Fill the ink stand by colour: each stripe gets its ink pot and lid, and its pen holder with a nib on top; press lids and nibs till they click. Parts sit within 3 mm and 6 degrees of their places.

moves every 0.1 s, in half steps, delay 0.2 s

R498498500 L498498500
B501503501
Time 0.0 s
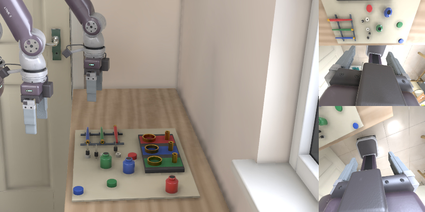C522 R421652583500600500492500400094e383537577 L453656654500600500493500400094e406547661

B504511505
B507523510
B510535514
B513545518
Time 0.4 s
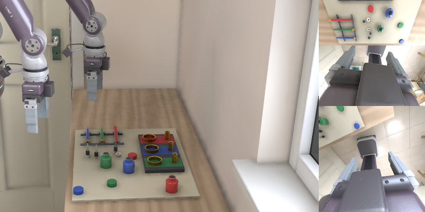C522 R423652587500600501493501400094e385537583 L454655659500600501494501400094e407547666

B516553522
B517558524
B518563526
B518564526
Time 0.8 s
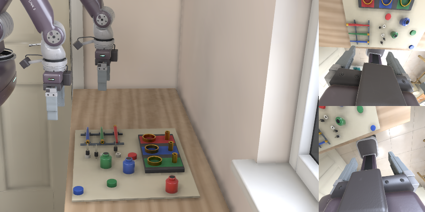C522 R433652614499600500499500400094e395537606 L460656688500600500500500400094e412547691

B518563526
B517559524
B516555523
B514548520
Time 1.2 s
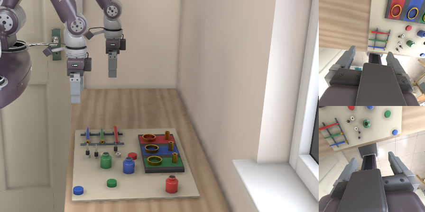C522 R442652647499600500507500400094e405537636 L463656723500600500508500400094e416547722

B512539516
B508527511
B505516507
hold
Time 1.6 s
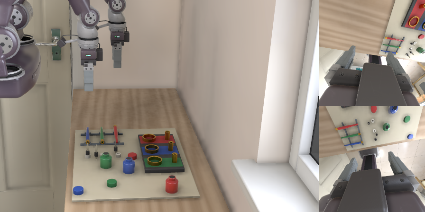C522 R447652669499600499512499401094e410537656 L464656746500600499512499401094e417547742

hold
hold
hold
hold
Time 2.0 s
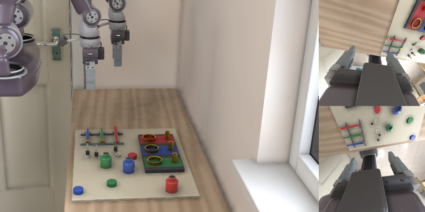C522 R447652670499600500512500401094e411537657 L464656746500600500513500401094e417547744

hold
hold
hold
hold
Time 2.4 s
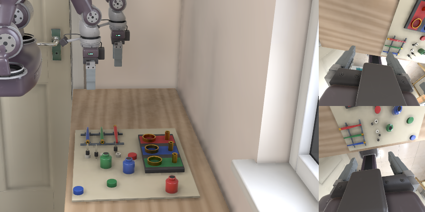C522 R447652671499600500512500401094e411537658 L464656747500600500513500401094e417547744

R506502493500500500460
R514508485
R527526471
R540544460
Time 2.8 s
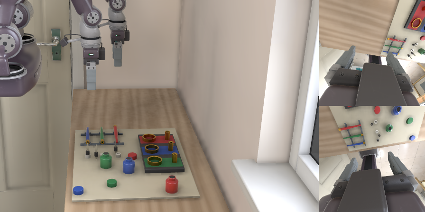C522 R449653669499600500512500401061e413537657 L464656747500600500513500401094e417547744

R548560449
R553568444
R553572444
R553574444
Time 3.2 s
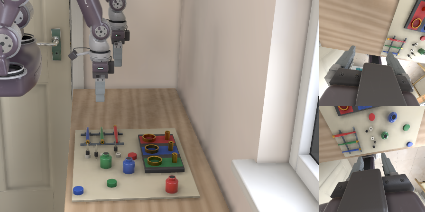C522 R459665659498600500512500401054e428546654 L464656747500600500513500401094e417547744

R553576444
R553574444
R553574444
R551576446
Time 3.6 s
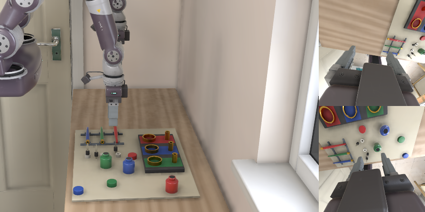C522 R470681648498600500512501401054e443560648 L464656747500600500513500401094e417547744

R545570453
R540564460
R526546473
R514530485
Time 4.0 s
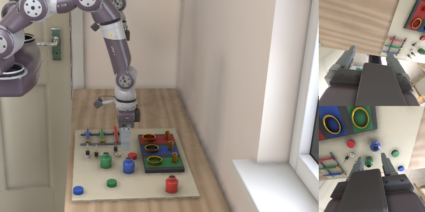C522 R480696637498600500512501401054e453575641 L464656747500600500513500401094e417547744

R505512495
hold
hold
R498498500
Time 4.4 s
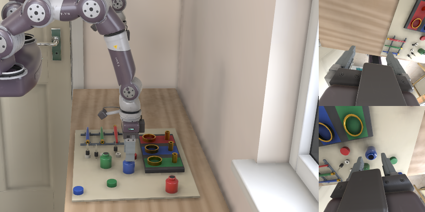C522 R482700635499600500512500401054e455579639 L464656747500600500513500401094e417547744

hold
hold
R498496502
hold
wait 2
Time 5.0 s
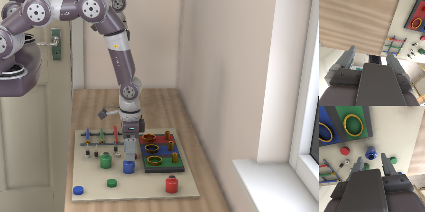C522 R482700635499600500512500401054e454579639 L464656747500600500513500401094e417547744

R496512501
R495526505
R495534505
R498530502500500498500
R498524500
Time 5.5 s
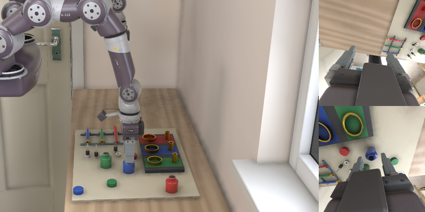C522 R482704636499600500512500401054e456583640 L464656747500600500513500401094e417547744

R496516499
R496508499
R498502500
R500500502
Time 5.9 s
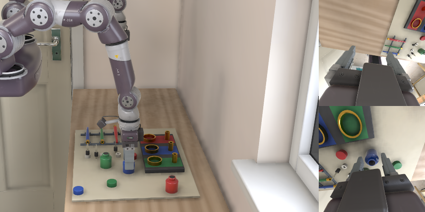C522 R481709636500600500512500401054e457586639 L464656747500600500513500401094e417547744

R500500502500500500460
R498498502500500500460
R498498500500500500461
hold
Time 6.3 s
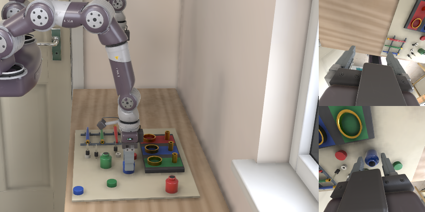C522 R482710636500600500512500401039e457587639 L464656747500600500513500401094e417547744

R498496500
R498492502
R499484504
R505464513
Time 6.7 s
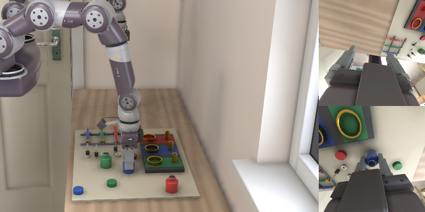C522 R481709636500600500512500401038e457586639 L464656747500600500513500401094e417547744

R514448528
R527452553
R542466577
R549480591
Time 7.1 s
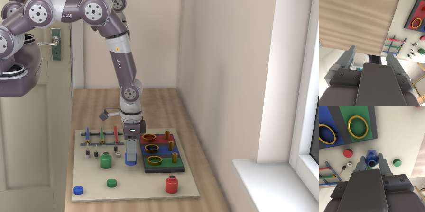C522 R485701642500600500512500401040e455580644 L464656747500600500513500401094e417547744

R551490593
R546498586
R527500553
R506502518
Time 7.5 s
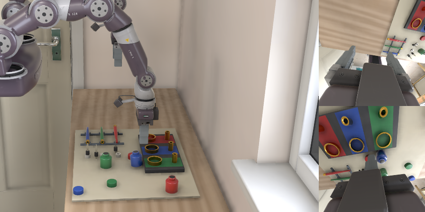C522 R496698661499600499512499401000e457583657 L464656747500600500513500401094e417547744

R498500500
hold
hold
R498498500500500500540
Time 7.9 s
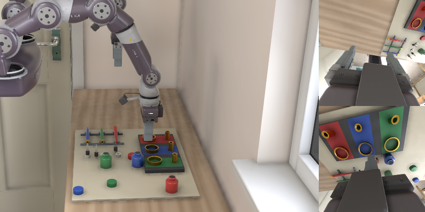C522 R497699663500600500512500401000e457584658 L464656747500600500513500401094e417547744

R495490495500500500540
R491484486500500500540
R481486465500500500523
R471492446
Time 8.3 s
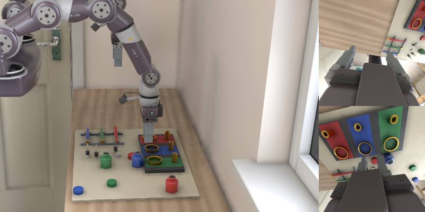C522 R496697662500600500512500401040e457582657 L464656747500600500513500401094e417547744

R465500437
R466508439
R477514458
R486516479
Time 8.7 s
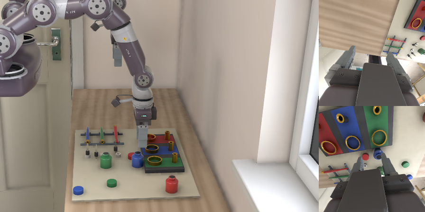C522 R490697649500600500512500401054e455579649 L464656747500600500513500401094e417547744

hold
R496502499
hold
R498498500
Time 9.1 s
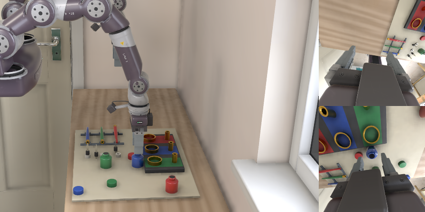C522 R488700647500600500512500401054e456581647 L464656747500600500513500401094e417547744

R498500500
R498514500
R498528500
R498534500
R498534500
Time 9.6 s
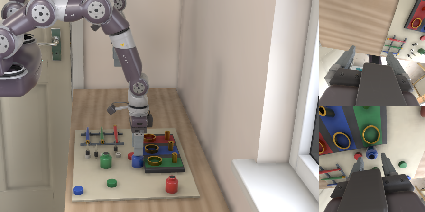C522 R488703647499600500512500401054e457583647 L464656747500600500513500401094e417547744

R498526502
R498518502
R500508500
R498504500
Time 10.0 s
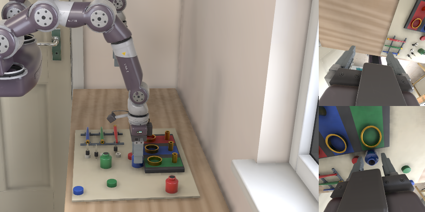C522 R488709647499600500512500401054e458589647 L464656747500600500513500401094e417547744

hold
hold
R498498502500500500460
R498498502500500500460
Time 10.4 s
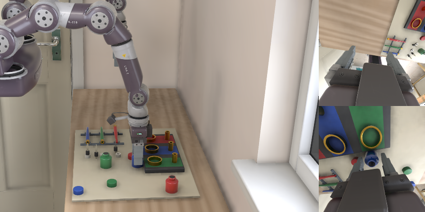C522 R488710646499600500512500401054e458589647 L464656747500600500513500401094e417547744

R498498500500500500462
hold
R500496500
R500492500
R500484502
R502464511
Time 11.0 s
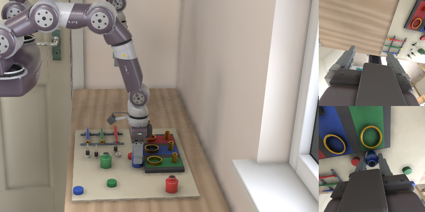C522 R488710647499600500512500401038e458589647 L464656747500600500513500401094e417547744

R511446525
R528448551
R539464574
R541484581
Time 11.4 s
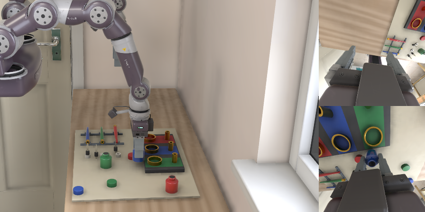C522 R490702650499600500512500401038e457583651 L464656747500600500513500401094e417547744

R539496574
R526506551
R512510527
R502508509
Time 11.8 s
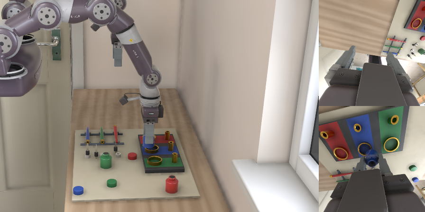C522 R499699666499600499512500401038e458587660 L464656747500600500513500401094e417547744

R500502502
hold
hold
R498504500
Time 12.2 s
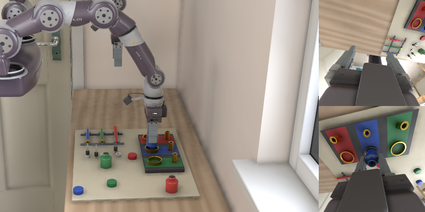C522 R500701668499600500512500401038e458588661 L464656747500600500513500401094e417547744

R496510499
R496514499
R498514500
R498512500
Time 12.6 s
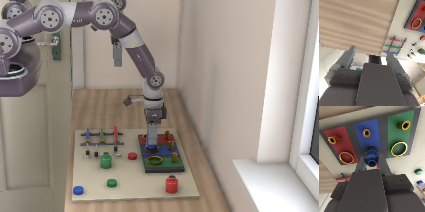C522 R500703668499600500512500401038e458590661 L464656747500600500513500401094e417547744

R498512500
R498508500
R498504500
hold
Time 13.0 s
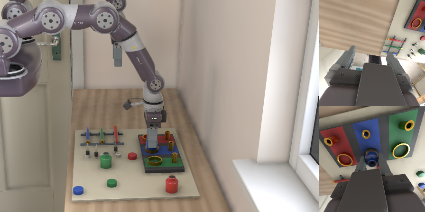C522 R500706668499600500512500401038e459593661 L464656747500600500513500401094e417547744

hold
R498498500500500500515
hold
hold
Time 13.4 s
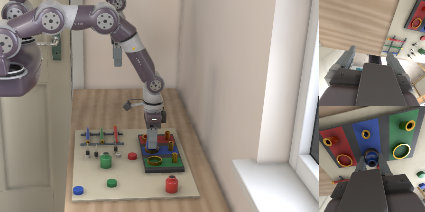C522 R500706668499600500512500401050e459593661 L464656747500600500513500401094e417547744

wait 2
R498494502
R498486500
R498470500
R499456494
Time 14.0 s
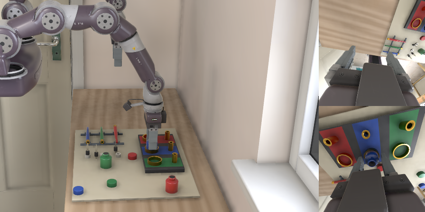C522 R500705668499600500512500401053e459592661 L464656747500600500513500401094e417547744

R507446469
R516444438
R521458415
R523480405
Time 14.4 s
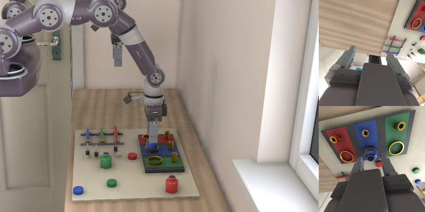C522 R501696664500600500512500401053e457584657 L464656747500600500513500401094e417547744

R526496399
R526504399498500500500
R526508399
R524510399
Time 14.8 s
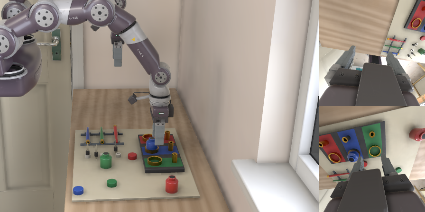C522 R507693644499600501512501401053e459586644 L464656747500600500513500401094e417547744

R524514401
R524516403
R522518411
R519516424
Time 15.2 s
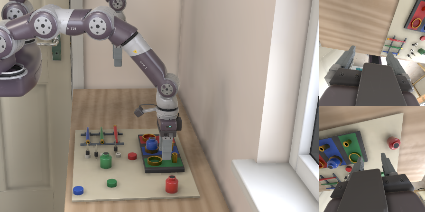C522 R512695623499600500512501401053e460595632 L464656747500600500513500401094e417547744

R513516450
R506514473
R502508490
hold
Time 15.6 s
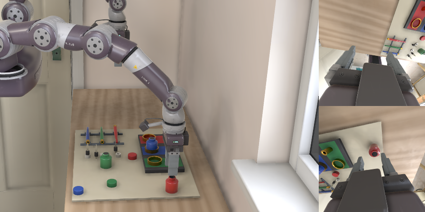C522 R516699608499600500512501401053e460605625 L464656747500600500513500401094e417547744

hold
hold
hold
hold
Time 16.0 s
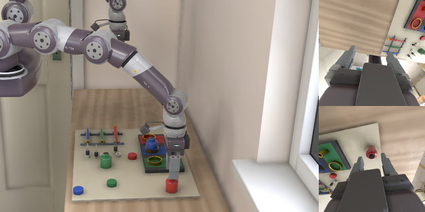C522 R516700608500600500512500401053e460606625 L464656747500600500513500401094e417547744

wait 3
R500512502
R500528502
R498536502
R498532502
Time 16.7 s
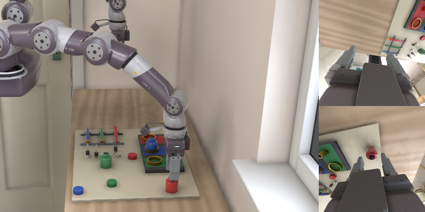C522 R517703608499600500512500401053e460609625 L464656747500600500513500401094e417547744

R498526502
R498518502
R498510502
hold
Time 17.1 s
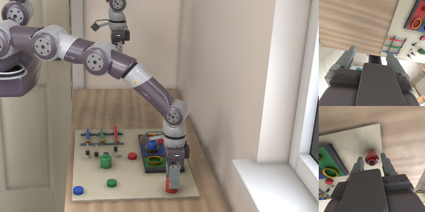C522 R516709608499600500512500401053e460616625 L464656747500600500513500401094e417547744

hold
R498498502500500500460
R498498502500500500460
R498498502500500500461
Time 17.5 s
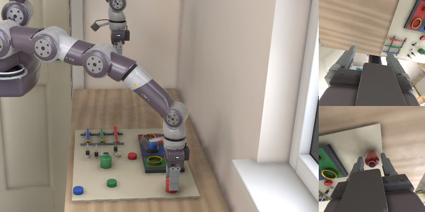C522 R517710608499600500512500401039e460617625 L464656747500600500513500401094e417547744

hold
R496496501
R496492501
R497484503
R494466517
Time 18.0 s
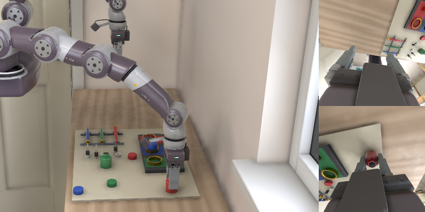C522 R516710608499600500512500401039e460616625 L464656747500600500513500401094e417547744

R490448535
R482444562
R477450585
R474458599
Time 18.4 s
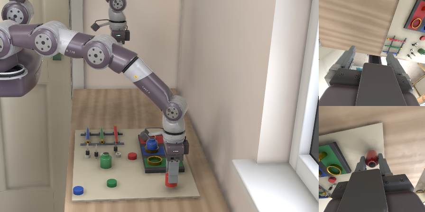C522 R516703612500600500512500401039e461603629 L464656747500600500513500401094e417547744

R473462603
R474468601
R474470599
R475472603
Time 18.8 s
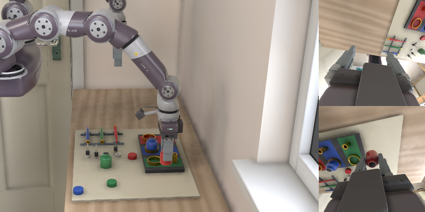C522 R511695633500600499512499401039e460589641 L464656747500600500513500401094e417547744

R473474603
R473478605
R473482603
R475488603
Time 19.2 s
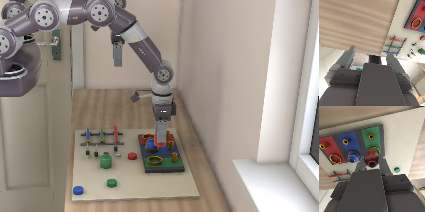C522 R506689654500600499512499401039e457582654 L464656747500600500513500401094e417547744

R475494603
R475510603
R476524597
R481544576
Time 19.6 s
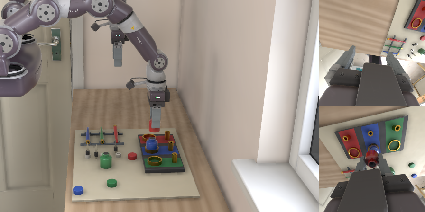C522 R501688676500600499512499401039e454581667 L464656747500600500513500401094e417547744

R487556550
R492550527
R496532509
R498516500
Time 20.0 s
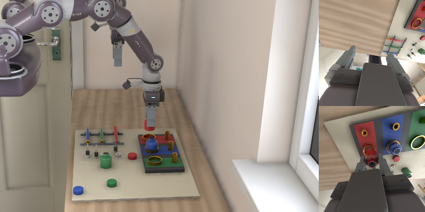C522 R498698690499600499512499401039e454589675 L464656747500600500513500401094e417547744

hold
R498498500
hold
hold
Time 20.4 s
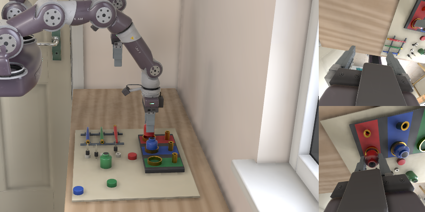C522 R498701690499600500512500401039e455591675 L464656747500600500513500401094e417547744

hold
R498498498
hold
R498498498
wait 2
R498504500
R498508500
R498512500
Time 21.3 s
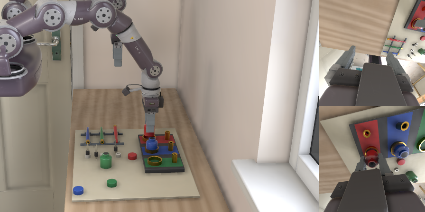C522 R498701690499600500512500401039e455592675 L464656747500600500513500401094e417547744

R498514500
R500514500
R498510498
R498508498
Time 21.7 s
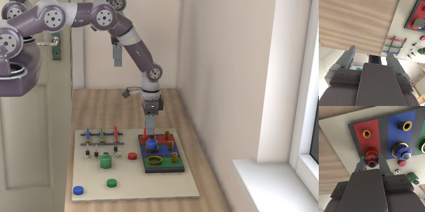C522 R498704690499600500512500401039e455595675 L464656747500600500513500401094e417547744

R498504500
hold
hold
hold
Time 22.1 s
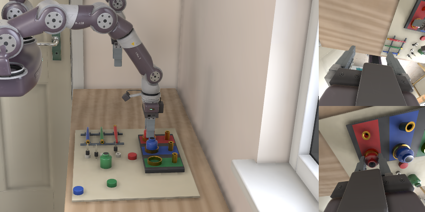C522 R498706690499600500512500401039e456596675 L464656747500600500513500401094e417547744

R498498500500500500515
hold
hold
hold
R498496498
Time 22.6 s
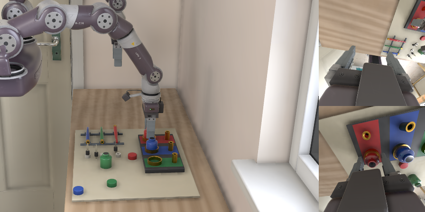C522 R498706690499600500512500401054e456596675 L464656747500600500513500401094e417547744

R498490498
R498480500
R496466499
R491452486500494500500
R483438464500488500500
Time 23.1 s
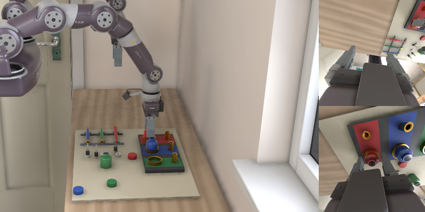C522 R498703690499600500512500401054e455592675 L464656747500600500513500401094e417547744

R470450440500484500492
R460480420500482500500
R456512410500482500500
R458530411500484502500e512494454 Le502504500
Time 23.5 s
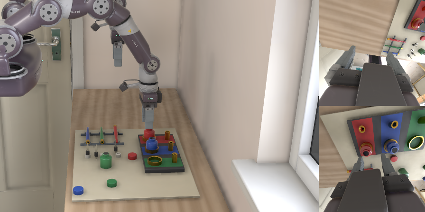C522 R494693681500600500521500402046e452580668 L464656747500600500513500401094e417547744

R462540422498484502500
R469546436498486500500
R479544458500488500500
R488532479500492500500
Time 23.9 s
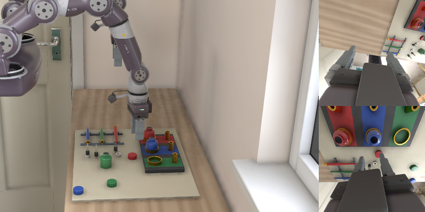C522 R486700664500600500533500406046e455581659 L464656747500600500513500401094e417547744

R493520492
hold
R498500502
hold
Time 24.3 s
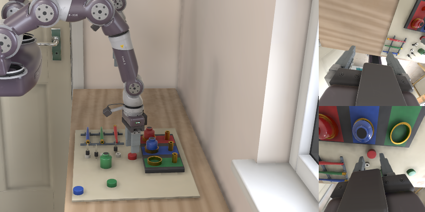C522 R484707660499600500537500407046e456585657 L464656747500600500513500401094e417547744

R498498500
R498506500
R500522500
R500532500
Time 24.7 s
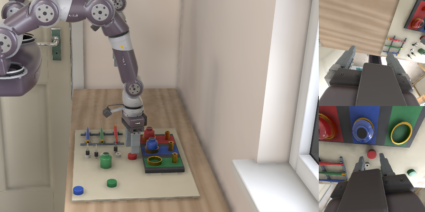C522 R484707660500600500537500407046e456586657 L464656747500600500513500401094e417547744

R498530500
R498520500
R498510500
hold
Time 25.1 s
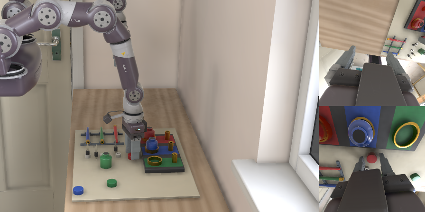C522 R484714660499600500537500407046e458591657 L464656747500600500513500401094e417547744

R498500502
R498500502500500500460
R498498500500500500460
R498498500500500500469
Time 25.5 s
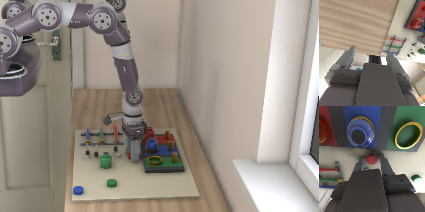C522 R484714660499600500537500407031e458592657 L464656747500600500513500401094e417547744

hold
R498498500
R498492500
R500482502
R504458511
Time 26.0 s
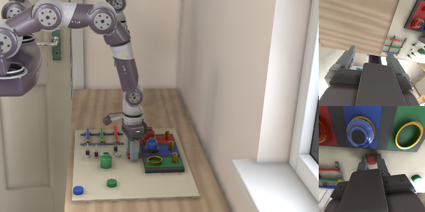C522 R484714660499600500537500407031e458592657 L464656747500600500513500401094e417547744

R511436525
R520428549
R530430570
R535436582
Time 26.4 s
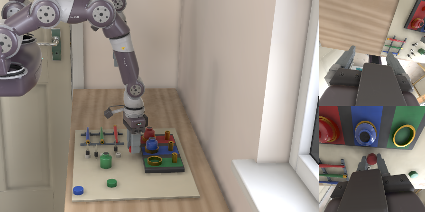C522 R486704664500600500537500407031e455583661 L464656747500600500513500401094e417547744

R538446586
R537462584
R532478577
R522502550
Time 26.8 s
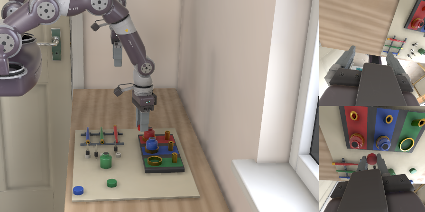C522 R494692681499600499537500407031e453580670 L464656747500600500513500401094e417547744

R511516525
R501514506
R498504500
hold
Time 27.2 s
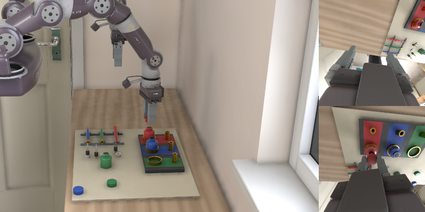C522 R498693690499600500537500407031e453584674 L464656747500600500513500401094e417547744

hold
R498510498
R498520498
R498522500
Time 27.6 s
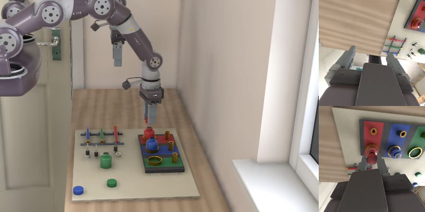C522 R498693690500600500537500407031e454585674 L464656747500600500513500401094e417547744

R500516500
R498514500
R498512500
R498512500
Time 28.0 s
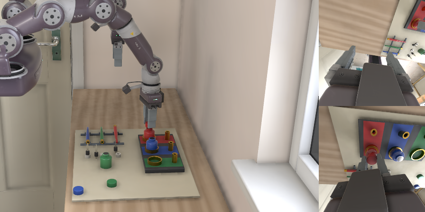C522 R498698690499600500537500407031e455589675 L464656747500600500513500401094e416547744

R498514500
R497516497
R495520497
R495524497
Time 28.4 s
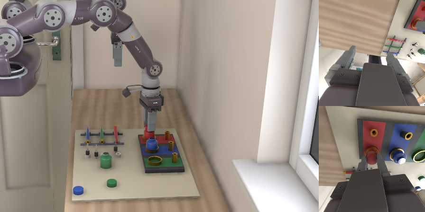C522 R498701690499600500537500407031e455591675 L464656747500600500513500401094e417547744

R493530496
hold
hold
R497516497
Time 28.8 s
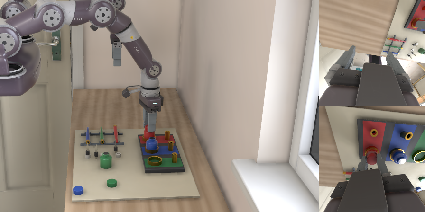C522 R498701690500600500537500407031e455591675 L464656747500600500513500401094e417547744

R498502498
R498500498
R498500500500500500514
hold
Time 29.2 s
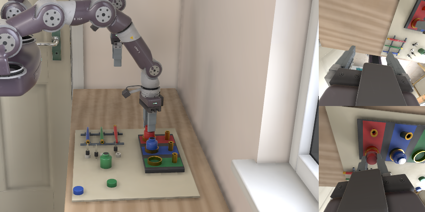C522 R498701690500600500537500407031e455591675 L464656747500600500513500401094e417547744

hold
hold
R498496498
R498490498
R497484497
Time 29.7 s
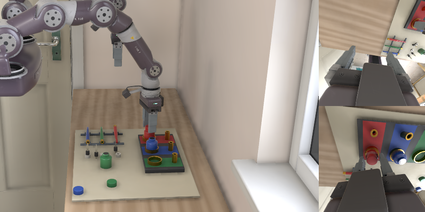C522 R498701690500600500537500407045e455591675 L464656747500600500513500401094e416547744

R490470490500502500500
R481458475500504500500
R462464451500508500500
R442478428500512500510
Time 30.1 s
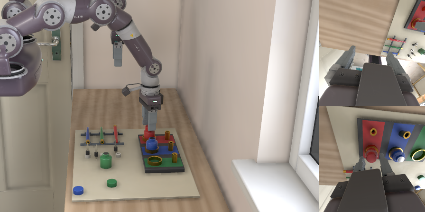C522 R497696689500600500536500407045e454584673 L464656747500600500513500401094e416547744

R435492416498514500500
R435502414498512502500
R435508414500512502500
R435510416500512502500
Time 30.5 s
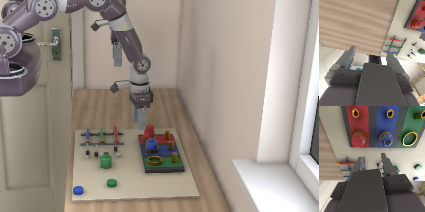C522 R485693674501600500528500404055e451574664 L464656747500600500513500401094e417547744

R435512416500514502500
R437514416498514500500
R441516425498512500500
R448518437500510502500
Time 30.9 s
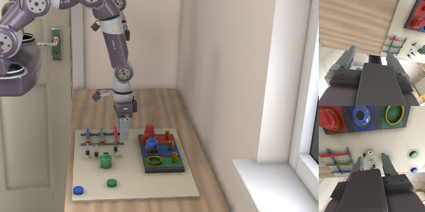C522 R472695656500600500519500402055e449571653 L464656747500600500513500401094e417547744

R465518455
R479516473498504500500
R490508488
hold
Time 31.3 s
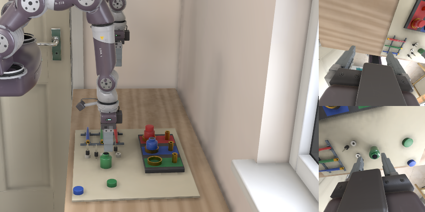C522 R463699645500600500513500401055e449573645 L464656747500600500513500401094e417547744

R500498500500500500500
hold
hold
R498514500
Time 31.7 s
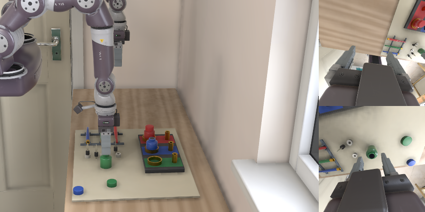C522 R462700644500600500512500401055e449574645 L464656747500600500513500401094e417547744

R498530500
R498536500
R500532500
R498526502
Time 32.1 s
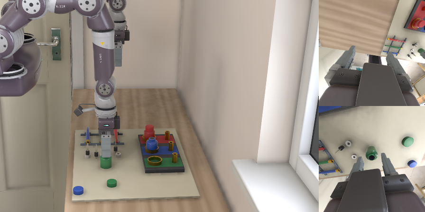C522 R462704644500600500512500401055e452579645 L464656747500600500513500401094e417547744

R498518502
R498508500
R498502500
hold
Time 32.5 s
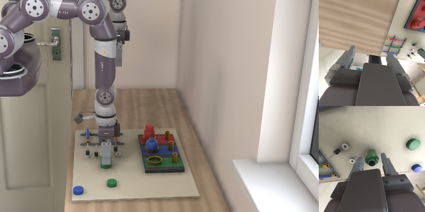C522 R462709644500600500512500401055e453583645 L464656747500600500513500401094e417547744

hold
hold
R498500500500500500460
R498500500500500500460
R498498502500500500460
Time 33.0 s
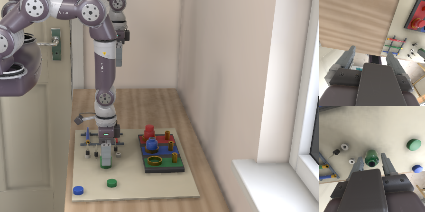C522 R462709644500600500512500401055e453583645 L464656747500600500513500401094e417547744

R498498502500500500490
R498494500500500500490
R498488500500500500490
R508474502e506478501 Le502502500
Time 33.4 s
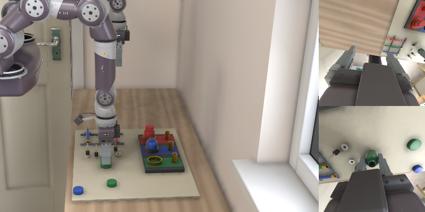C522 R462709644500600500512500401038e453583645 L464656747500600500513500401094e417547744

R526454502
R554450504
R585460506
R603476508
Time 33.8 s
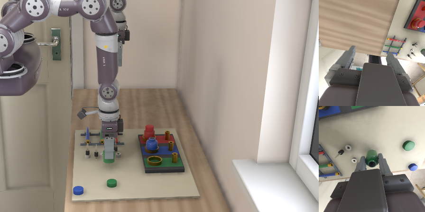C522 R468702644500600500512500401038e453576645 L464656747500600500513500401094e417547744

R609486508
R607494507
R597500507
R575506504
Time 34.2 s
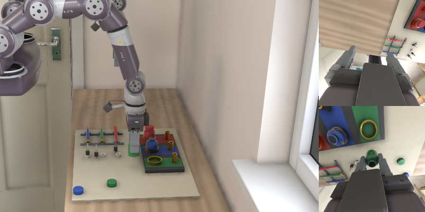C522 R491699645499600500512500401038e456581647 L464656747500600500513500401094e417547744

R547510502
R522508503
R508504502
hold
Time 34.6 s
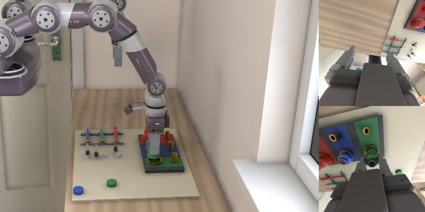C522 R503701646499600500512500401038e460589647 L464656747500600500513500401094e416547744

hold
R498504500
R498510500
R498512500
R498512500
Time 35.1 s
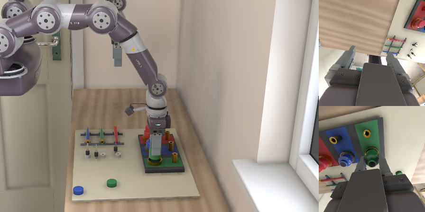C522 R503702646499600500512500401038e460590647 L464656747500600500513500401094e416547744

R500512502
R498512500
R498508500
R498504500
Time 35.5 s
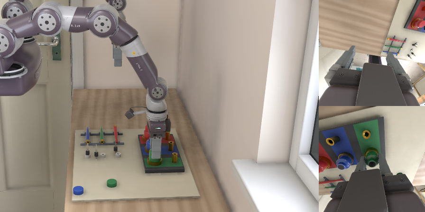C522 R503705646499600500512500401038e461593647 L464656747500600500513500401094e416547744

hold
hold
R498498500500500500515
hold
hold
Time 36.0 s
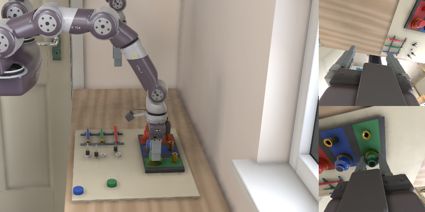C522 R503706646499600500512500401038e461593647 L464656747500600500513500401094e416547744

hold
hold
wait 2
R498494502
R498486502
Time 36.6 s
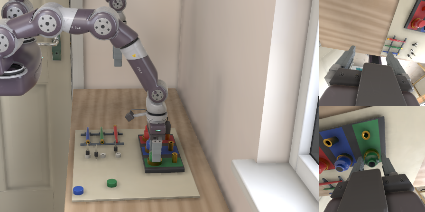C522 R503706646499600500512500401053e461593647 L464656747500600500513500401094e416547744

R498474500
R495460497
R478448481
R457446462500500500492
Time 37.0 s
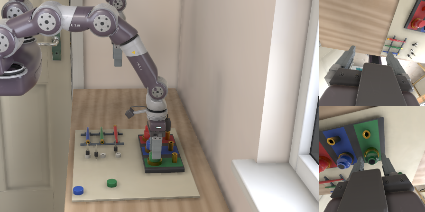C522 R503701646500600500512500401053e460589647 L464656747500600500513500401094e416547744

R441468444
R431494433
R429516431
R429524431
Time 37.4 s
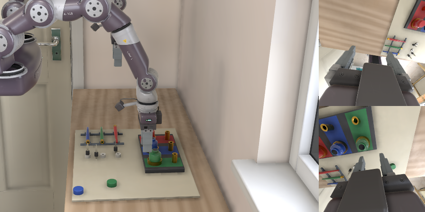C522 R492695635500600500512500401045e455578640 L464656747500600500513500401094e416547744

R429530433
R430530435
R437530443
R449530454
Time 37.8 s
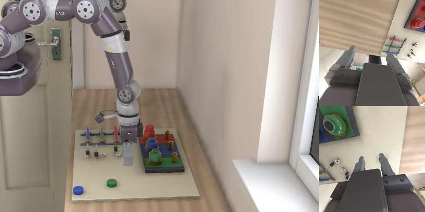C522 R478701621500600501512501401045e452579628 L464656747500600500513500401094e417547744

R466526470
R481518484
R492508492
hold
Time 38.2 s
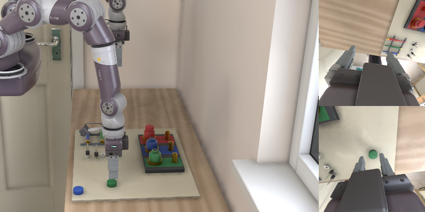C522 R470706614500600501512501401045e450582622 L464656747500600500513500401094e417547744

hold
hold
hold
hold
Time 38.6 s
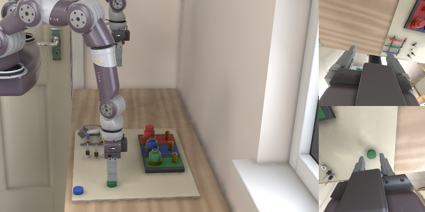C522 R470707613500600500512500401045e450583621 L464656747500600500513500401094e417547744

R499498504
hold
hold
hold
R498514502
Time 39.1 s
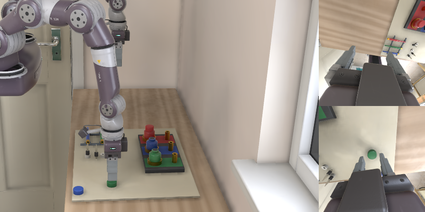C522 R470707614499600500512500401045e451583622 L464656747500600500513500401094e417547744

R498528502
R498532502
R498526500
R498516500
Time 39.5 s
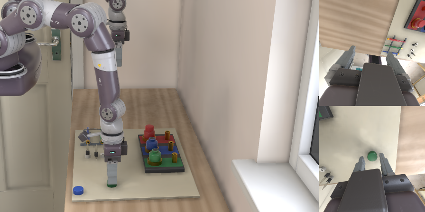C522 R470712614499600500512500401045e452587621 L464656747500600500513500401094e417547744

R498506502
R498500502
hold
R498498502500500500460
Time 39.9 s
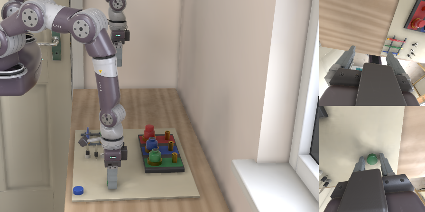C522 R470714614499600500512500401045e452590621 L464656747500600500513500401094e417547744

R498498502500500500460
R498498502500500500460
hold
R498496500
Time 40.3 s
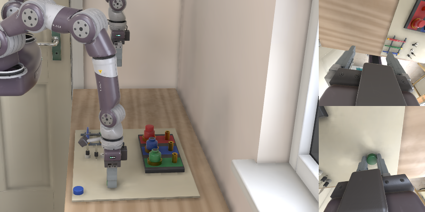C522 R470714614499600500512500401030e452590621 L464656747500600500513500401094e417547744

R498492500
R502484502
R511470515
R526458528
R545452547
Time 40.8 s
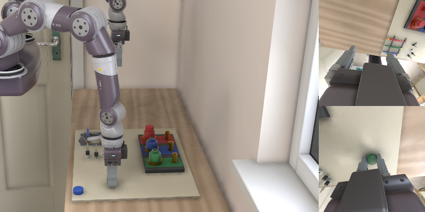C522 R471711615500600500512500401030e452587622 L464656747500600500513500401094e417547744

R558452562
R566454570
R568458570
R568460570
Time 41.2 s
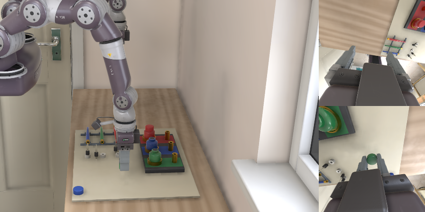C522 R482702626499600500512500401030e454581633 L464656747500600500513500401094e417547744

R569462569
R562468563
R553476555
R538488541500500498500
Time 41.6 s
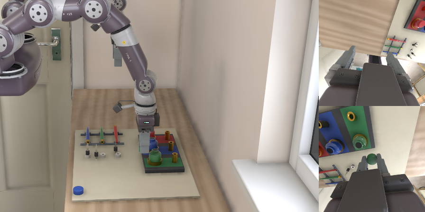C522 R497694640499600500512500401030e456580644 L464656747500600500513500401094e417547744

R521500525
R510502510
hold
hold
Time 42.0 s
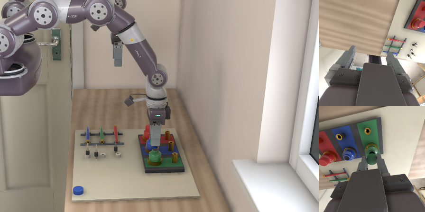C522 R503693646500600500512500401030e458583647 L464656747500600500513500401094e416547744

hold
hold
R498508500
R498518500
R498522500
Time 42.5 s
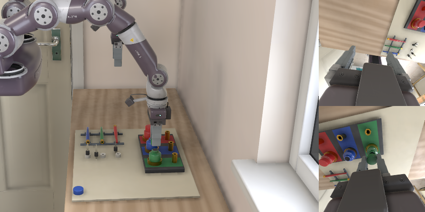C522 R503694646500600500512500401030e458583647 L464656747500600500513500401094e416547744

R498518500
R498514502
R498514502
R498512500
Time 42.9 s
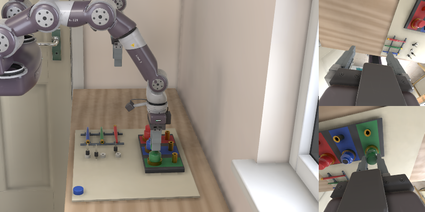C522 R503698646499600500512500401030e459587647 L464656747500600500513500401094e416547744

R498516502
R498520502
R496518501
R494522501
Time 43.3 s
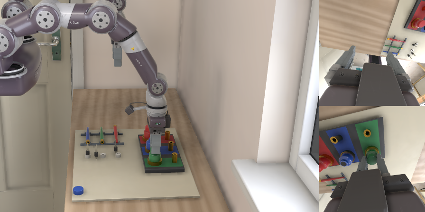C522 R503701646500600500512500401030e460589647 L464656747500600500513500401094e417547744

R494528501
hold
R492528500
hold
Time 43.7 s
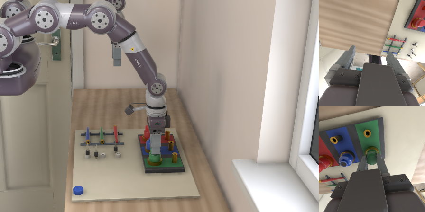C522 R503701646500600500512499401030e460590647 L464656747500600500513500401094e417547744

hold
R496514499
R498502500
R498500500
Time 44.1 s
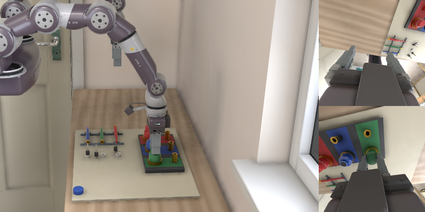C522 R503701646500600500512500401030e460589647 L464656747500600500513500401094e417547744

R498498500500500500515
hold
hold
hold
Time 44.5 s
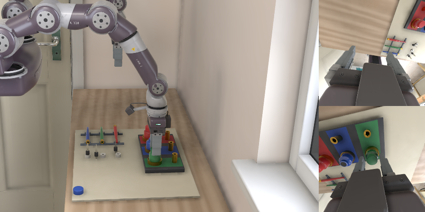C522 R503701646499600500512500401045e460589647 L464656747500600500513500401094e416547744

hold
R498492502
R496482499
R488462491
R473446482
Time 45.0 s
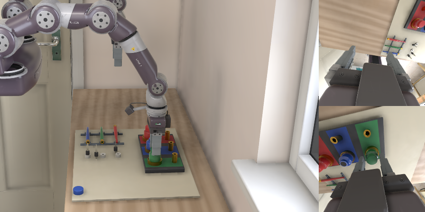C522 R503700646500600500512500401045e459588647 L464656747500600500513500401094e416547744

R447454462
R423476442
R411496431
R409510429
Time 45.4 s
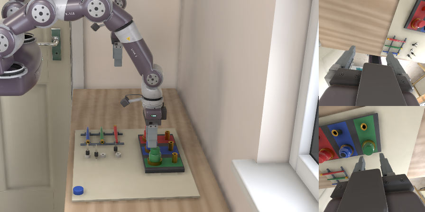C522 R495691640500600500512500401045e454576642 L464656747500600500513500401094e416547744

R411518429
R411522431
R412526433
R410528433
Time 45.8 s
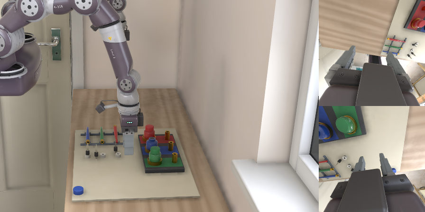C522 R477694626500600500512500401045e449572631 L464656747500600500513500401094e417547744

R410528433
R412530433
R420530437e479522430 Le502504500
R428530445
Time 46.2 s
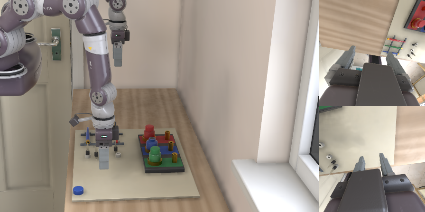C522 R459700612500600501512501401045e443575617 L464656747500600500513500401094e417547744

R449526462
R472520479
R490510492
R497500497
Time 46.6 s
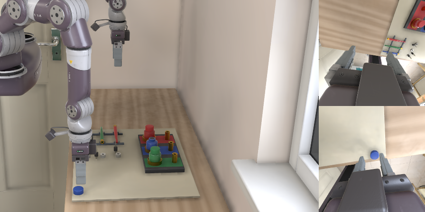C522 R446706602500600500512500401045e440579607 L464656747500600500513500401094e416547744

Re508498492
Re510500492
hold
hold
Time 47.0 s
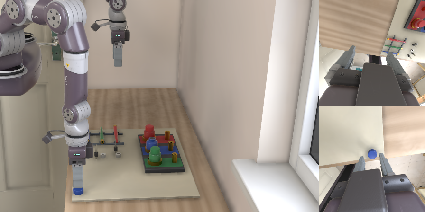C522 R445707601500600500512500401045e439580606 L464656747500600500513500401094e417547744

R498514500
R498530500
R498534500e515534487 Le500502500
R498526500e516528491
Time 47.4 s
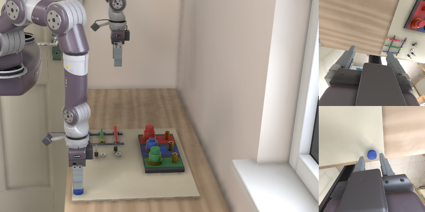C522 R445710601500600500512500401045e440583606 L464656747500600500513500401094e417547744

R498516502e509518496
R500506502e502508498
Re502502500
R498498502
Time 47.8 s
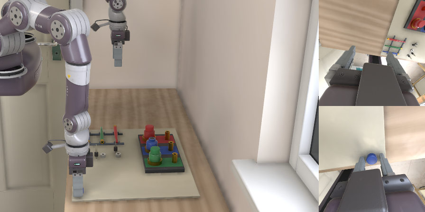C522 R445714601500600500512500401045e442587604 L464656747500600500513500401094e416547744

hold
R498498500500500500460
R498498500500500500460
R498498502500500500461
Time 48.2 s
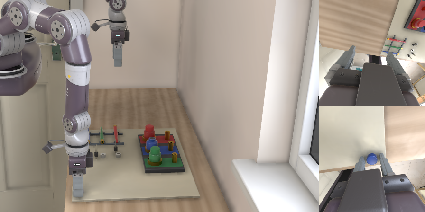C522 R445714601500600500512500401040e442587604 L464656747500600500513500401094e416547744

hold
hold
R500492502
R501484504
R514474520
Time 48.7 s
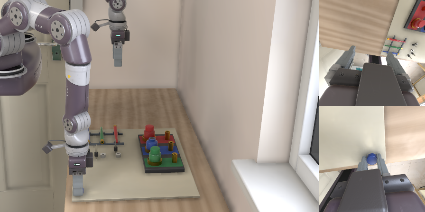C522 R445714601500600500512500401031e442587604 L464656747500600500513500401094e416547744

R530464541
R547462564
R559466577
R566470582
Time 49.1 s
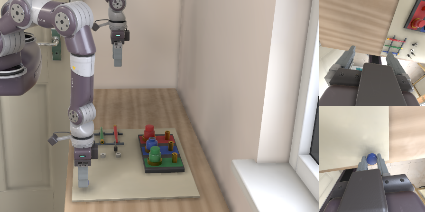C522 R451707609500600500512500401031e445581613 L464656747500600500513500401094e416547744

R568472583
R570472583
R567472585
R565474584
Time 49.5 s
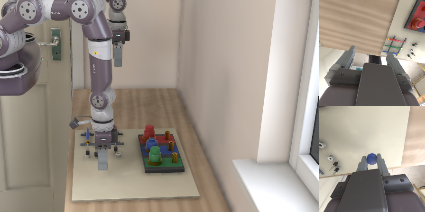C522 R466702626499600500512500401031e452576630 L464656747500600500513500401094e416547744

R567476587
R569476587
R567478585
R567478585
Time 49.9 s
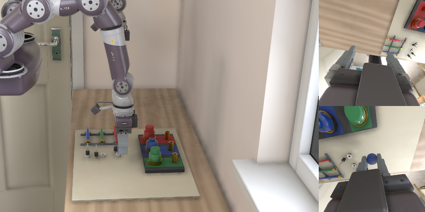C522 R480697643499600499512499401031e454575645 L464656747500600500513500401094e416547744

R567480585
R562484579
R552488569
R539496547
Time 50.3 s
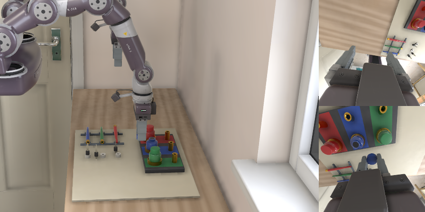C522 R494693661499600499512500401031e456578657 L464656747500600500513500401094e416547744

R525502528
R508502512
hold
R498498500
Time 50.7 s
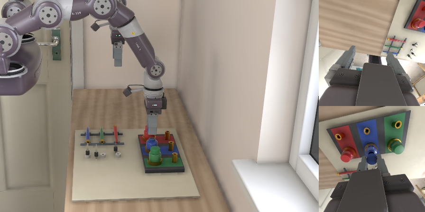C522 R500693668499600500512500401031e457582661 L464656747500600500513500401094e416547744

hold
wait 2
R498500498
hold
R498498498
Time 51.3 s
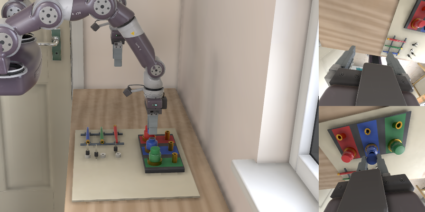C522 R500693668499600500512500401031e457582661 L464656747500600500513500401094e416547744

hold
hold
hold
R500508500
R500518502
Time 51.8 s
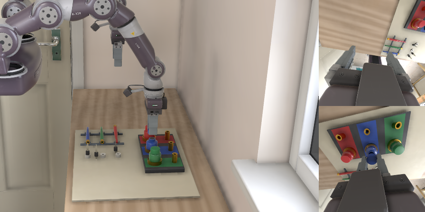C522 R500693668499600500512500401031e457582661 L464656747500600500513500401094e416547744

R498522502
R498518500
R498516500
R498514500
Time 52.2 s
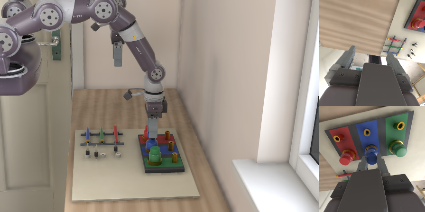C522 R500697668499600500512500401031e458585661 L464656747500600500513500401094e416547744

R498512500
R498514500
R496516499
R494520499
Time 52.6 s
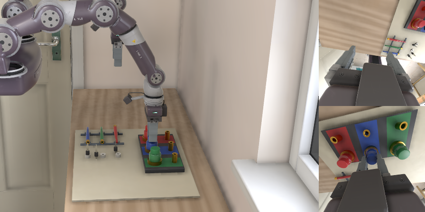C522 R500700668499600500512500401031e459588661 L464656747500600500513500401094e416547744

R494524499
R492528498
R493530496
hold
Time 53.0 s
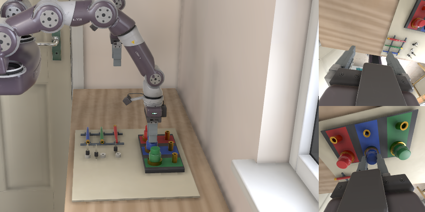C522 R500701668500600500512500401031e459588661 L464656747500600500513500401094e417547744

hold
R497514497
R498502498
R498500498
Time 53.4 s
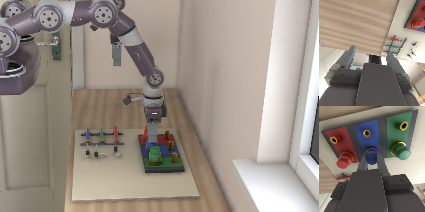C522 R500701668500600500512500401031e459588661 L464656747500600500513500401094e417548744

R498500500500500500514
hold
hold
hold
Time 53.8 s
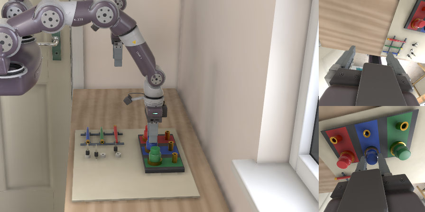C522 R500701668499600500512500401045e459588661 L464656747500600500513500401094e416547744

R498496500
R498492500
R496486499
R494476501499508504500
R489470504498516508500
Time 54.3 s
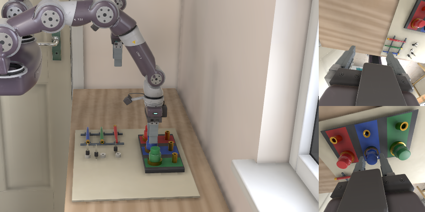C522 R501700668500600500512500401045e458587661 L464656747500600500513500401094e416547744

R479470510499524512500
R466478515501530515500
R459488520500534516500
R457496519500534516480
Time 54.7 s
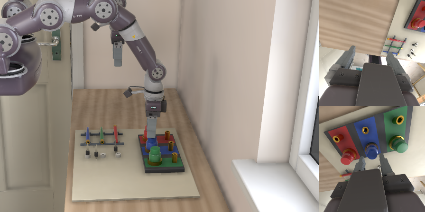C522 R497694669493600500499500400045e457583662 L464656747500600500513500401094e416547744

R456500521502534517500
R456502521504534517500
R458504521507534516500
R458504521507532516500
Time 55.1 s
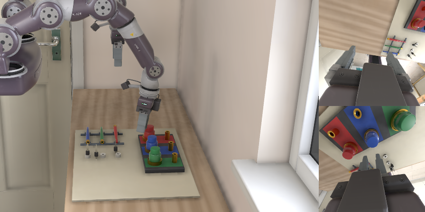C522 R489694674482598504474499403025e457583663 L464656747500600500513500401094e416547744

R458504521507532516500
R458506521509534514500
R460508524509536514500
R460508522510534512500
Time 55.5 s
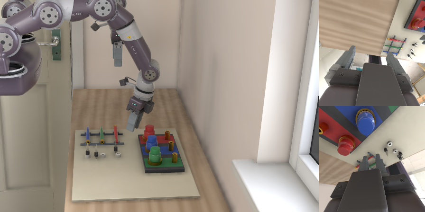C522 R480695679473595514451499413025e457583663 L464656747500600500513500401094e416547744

R462506522512532513500
R462506524512534513500
R462508524514534511500
R462508524514534511500
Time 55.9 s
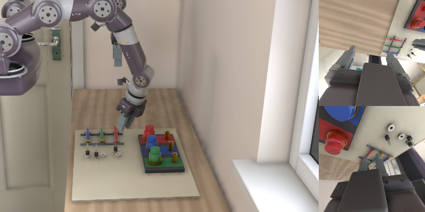C522 R473697684469591528431499428025e457584661 L464656747500600500513500401094e416547744

R462508522514532509500
R464508523514534509500
R464508523515534507500
R466508523515534507500
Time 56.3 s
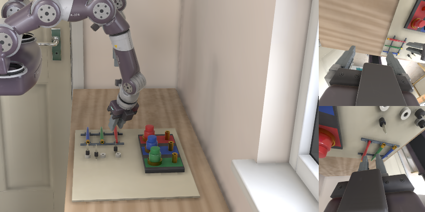C522 R465699689472585544415499447025e456585659 L464656747500600500513500401094e416547744

R466510523517534506500
R469510522517534506500
R473510519516530503500
R478512518512528503500
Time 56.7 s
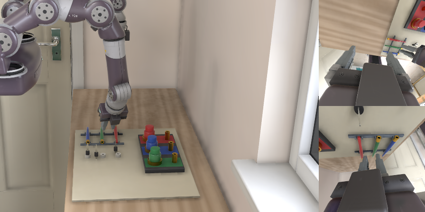C522 R458701694480578559405499470025e455589658 L464656747500600500513500401094e416547744

R485510511508520502500
R491508504506512499500
R496504501504506499500
hold
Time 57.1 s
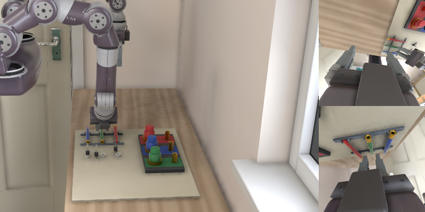C522 R454704697490573568401499487025e454593657 L464656747500600500513500401094e416547744

hold
R498514502
R500530502
R500532502
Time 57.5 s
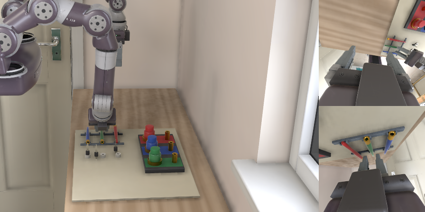C522 R454705697492572569401500489025e455595657 L464656747500600500513500401094e416547744

R498526500
R498516500
R498508500500502500500
hold
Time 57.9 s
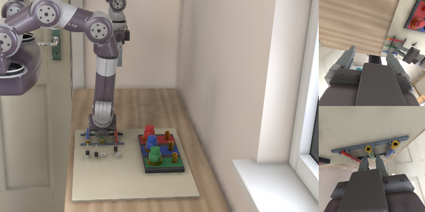C522 R454711698491572569401499488025e455601657 L464656747500600500513500401094e416547744

hold
hold
R498498500500500500476
hold
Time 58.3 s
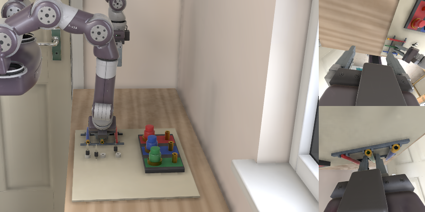C522 R454712698492572569401499489025e455601657 L464656747500600500513500401094e416547744

hold
hold
R498494500
R498488500
R508476492496494499500
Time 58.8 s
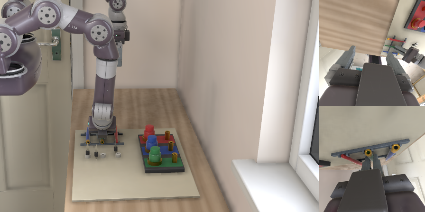C522 R454711698492572569401499489012e455601657 L464656747500600500513500401094e416547744

R523460480492486498500
R544446467486480497500
R559442454479476495500
R569444446473474494500
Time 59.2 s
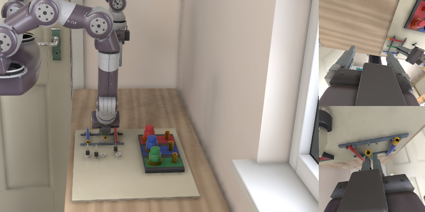C522 R459704694487576564402500481012e456592655 L464656747500600500513500401094e416547744

R569448446469474491500
R569452448468478489500
R564456451466482486500
R562458452464482486500
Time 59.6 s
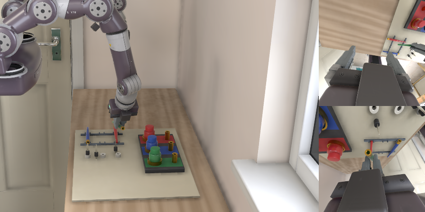C522 R473693682483588545407500464012e455579654 L464656747500600500513500401094e416547744

R561458454465484484500
R559462456465486482500
R557464457465488482500
R557466457465490480500
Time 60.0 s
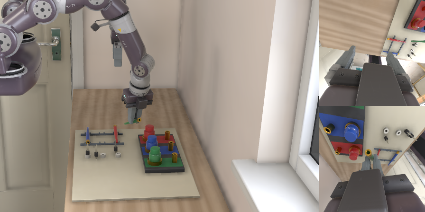C522 R486685673489597520411500453012e453572656 L464656747500600500513500401094e416547744

R554468459465490480500
R554470461466490478500
R554472461466492478500
R551476462466494478500
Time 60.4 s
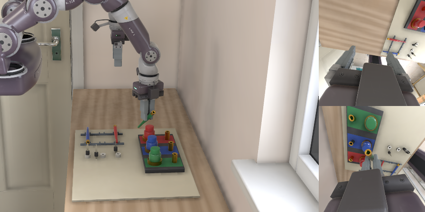C522 R498679664502600496415499447012e451569659 L464656747500600500513500401094e416547744

R551480462466494476500
R551486462466494476500
R551492464466494476500
R545504465466496476500
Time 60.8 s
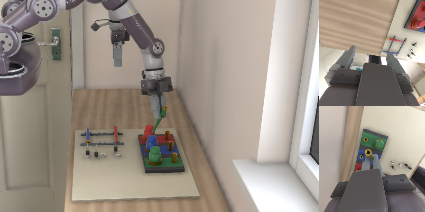C522 R509675656518595473418500443012e452570662 L464656747500600500513500401094e416547744

R539516470466496476500
R532524476466496476500
R520528486470496477500
R510526492478496481500
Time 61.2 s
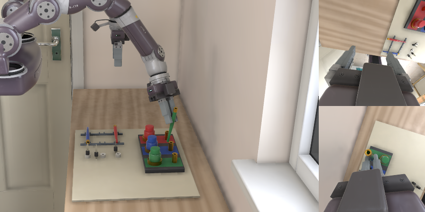C522 R518678649533581452419499441012e454579666 L464656747500600500513500401094e416547744

R503518497485498486500
R500508500492498492500
R498502500
R498500498498500498500
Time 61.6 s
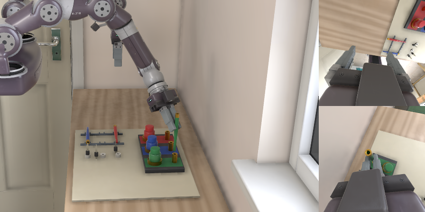C522 R520682648542571444420499440012e455586670 L464656747500600500513500401094e416547744

hold
hold
hold
R498504500
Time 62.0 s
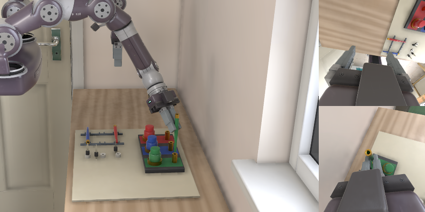C522 R520682648543570443420500440012e455586670 L464656747500600500513500401094e416547744

R498512502
R498516502
R498514500
R498516500
R498520500
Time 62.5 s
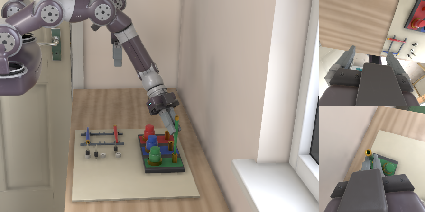C522 R520685648543570443420500440012e455589670 L464656747500600500513500401094e416547744

R498522500
R498522500
R498518500
R498512500
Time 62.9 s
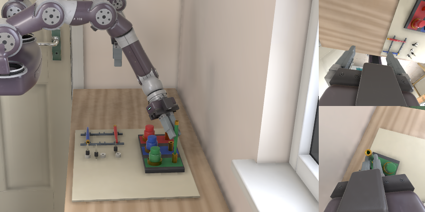C522 R520690648543570443420500440012e456593670 L464656747500600500513500401094e416547744

R498506500
hold
hold
R498500500500500500514
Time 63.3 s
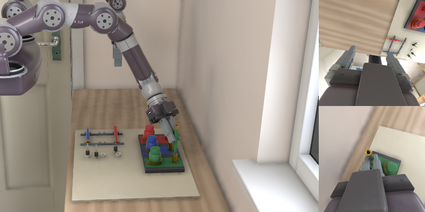C522 R520692648543570443420500440012e457595670 L464656747500600500513500401094e416547744

hold
R498498498
hold
R496496501
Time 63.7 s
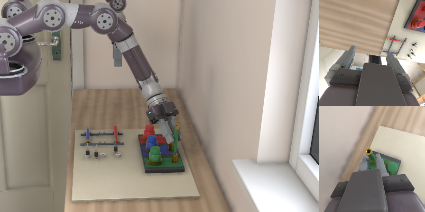C522 R520692648543570443420500440026e457595670 L464656747500600500513500401094e416547744

R493492505
R489486512502500502500
R484482519505500505500
R474482523512502509500
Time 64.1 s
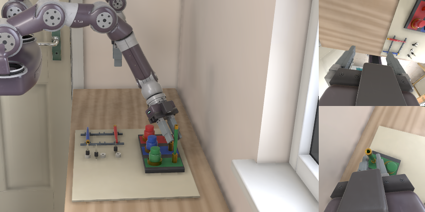C522 R519691649542571443420499440026e456593671 L464656747500600500513500401094e416547744

R466488525521502515500
R461496526528504521500
R457500527532504523500
R453502526532504523500
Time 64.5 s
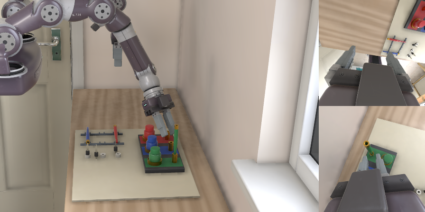C522 R513689655534582453419500441026e454585671 L464656747500600500513500401094e416547744

R451504526532504523500
R449506526532504523500
R449508526532506523500
R447508525532506521500
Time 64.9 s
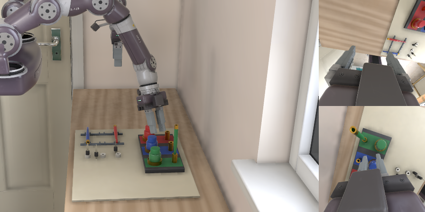C522 R503690661519594472418499443026e454578667 L464656747500600500513500401094e416547744

R447508527532506521500
R445508527532508521500
R443510528532508521500
R443510528533508520500
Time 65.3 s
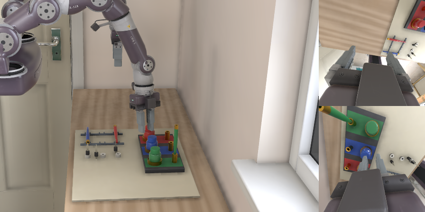C522 R492692666503600494415499447026e454575663 L464656747500600500513500401094e416547744

R440510530534510520500
R438508529534512520500
R436508531535512518500
R434510530533512516500
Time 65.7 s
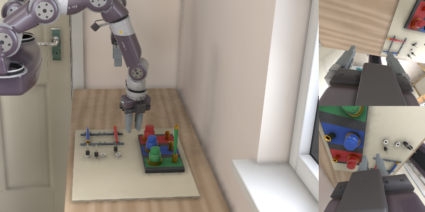C522 R480694673489598517412499453026e454576658 L464656747500600500513500401094e416547744

R431512532533514516500
R429512533533518516500
R425514535532520513500
R422514536530520511500
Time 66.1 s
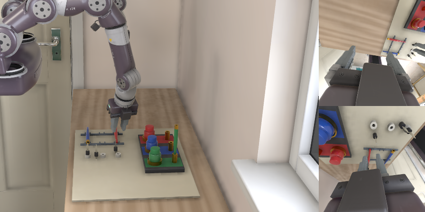C522 R466696680482590541407499462026e455579654 L464656747500600500513500401094e416547744

R422516536531522509500
R420518536529524506500e498544489
R427520533523524505500e501546494
R441520526516522503500
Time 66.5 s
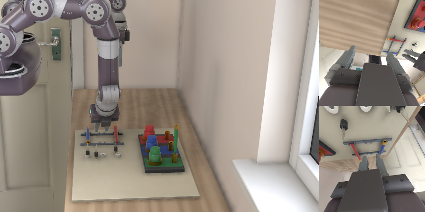C522 R450700687485577561403499477026e454586652 L464656747500600500513500401094e416547744

R462518516510516502500
R480512508506508499500
hold
hold
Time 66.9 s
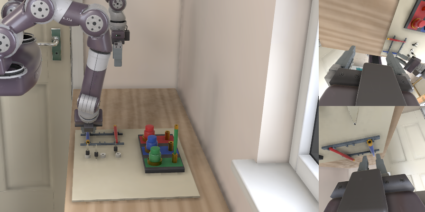C522 R442704691492572569401499488026e453594652 L464656747500600500513500401094e416547744

hold
R498514500
R498530500500498500500
R496534499
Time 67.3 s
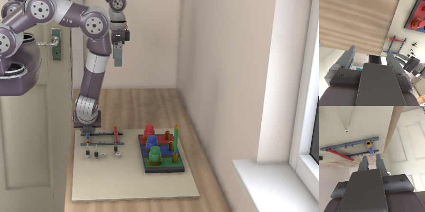C522 R442705691492572569401500489026e454595652 L464656747500600500513500401094e416547744

R498526500
R498516500
R498506500
hold
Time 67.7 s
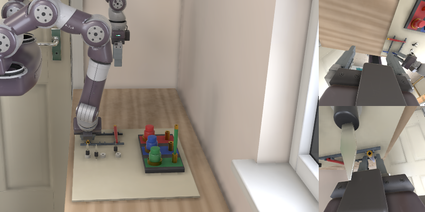C522 R442711691491571569401499488026e454601652 L464656747500600500513500401094e416547744

hold
R500500500500500500474
hold
R498498500
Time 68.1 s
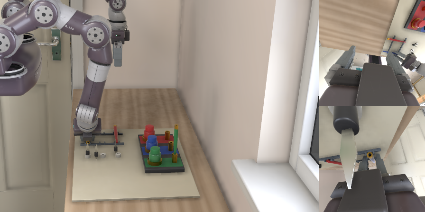C522 R442712691491571569401499488013e454602652 L464656747500600500513500401094e416547744

hold
R498496500
R498490500
R509474498496496499500
R528456494490488498500
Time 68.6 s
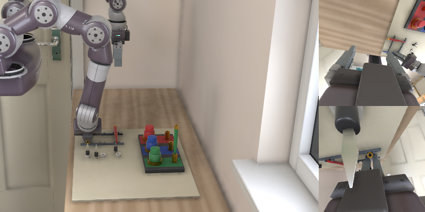C522 R442711691491572569401499488012e454601651 L464656747500600500513500401094e416548744

R550444488484480497500
R569438485479474495500
R578438480475474494500
R580442481471476492500
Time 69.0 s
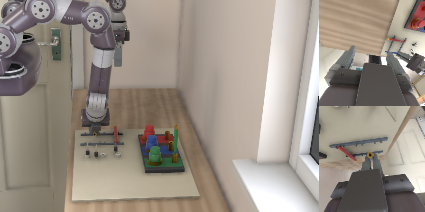C522 R451700689485579560403500475012e454586654 L464656747500600500513500401094e416548744

R578448480468478489500
R576450480466482486500
R570454481467484484500
R569456483467484484500
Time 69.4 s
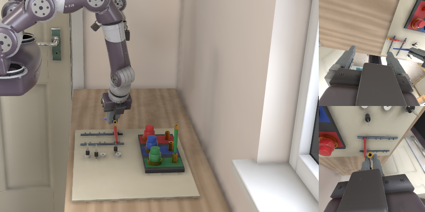C522 R468689684483591538408499460012e452572658 L464656747500600500513500401094e416547744

R568458480465486482500
R566462482465488480500
R564462481465490480500
R563464483465492480500
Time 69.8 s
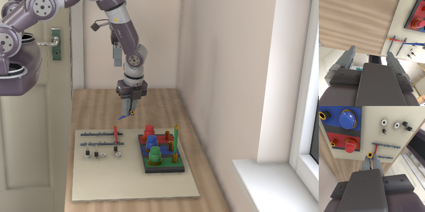C522 R482681680491599514413499451012e449566664 L464656747500600500513500401094e416547744

R561468483466492478500
R559472482466492478500
R559472482466492476500
R559474482466494476500
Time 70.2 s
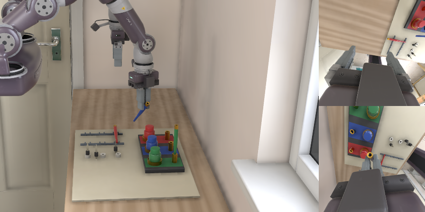C522 R495674677506599490416499446012e447565669 L464656747500600500513500401094e416547744

R559480484466494476500
R559488484464494476500
R554500485467496474500
R548514486467496474500
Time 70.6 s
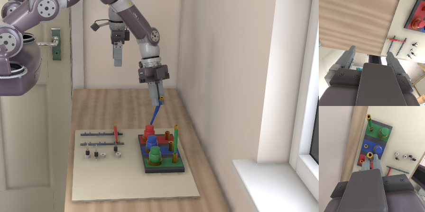C522 R508670673522592467418499442012e448570674 L464656747500600500513500401094e416547744

R536524487468496477500
R521530488472496477500
R510528492478498481500
R503520497483498486500
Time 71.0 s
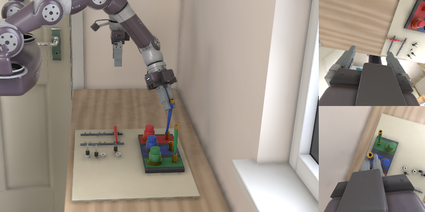C522 R517674671537578449420500440012e450580680 L464656747500600500513500401094e416547744

R500510498
R498504500497500497500
hold
hold
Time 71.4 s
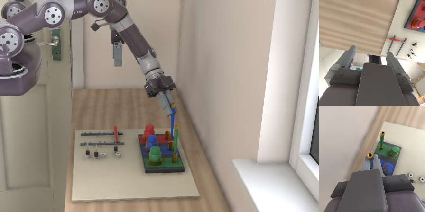C522 R517677670542571443420500440012e451585683 L464656747500600500513500401094e416547744

R498498498
hold
hold
R497498497
hold
R497498497
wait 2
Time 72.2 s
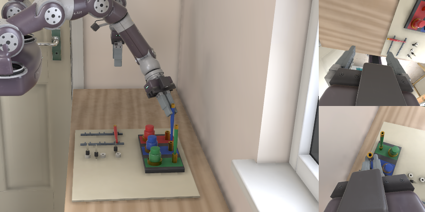C522 R517677670542571443420500440012e451585683 L464656747500600500513500401094e416547744

R496504499
R496510499
R496514499
R498516500
R498518500
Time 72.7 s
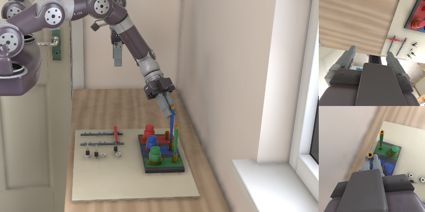C522 R517679670542571443420500440012e451587683 L464656747500600500513500401094e416547744

R497520497
R498522498
R498522498
R498518500
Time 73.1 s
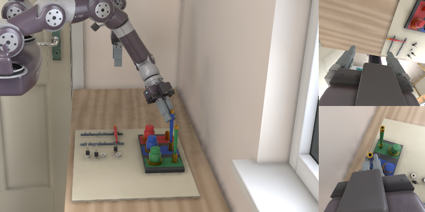C522 R517684670543571443420500440012e452590683 L464656747500600500513500401094e416547744

R496512499
hold
R498500498
hold
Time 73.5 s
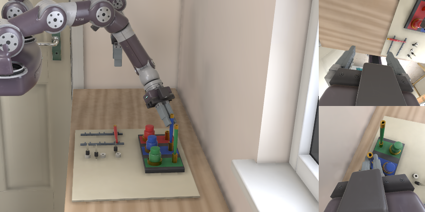C522 R517687670543570443420500440012e452593684 L464656747500600500513500401094e416547744

hold
R496498499500500500514
hold
hold
R498498498
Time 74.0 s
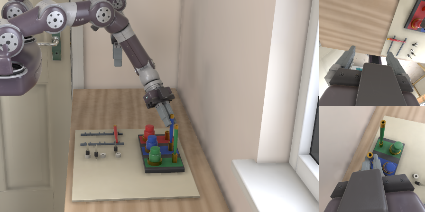C522 R517687670542571443420500440025e452593684 L464656747500600500513500401094e416547744

L498498498500500500460
R497494503 L497500495500496502460
R492490508 L496502491499492504460
R482482515502500502500 L495512485498484508470
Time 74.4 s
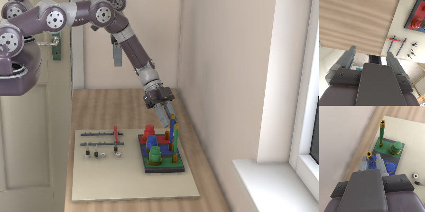C522 R517687670542571443420500440026e452593684 L464656747499600500513500401064e416548744

R474476517507498506500 L497522479497476512500
R459474501515496514500 L496530472497468514500
R446476478524494520500 L494534470495466515500
R440482458530494523500 L495536468493466515500
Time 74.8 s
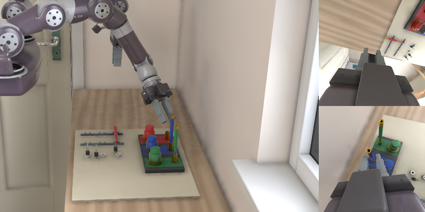C522 R513683673541574446421500439026e450585684 L464660743493600498527500404024e421551742

R438488447529492525500 L496536470493466513500
R439492441527490525500 L496538470493464513500
R438494437527488526500 L496538470491464514500
R437492431525484526500 L496536470489466512500
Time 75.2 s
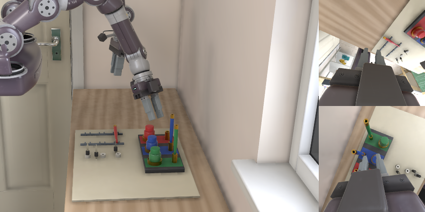C522 R501680665531588465425500434026e448569671 L463668737483598490551500414024e428559742

R436494428525482524500 L498536471489466512500
R434494426523480524500 L496536472487466512500
R435494422520478521500 L498534473488466510500
R434496418514474520500 L500534473488466508500
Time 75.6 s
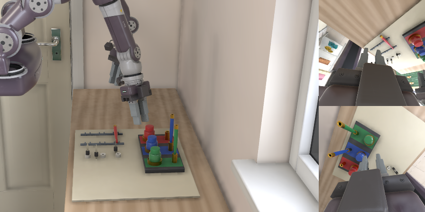C522 R488679651517597485433500426026e446560654 L463676731477595478571501430024e434566743

R433498415510472519500 L500536471486466507500
R437498423506470518500 L498538471484466507500
R445500433505472513500 L500536471484466507500
R460506450502480509500 L500536473484464507500
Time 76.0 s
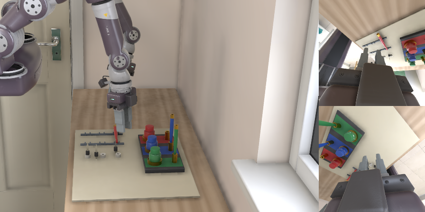C522 R474678634505600498448501414026e444557638 L463684725478591464586500449024e438574744

R474508470501488506500 L500536473485464505500
R487506487499494504500 L504536474483466502500
L504538474483466502500
L503538476483464502500
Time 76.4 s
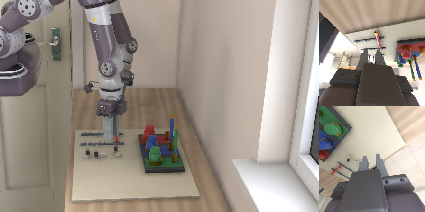C522 R467680625500600500460500408026e443557632 L464692719485585449596501473024e440582746

L503536476484464500500
L501534478484468498500
L502530482486472497500
L502522490488478497500
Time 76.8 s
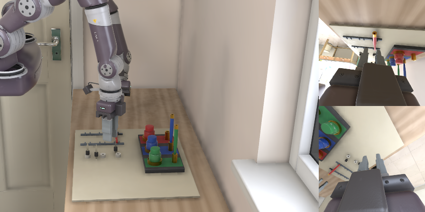C522 R467680625499600500461500408026e443557632 L465700713498578437600501499024e441591747

L501512496492486498500
L498506498
L498502500500498498500
hold
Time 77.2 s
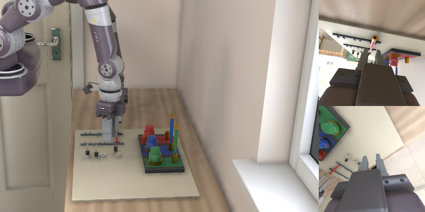C522 R467680625499600500461500408026e443558632 L465705711508573432599501512024e441596748

hold
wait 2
R498498502 L498496502
R497498503 L496496501
hold
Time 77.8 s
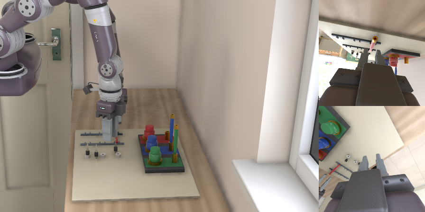C522 R467680625499600500461500408026e443558632 L465705711509574433599500513024e441595748

hold
hold
L498514500498500500500
L498528500
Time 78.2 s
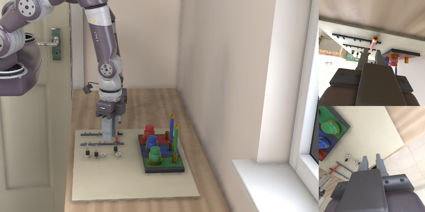C522 R467680625499600500461500408026e443557632 L465705711509574433599500513024e441595748

L498532500
L498528502
L498516502
L500506502
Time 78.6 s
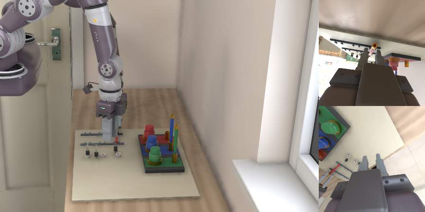C522 R467680625499600500461500408026e443557632 L465711711508573432599500512024e442602748

hold
hold
L498498500500500500476
hold
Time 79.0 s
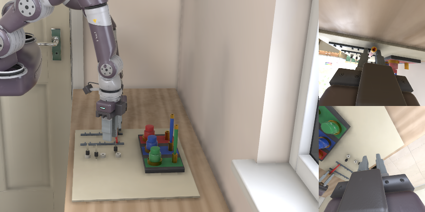C522 R467680625499600500461500408026e443557632 L465712711509573432599500513024e442603748

hold
hold
hold
L496494501
L498486500500502500500
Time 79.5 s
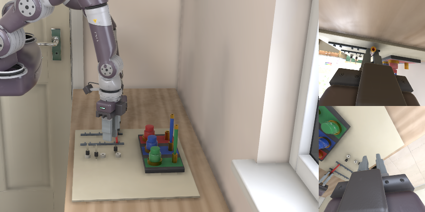C522 R467680625499600500461500408026e443557632 L465712711509573432599500513012e442603748

L502472498502510500500
L510462494506520501500
L517458489510528500500
L523458487515534499500
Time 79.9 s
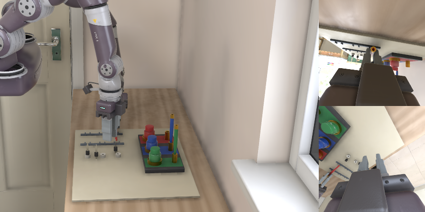C522 R467680625499600500461500408026e443557632 L466707710504574433600500506012e442598747

L528458486516536500500
L530458486517534498500
L530460486519532496500
L530460486522532495500
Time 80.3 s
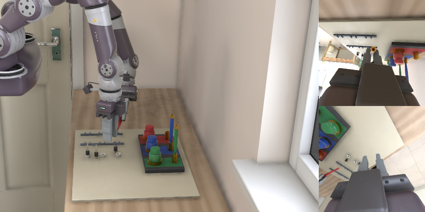C522 R467680625499600500461500408026e443557632 L472699707489582443598500481012e444591740

L532460487523530491500
L534460487525528489500
L536460487525528487500
L535462489525526487500
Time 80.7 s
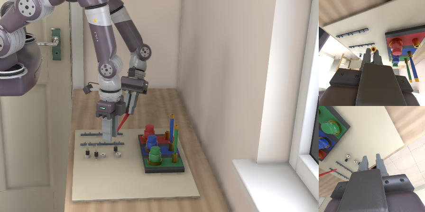C522 R467680625499600500461500408026e443557632 L480690704483591461591500459012e444585732

L535462489526524485500
L535462489529522482500
L535464489527520479500
L537464490527520479500
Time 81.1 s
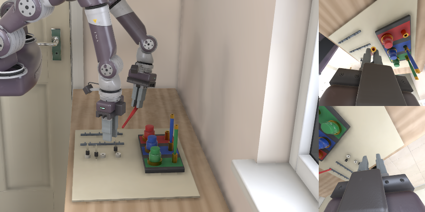C522 R467680625499600500461500408026e443557632 L488683702488598483583500444012e442581724

L537466490528518477500
L537468490528516475500
L539468488526514475500
L539470488526512475500
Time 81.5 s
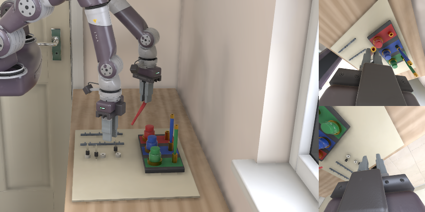C522 R467680625499600500461500408026e443557632 L496676699503600503574500433012e440579716

L539474488526512473500
L540478486527512471500
L542486487525510471500
L539496488525510471500
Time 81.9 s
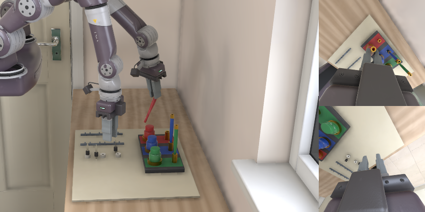C522 R467680625499600500461500408026e443557632 L505670696522595521568501427012e437580709

L533510491525508471500
L524524495525508469500
L516530500523506470500
L508526502518506473500
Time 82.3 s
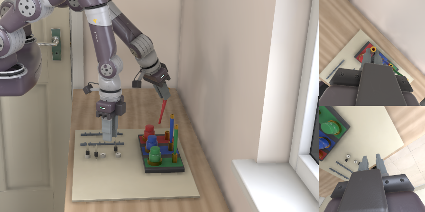C522 R467680625499600500461500408026e443557632 L513672694543583536563501423012e436588702

L501520504515504481500
L499512504509502488500
hold
hold
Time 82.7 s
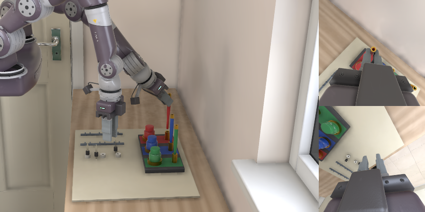C522 R467680625499600500461500408026e443557632 L515676694555571543561500421012e435594699

hold
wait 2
L497500505
hold
hold
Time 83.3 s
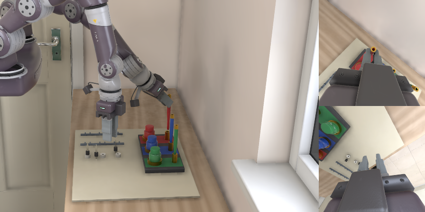C522 R467680625499600500461500408026e443557632 L515677694556571543561500421012e435594699

hold
L495504503502500502500
L495510503
L497514503
L498514502
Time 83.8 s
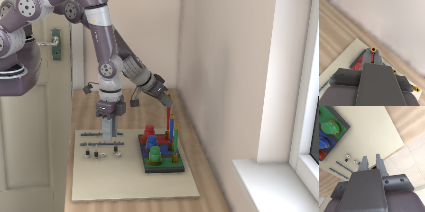C522 R467680625499600500461500408026e443557632 L514678694555571543561501421012e435595699

L498518502
L497520503
L497522503
L498522502
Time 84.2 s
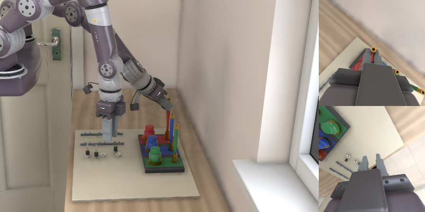C522 R467680625499600500461500408026e443557632 L514682694555571543561501421012e435599699

L498518502
L498512502
hold
hold
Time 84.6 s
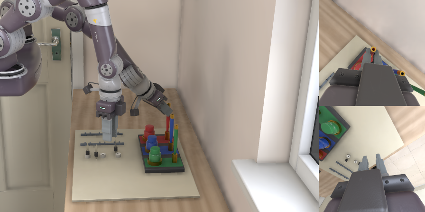C522 R467680625499600500461500408026e443557632 L514686694555571543561501421012e436602698

hold
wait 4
L498496502500500500514
hold
hold
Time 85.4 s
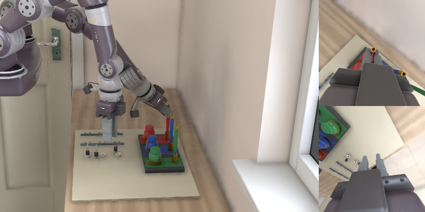C522 R467680625499600500461500408026e443557632 L514687694555571543561501421026e436602698

L498498502
L496496499
L492494498
L481488492
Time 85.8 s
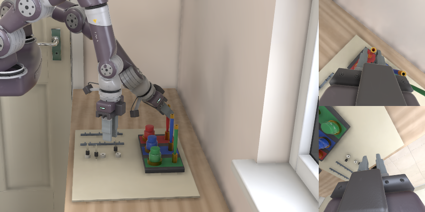C522 R467680625499600500461500408026e443557632 L514687694555571544561501421026e436602698

L469482483497502503500
L447486472494508509500
L423498460490516516500
L404508452487522520500
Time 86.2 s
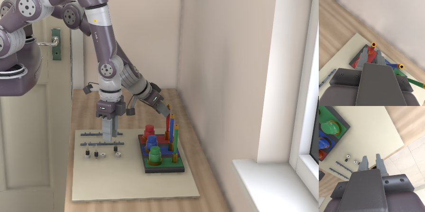C522 R467680625499600500461500408026e443557632 L508684690554574541559501419026e433596697

L398514453487522524500
L397518455487522524500
L397520455486522526500
L396522452488522526500
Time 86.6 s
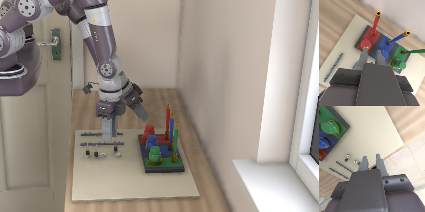C522 R467680625499600500461500408026e443557632 L488687680548584525545501411026e425585694

Re502502500 L395522454490522526500e476474478
L395522454490522526500
L395522454492522527500
L399524457492522527500
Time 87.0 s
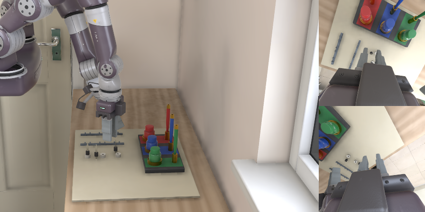C522 R467680625499600500461500408026e443557632 L467691670535593512530501405026e419579690

L408526463492520525500
L430524472496516520500
L454520484497510514500
L474514490498506510500
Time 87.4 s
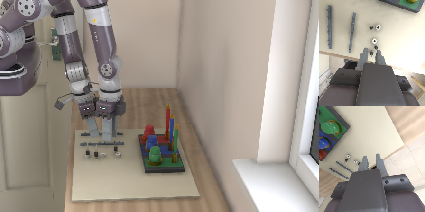C522 R467680625499600500461500408026e443557632 L449696662521598504516501401026e415579686

hold
hold
hold
hold
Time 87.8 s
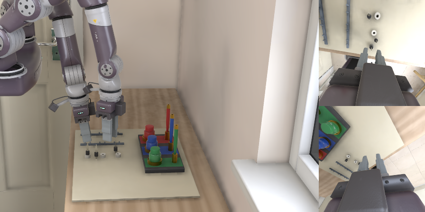C522 R467680625499600500461500408026e443557632 L446698660516599503513501401026e415580685

L497520503498500500500
L497542503
L498550502
L498546500
L498538502
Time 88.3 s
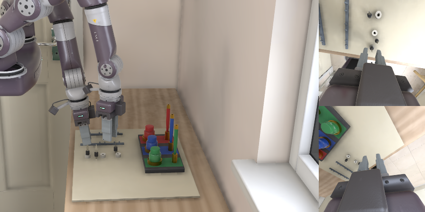C522 R467680625499600500461500408026e443557632 L446704660516599502513500401026e416586683

L498526502
L498514502
hold
hold
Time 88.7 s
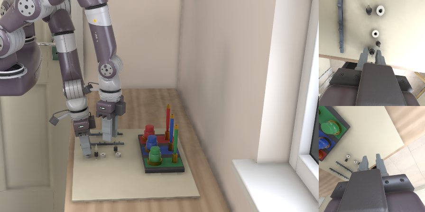C522 R467680625499600500461500408026e443557632 L446712660516599502513500401026e417592682

L500498502
L500500502500500500474
hold
L498498502
hold
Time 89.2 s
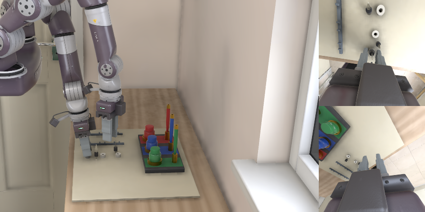C522 R467680625499600500461500408026e443557632 L446712660516599502513500401012e417592682

L498496502
L498492502
L500482502
L503460505
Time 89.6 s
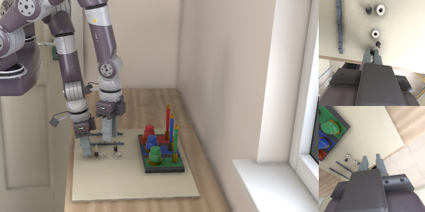C522 R467680625499600500461500408026e443557632 L446712660516599502513500401011e417592683

L512440509
L534426520
L559422531
L575428541
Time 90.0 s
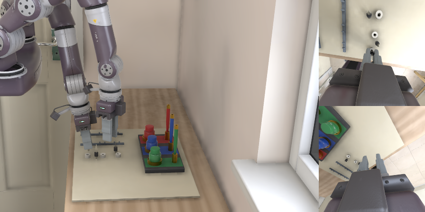C522 R467680625499600500461500408026e443557632 L448703661517599502513500401011e418582686

L585434543
L587442544502500498500
L588446546
L590450547
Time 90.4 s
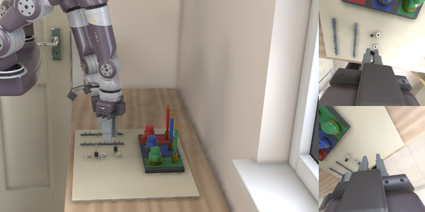C522 R467680625499600500461500408026e443557632 L464688669516599502513500401011e425574696

L592452547
L594454549
L594456549
L594460549
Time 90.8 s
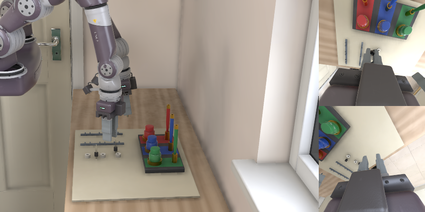C522 R467680625499600500461500408026e443557632 L484678679516599502513500401011e432573705

L594464547
L590472545
L579484540
L553500530
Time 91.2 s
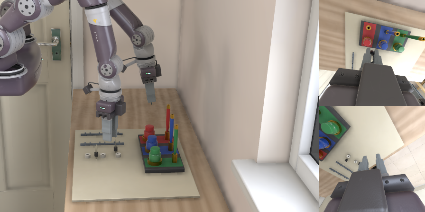C522 R467680625499600500461500408026e443557632 L504670689516599503513500401011e440580712

L527512516
L509510506
hold
hold
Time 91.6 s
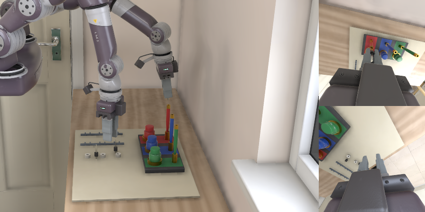C522 R467680625499600500461500408026e443557632 L515671694516599503513500401011e444588714

hold
L498506502
L498512502
L498514502
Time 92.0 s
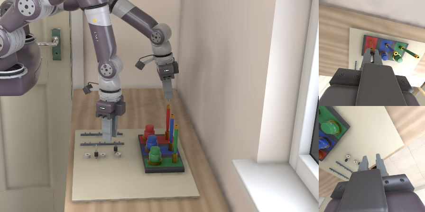C522 R467680625499600500461500408026e443557632 L515671694517599503513500401011e444588714

L498512502
L498510502
L498508502
L498506502
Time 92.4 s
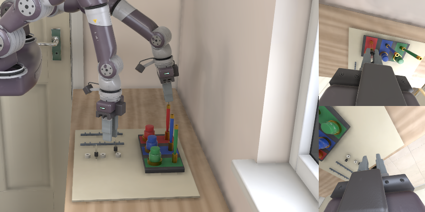C522 R467680625499600500461500408026e443557632 L515674694517599503513501401011e444590714

L496504501
hold
L497498503
hold
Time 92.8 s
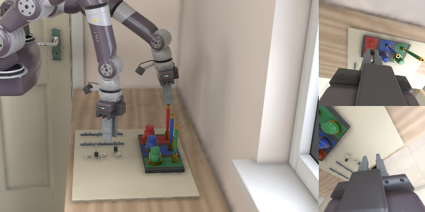C522 R467680625499600500461500408026e443557632 L515676694517599503513501401011e444591714

hold
L498498502
hold
L496506501
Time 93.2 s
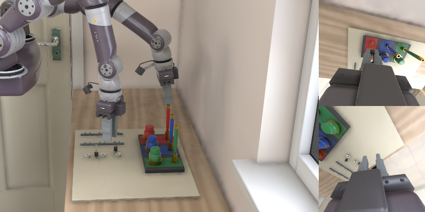C522 R467680625499600500461500408026e443557632 L515676694517599503513501401011e445591714

L496514501
L495522503
L493530505
L490540506500500502500
L489546506
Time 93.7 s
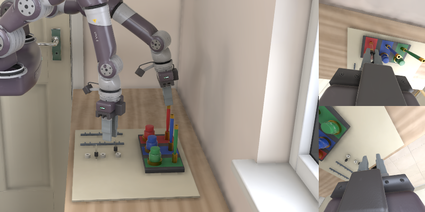C522 R467680625499600500461500408026e443557632 L515677694518598502513500401011e445592714

L490546506
hold
hold
L495522505
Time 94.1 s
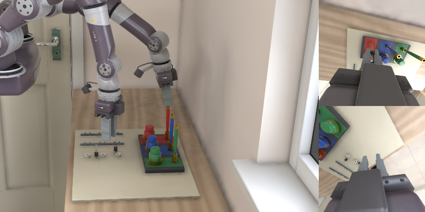C522 R466680625499600500461500408026e444558632 L514678694520598502513500401011e445592714

L497504505
L499500504
L497500503499500504515
hold
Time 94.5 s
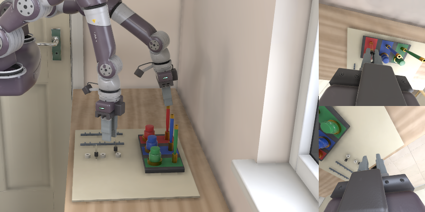C522 R467680625499600500461500408026e443558632 L515677694518598502513500401011e445592714

L493498503500500500500
L496496501
R497498503500498500500
R496496509500496498500 L494496501
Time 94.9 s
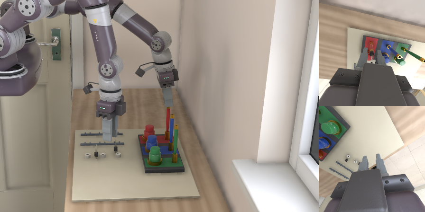C522 R467680625499600500461500408026e443557632 L515678694517599502513500401026e445592714

R490496518498492498500 L487492501
R482504537498484498500 L478486499
R473516556499476496500 L464482504
R466530568499470494500 L447484525499500504500
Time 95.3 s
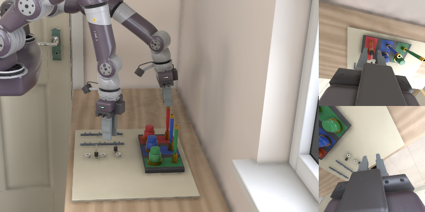C522 R466680628500600499465500406026e443557635 L513677694517599502513500401026e444588714

R463536576499466494500 L433490553499500506500
R462540580499466494500 L429496572498500508500
R462544578499466494500 L429502581500500510500
R466544568499468496500 L431504581500500510500
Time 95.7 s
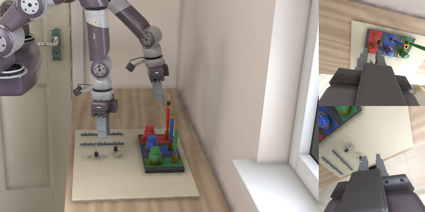C522 R460686642504600500487500401026e447561645 L502674701515599502513500401026e439574719

R473540557501472496500 L433506581500500510500
R481530539501480496500 L433506581500500508500
R489520520503488497500 L433508581500500508500
R496510507502494498500 L433508581500500510500
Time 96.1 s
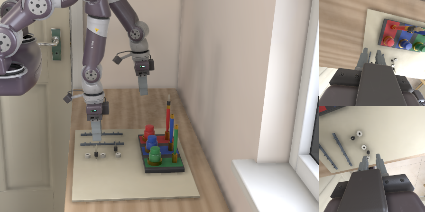C522 R453696655507600500509499400026e451569657 L488675718509600501513500401026e435566728

R498504502 L435510580500500510500
Re500502500 L443512573500498508500e501486543
L451514563501498506500
L466516544501500506500
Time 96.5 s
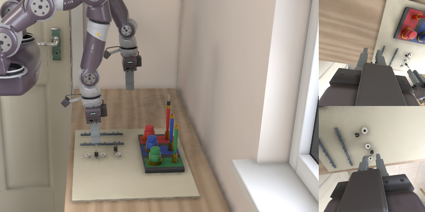C522 R453698657508600501513500401026e452571657 L475677734503600500513500401026e433561738

L478514526
hold
R498498500
hold
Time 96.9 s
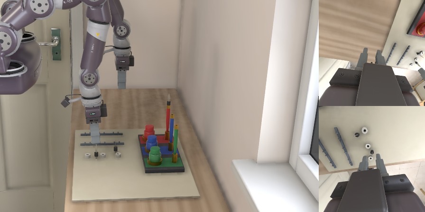C522 R453698657508600501513500401026e452571657 L468680742500600500513500401026e434562742

hold
L498500502
hold
R498510500
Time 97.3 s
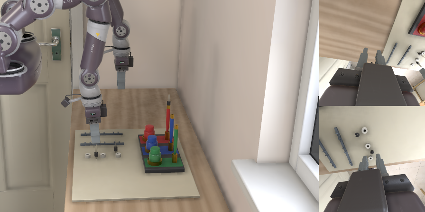C522 R453698657508600501512500401026e451571657 L468680742500600500513500401026e434562741

R498530500
R498546500
R498548500
R498540500
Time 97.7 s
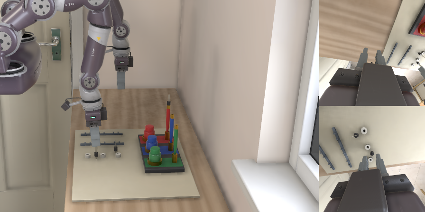C522 R453704657508600501512500401026e454577658 L468681742500600500513500401026e434562742

R498530502 L498498500
R498520502
R498510500
hold
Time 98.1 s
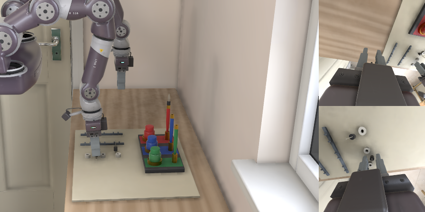C522 R453711657508600501512500401026e457585658 L468680742500600500513500401026e434562741

R498500500
R498500500500500500474
hold
hold
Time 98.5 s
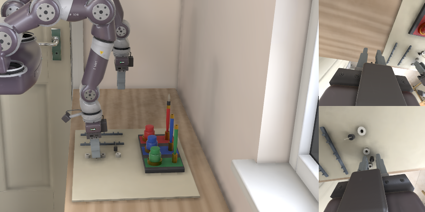C522 R453712657508600501512500401017e457585658 L468680742500600500513500401026e434562741

hold
R498496502
R498492502
R500486500
R507472497
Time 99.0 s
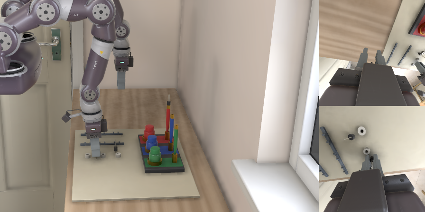C522 R453711657508600501512500401012e457585658 L468680742500600500513500401026e434562741

R519458498
R542446495
R568440490
R580440489498500500500
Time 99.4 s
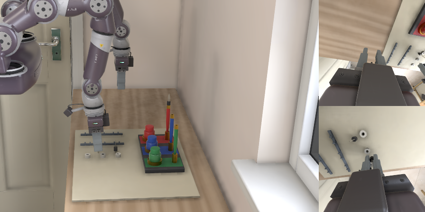C522 R458703657508600501512500401012e454576656 L468680742500600500513500401026e434562741

R582442490
R586442490
R585442488
R585444488
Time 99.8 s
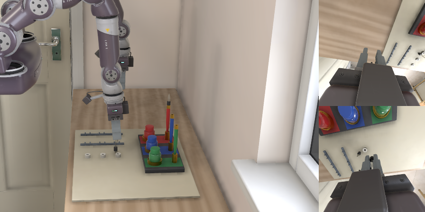C522 R475691654508600501512500401012e451566653 L468681742500600500513500401026e434562741

R585444488
R587446488
R587446488
R589448489
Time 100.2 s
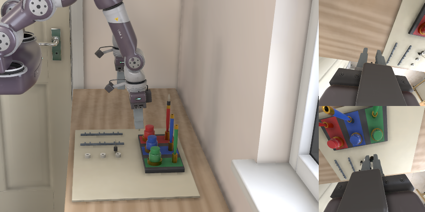C522 R494679651508600501512500401012e450564650 L468680742500600500513500401026e434562741

R589454489
R580466489
R572476491
R548494494
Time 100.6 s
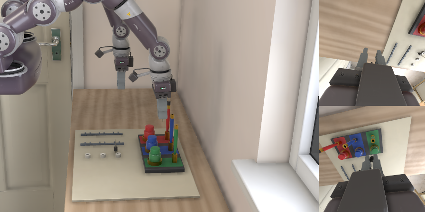C522 R513670649508600501512500401012e454569649 L468680742500600500513500401026e434562741

R523508497500500498500
R506508499
hold
hold
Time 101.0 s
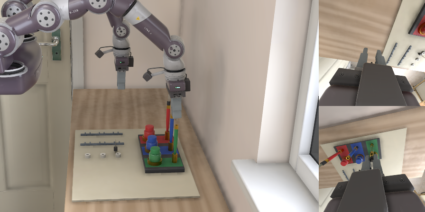C522 R520670648508600501512500401012e457574648 L468681742500600500513500401026e434562741

R498498502
R498500502
R498506502
R498512500
R498512500
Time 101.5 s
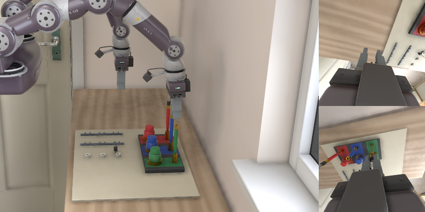C522 R520670648508600501512500401012e457575648 L468680742500600500513500401026e434562741

R498512500
R498510502
R498508502
R496506501
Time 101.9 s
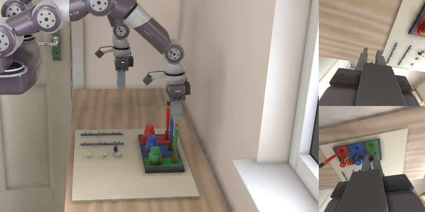C522 R520673648508600501512500401012e458577648 L468680742500600500513500401026e434562741

R496504499
R498502500
hold
R498498502
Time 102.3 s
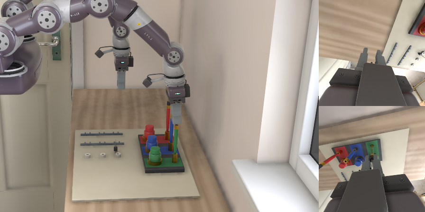C522 R520675648508600501512500401012e458577648 L468680742500600500513500401026e434562741

hold
hold
R496504499
R496512499
R496520501
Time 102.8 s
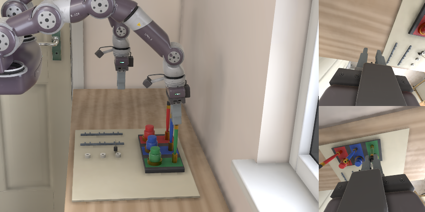C522 R520676648508600501512500401012e458578648 L468680742500600500513500401026e434562741

R494526501
R492532500
R492538498
R492538498
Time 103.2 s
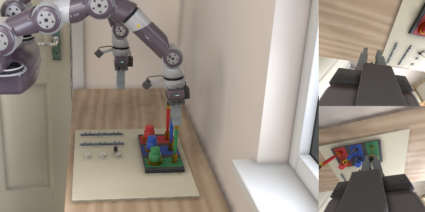C522 R520677648510599501512499401012e459579648 L468680743500600500513500401026e434562741

hold
hold
hold
R496520499
R498504498
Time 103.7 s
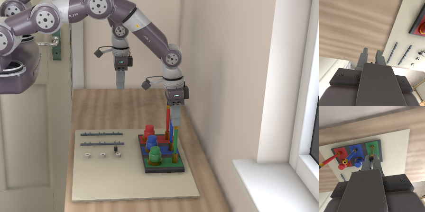C522 R520677648511599501512499401012e459579648 L468680743500600500513500401026e434562741

R500500498
R498500500500500502514
R496500501500500500500
hold
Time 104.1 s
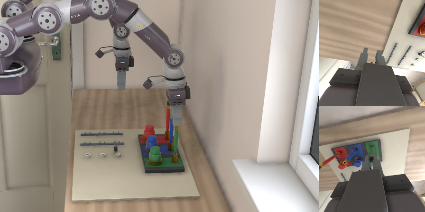C522 R520677648508600501512500401021e459579648 L469681742499600500513500401026e434562741

hold
R496496499
R492496498
R488492499
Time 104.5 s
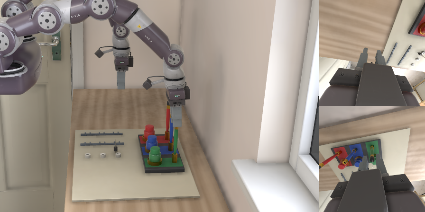C522 R520677648508600501512500401026e459578648 L468680742500600500513500401026e434562741

R476484499
R461482500
R438498511
R416518527
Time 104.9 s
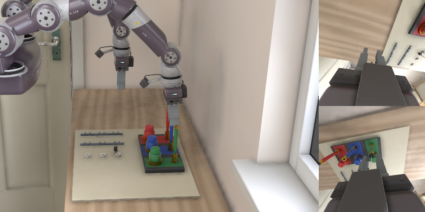C522 R515674648509600501512500401026e456573648 L468680742500600500513500401026e434562741

R406532536
R407538539
R409542541
R411542542
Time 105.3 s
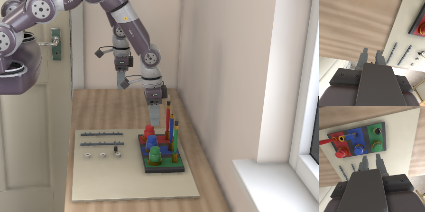C522 R497680655509600501512500401026e452566652 L468680742500600500513500401026e434562741

R411544540
R414544538
R422544536
R433542532502500500500
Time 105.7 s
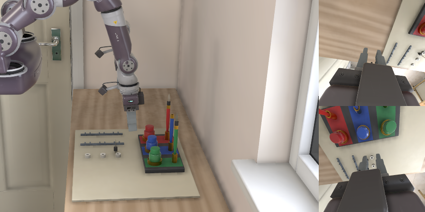C522 R479690663509600501512500401026e450567659 L468680742500600500513500401026e434562741

R454532521
R471522512
R485512505500500500500
hold
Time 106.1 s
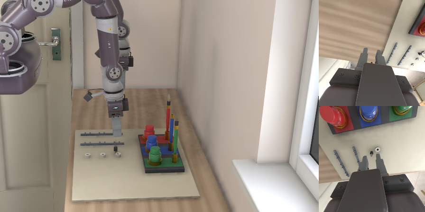C522 R469697668508600502512501401026e450572664 L468680742500600500513500401026e434562741

hold
hold
R498520502
R500542502
R498550500
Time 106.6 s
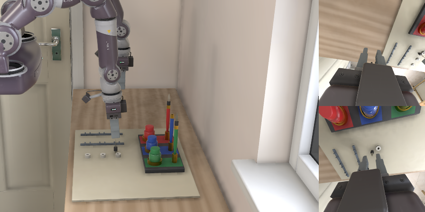C522 R469698668508600502512501401026e450574664 L468680742500600500513500401026e434562741

R498546500
R498536500
R498526500
R498514500
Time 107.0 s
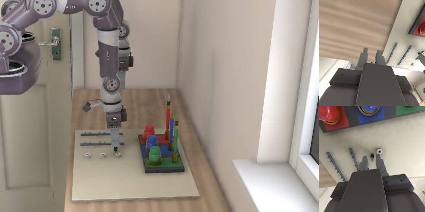C522 R468709668508600502512501401026e453583665 L468681742500600500513500401026e434562741

R498506500
hold
hold
R500498500500500500474
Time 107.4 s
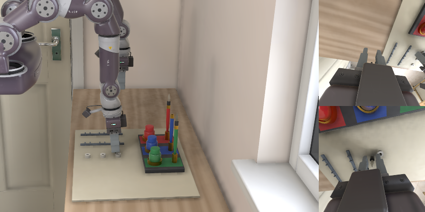C522 R469712668508600502512501401026e454585665 L468680742500600500513500401026e434562741

hold
hold
hold
hold
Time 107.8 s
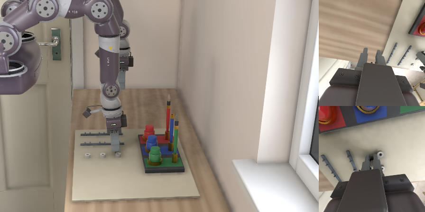C522 R469712668508600502512501401012e454585665 L468680742500600500513500401026e434562741

R496492499
R498484500
R510466502
R524446501
R545432502
R567424503498500500500
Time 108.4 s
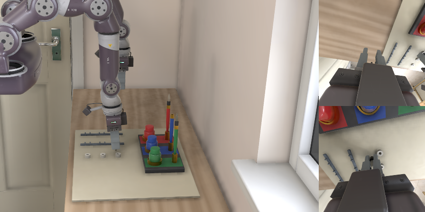C522 R470707669508600502512501401012e452579665 L468680742500600500513500401026e434562741

R580422501
R582424502
R579426503
R581428506
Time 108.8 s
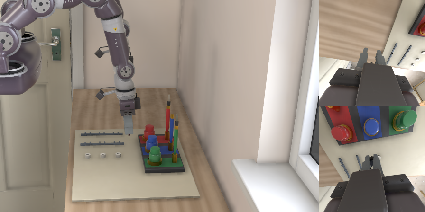C522 R485691669508600501512500401012e450570662 L468681742500600500513500401026e434562741

R583428504
R583432504
R581442504
R575456504
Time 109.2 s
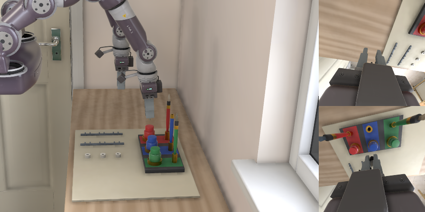C522 R502676670508600501512500401012e451568661 L468680742500600500513500401026e434562741

R552484503
R528504502
R508508500
hold
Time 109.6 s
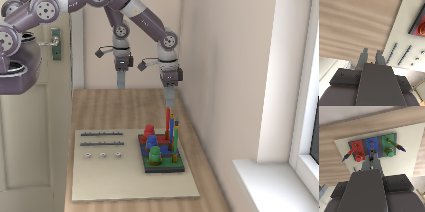C522 R516669670508600501512500401012e455574660 L468681742500600500513500401026e434562741

hold
hold
R498506500
R498514498
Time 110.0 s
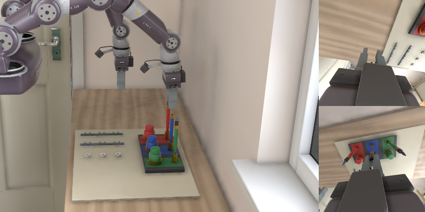C522 R517670670508600501512500401012e455574660 L468680742500600500513500401026e434562741

R498516498
R498512500
R498510502
R498508502
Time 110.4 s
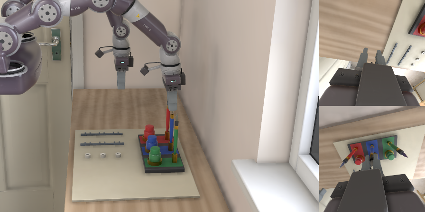C522 R517673670508600501512500401012e456576660 L468681742500600500513500401026e434562741

R498506500
R498504500
hold
hold
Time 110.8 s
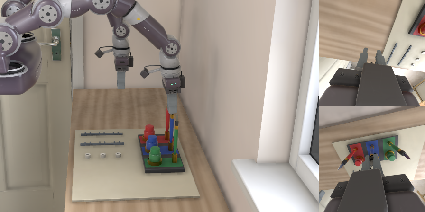C522 R517675670508600501512500401012e456578661 L468680742500600500513500401026e434562741

hold
R496504499
R496512499
R496520499
R494526499
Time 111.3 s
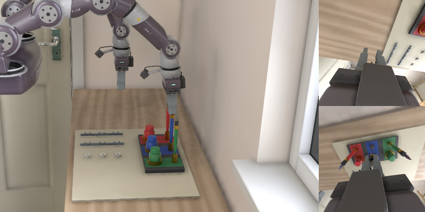C522 R517676670508600501512500401012e456578661 L468680742500600500513500401026e434562741

R492532498
R492538498
hold
hold
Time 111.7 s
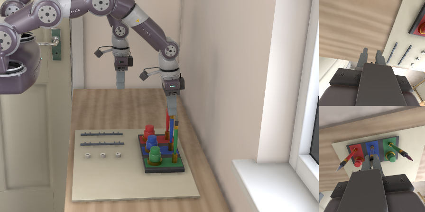C522 R517677670510600501512500401012e457579661 L468680742500600500513500401026e434562741

R491538496
hold
R491534496
R495518497
R497504497
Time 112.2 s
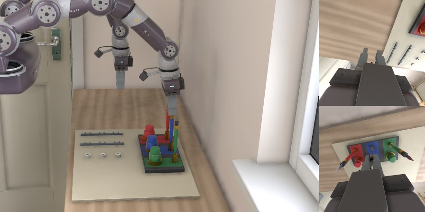C522 R517677670511599501512500401012e457579661 L468680743500600500513500401026e434562741

R498500498
R498500500500500502515
R494500499
hold
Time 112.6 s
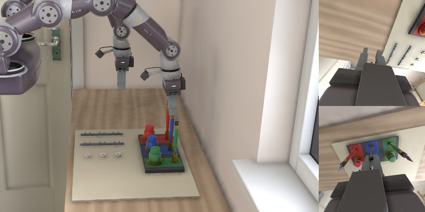C522 R518677670508600501512500401024e457579661 L469681742499600500513500401026e434562741

hold
hold
R494496501
R488492499
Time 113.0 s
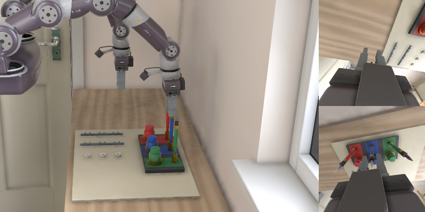C522 R517677670508600501512500401027e457579661 L468680742500600500513500401026e434562741

R480486498
R468482495
R444476492
R422470491500500500540
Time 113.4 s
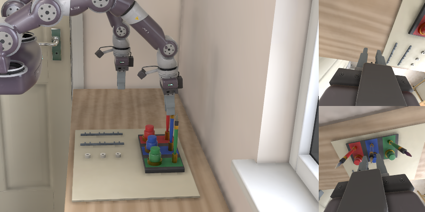C522 R513675670508600501512500401027e454574660 L468680742500600500513500401026e434562741

R408470488500500500540
R405474487500500502540
R410482488500500502513
R424490491
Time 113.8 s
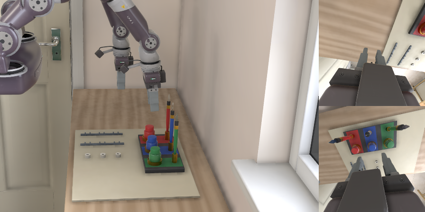C522 R496669667509600501512500401067e445559659 L468680742500600500513500401026e434562741

R448500495
R472506496
R488508497
R494502499
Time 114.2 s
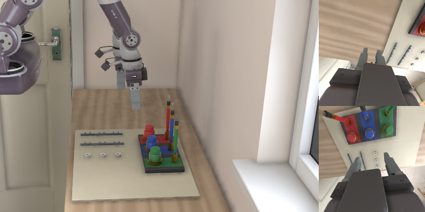C522 R484668666509600501512500401070e440554658 L468680742500600500513500401026e434562741

hold
hold
hold
hold
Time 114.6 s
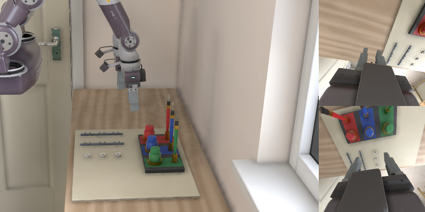C522 R484669666508600501512500401070e440554658 L468680742500600500513500401026e434562741

hold
hold
hold
hold
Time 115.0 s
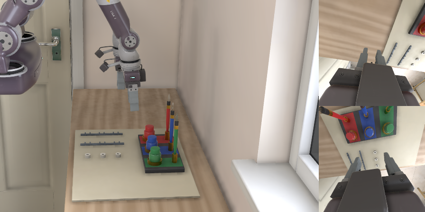C522 R484669666508600501512500401070e440554658 L468680742500600500513500401026e434562741

hold
hold
hold
hold
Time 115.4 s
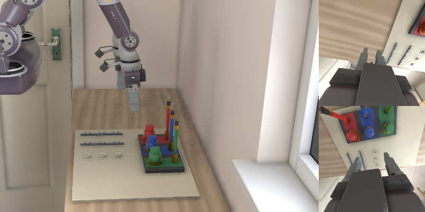C522 R484669666508600501512500401070e440554658 L468680742500600500513500401026e434562741

done
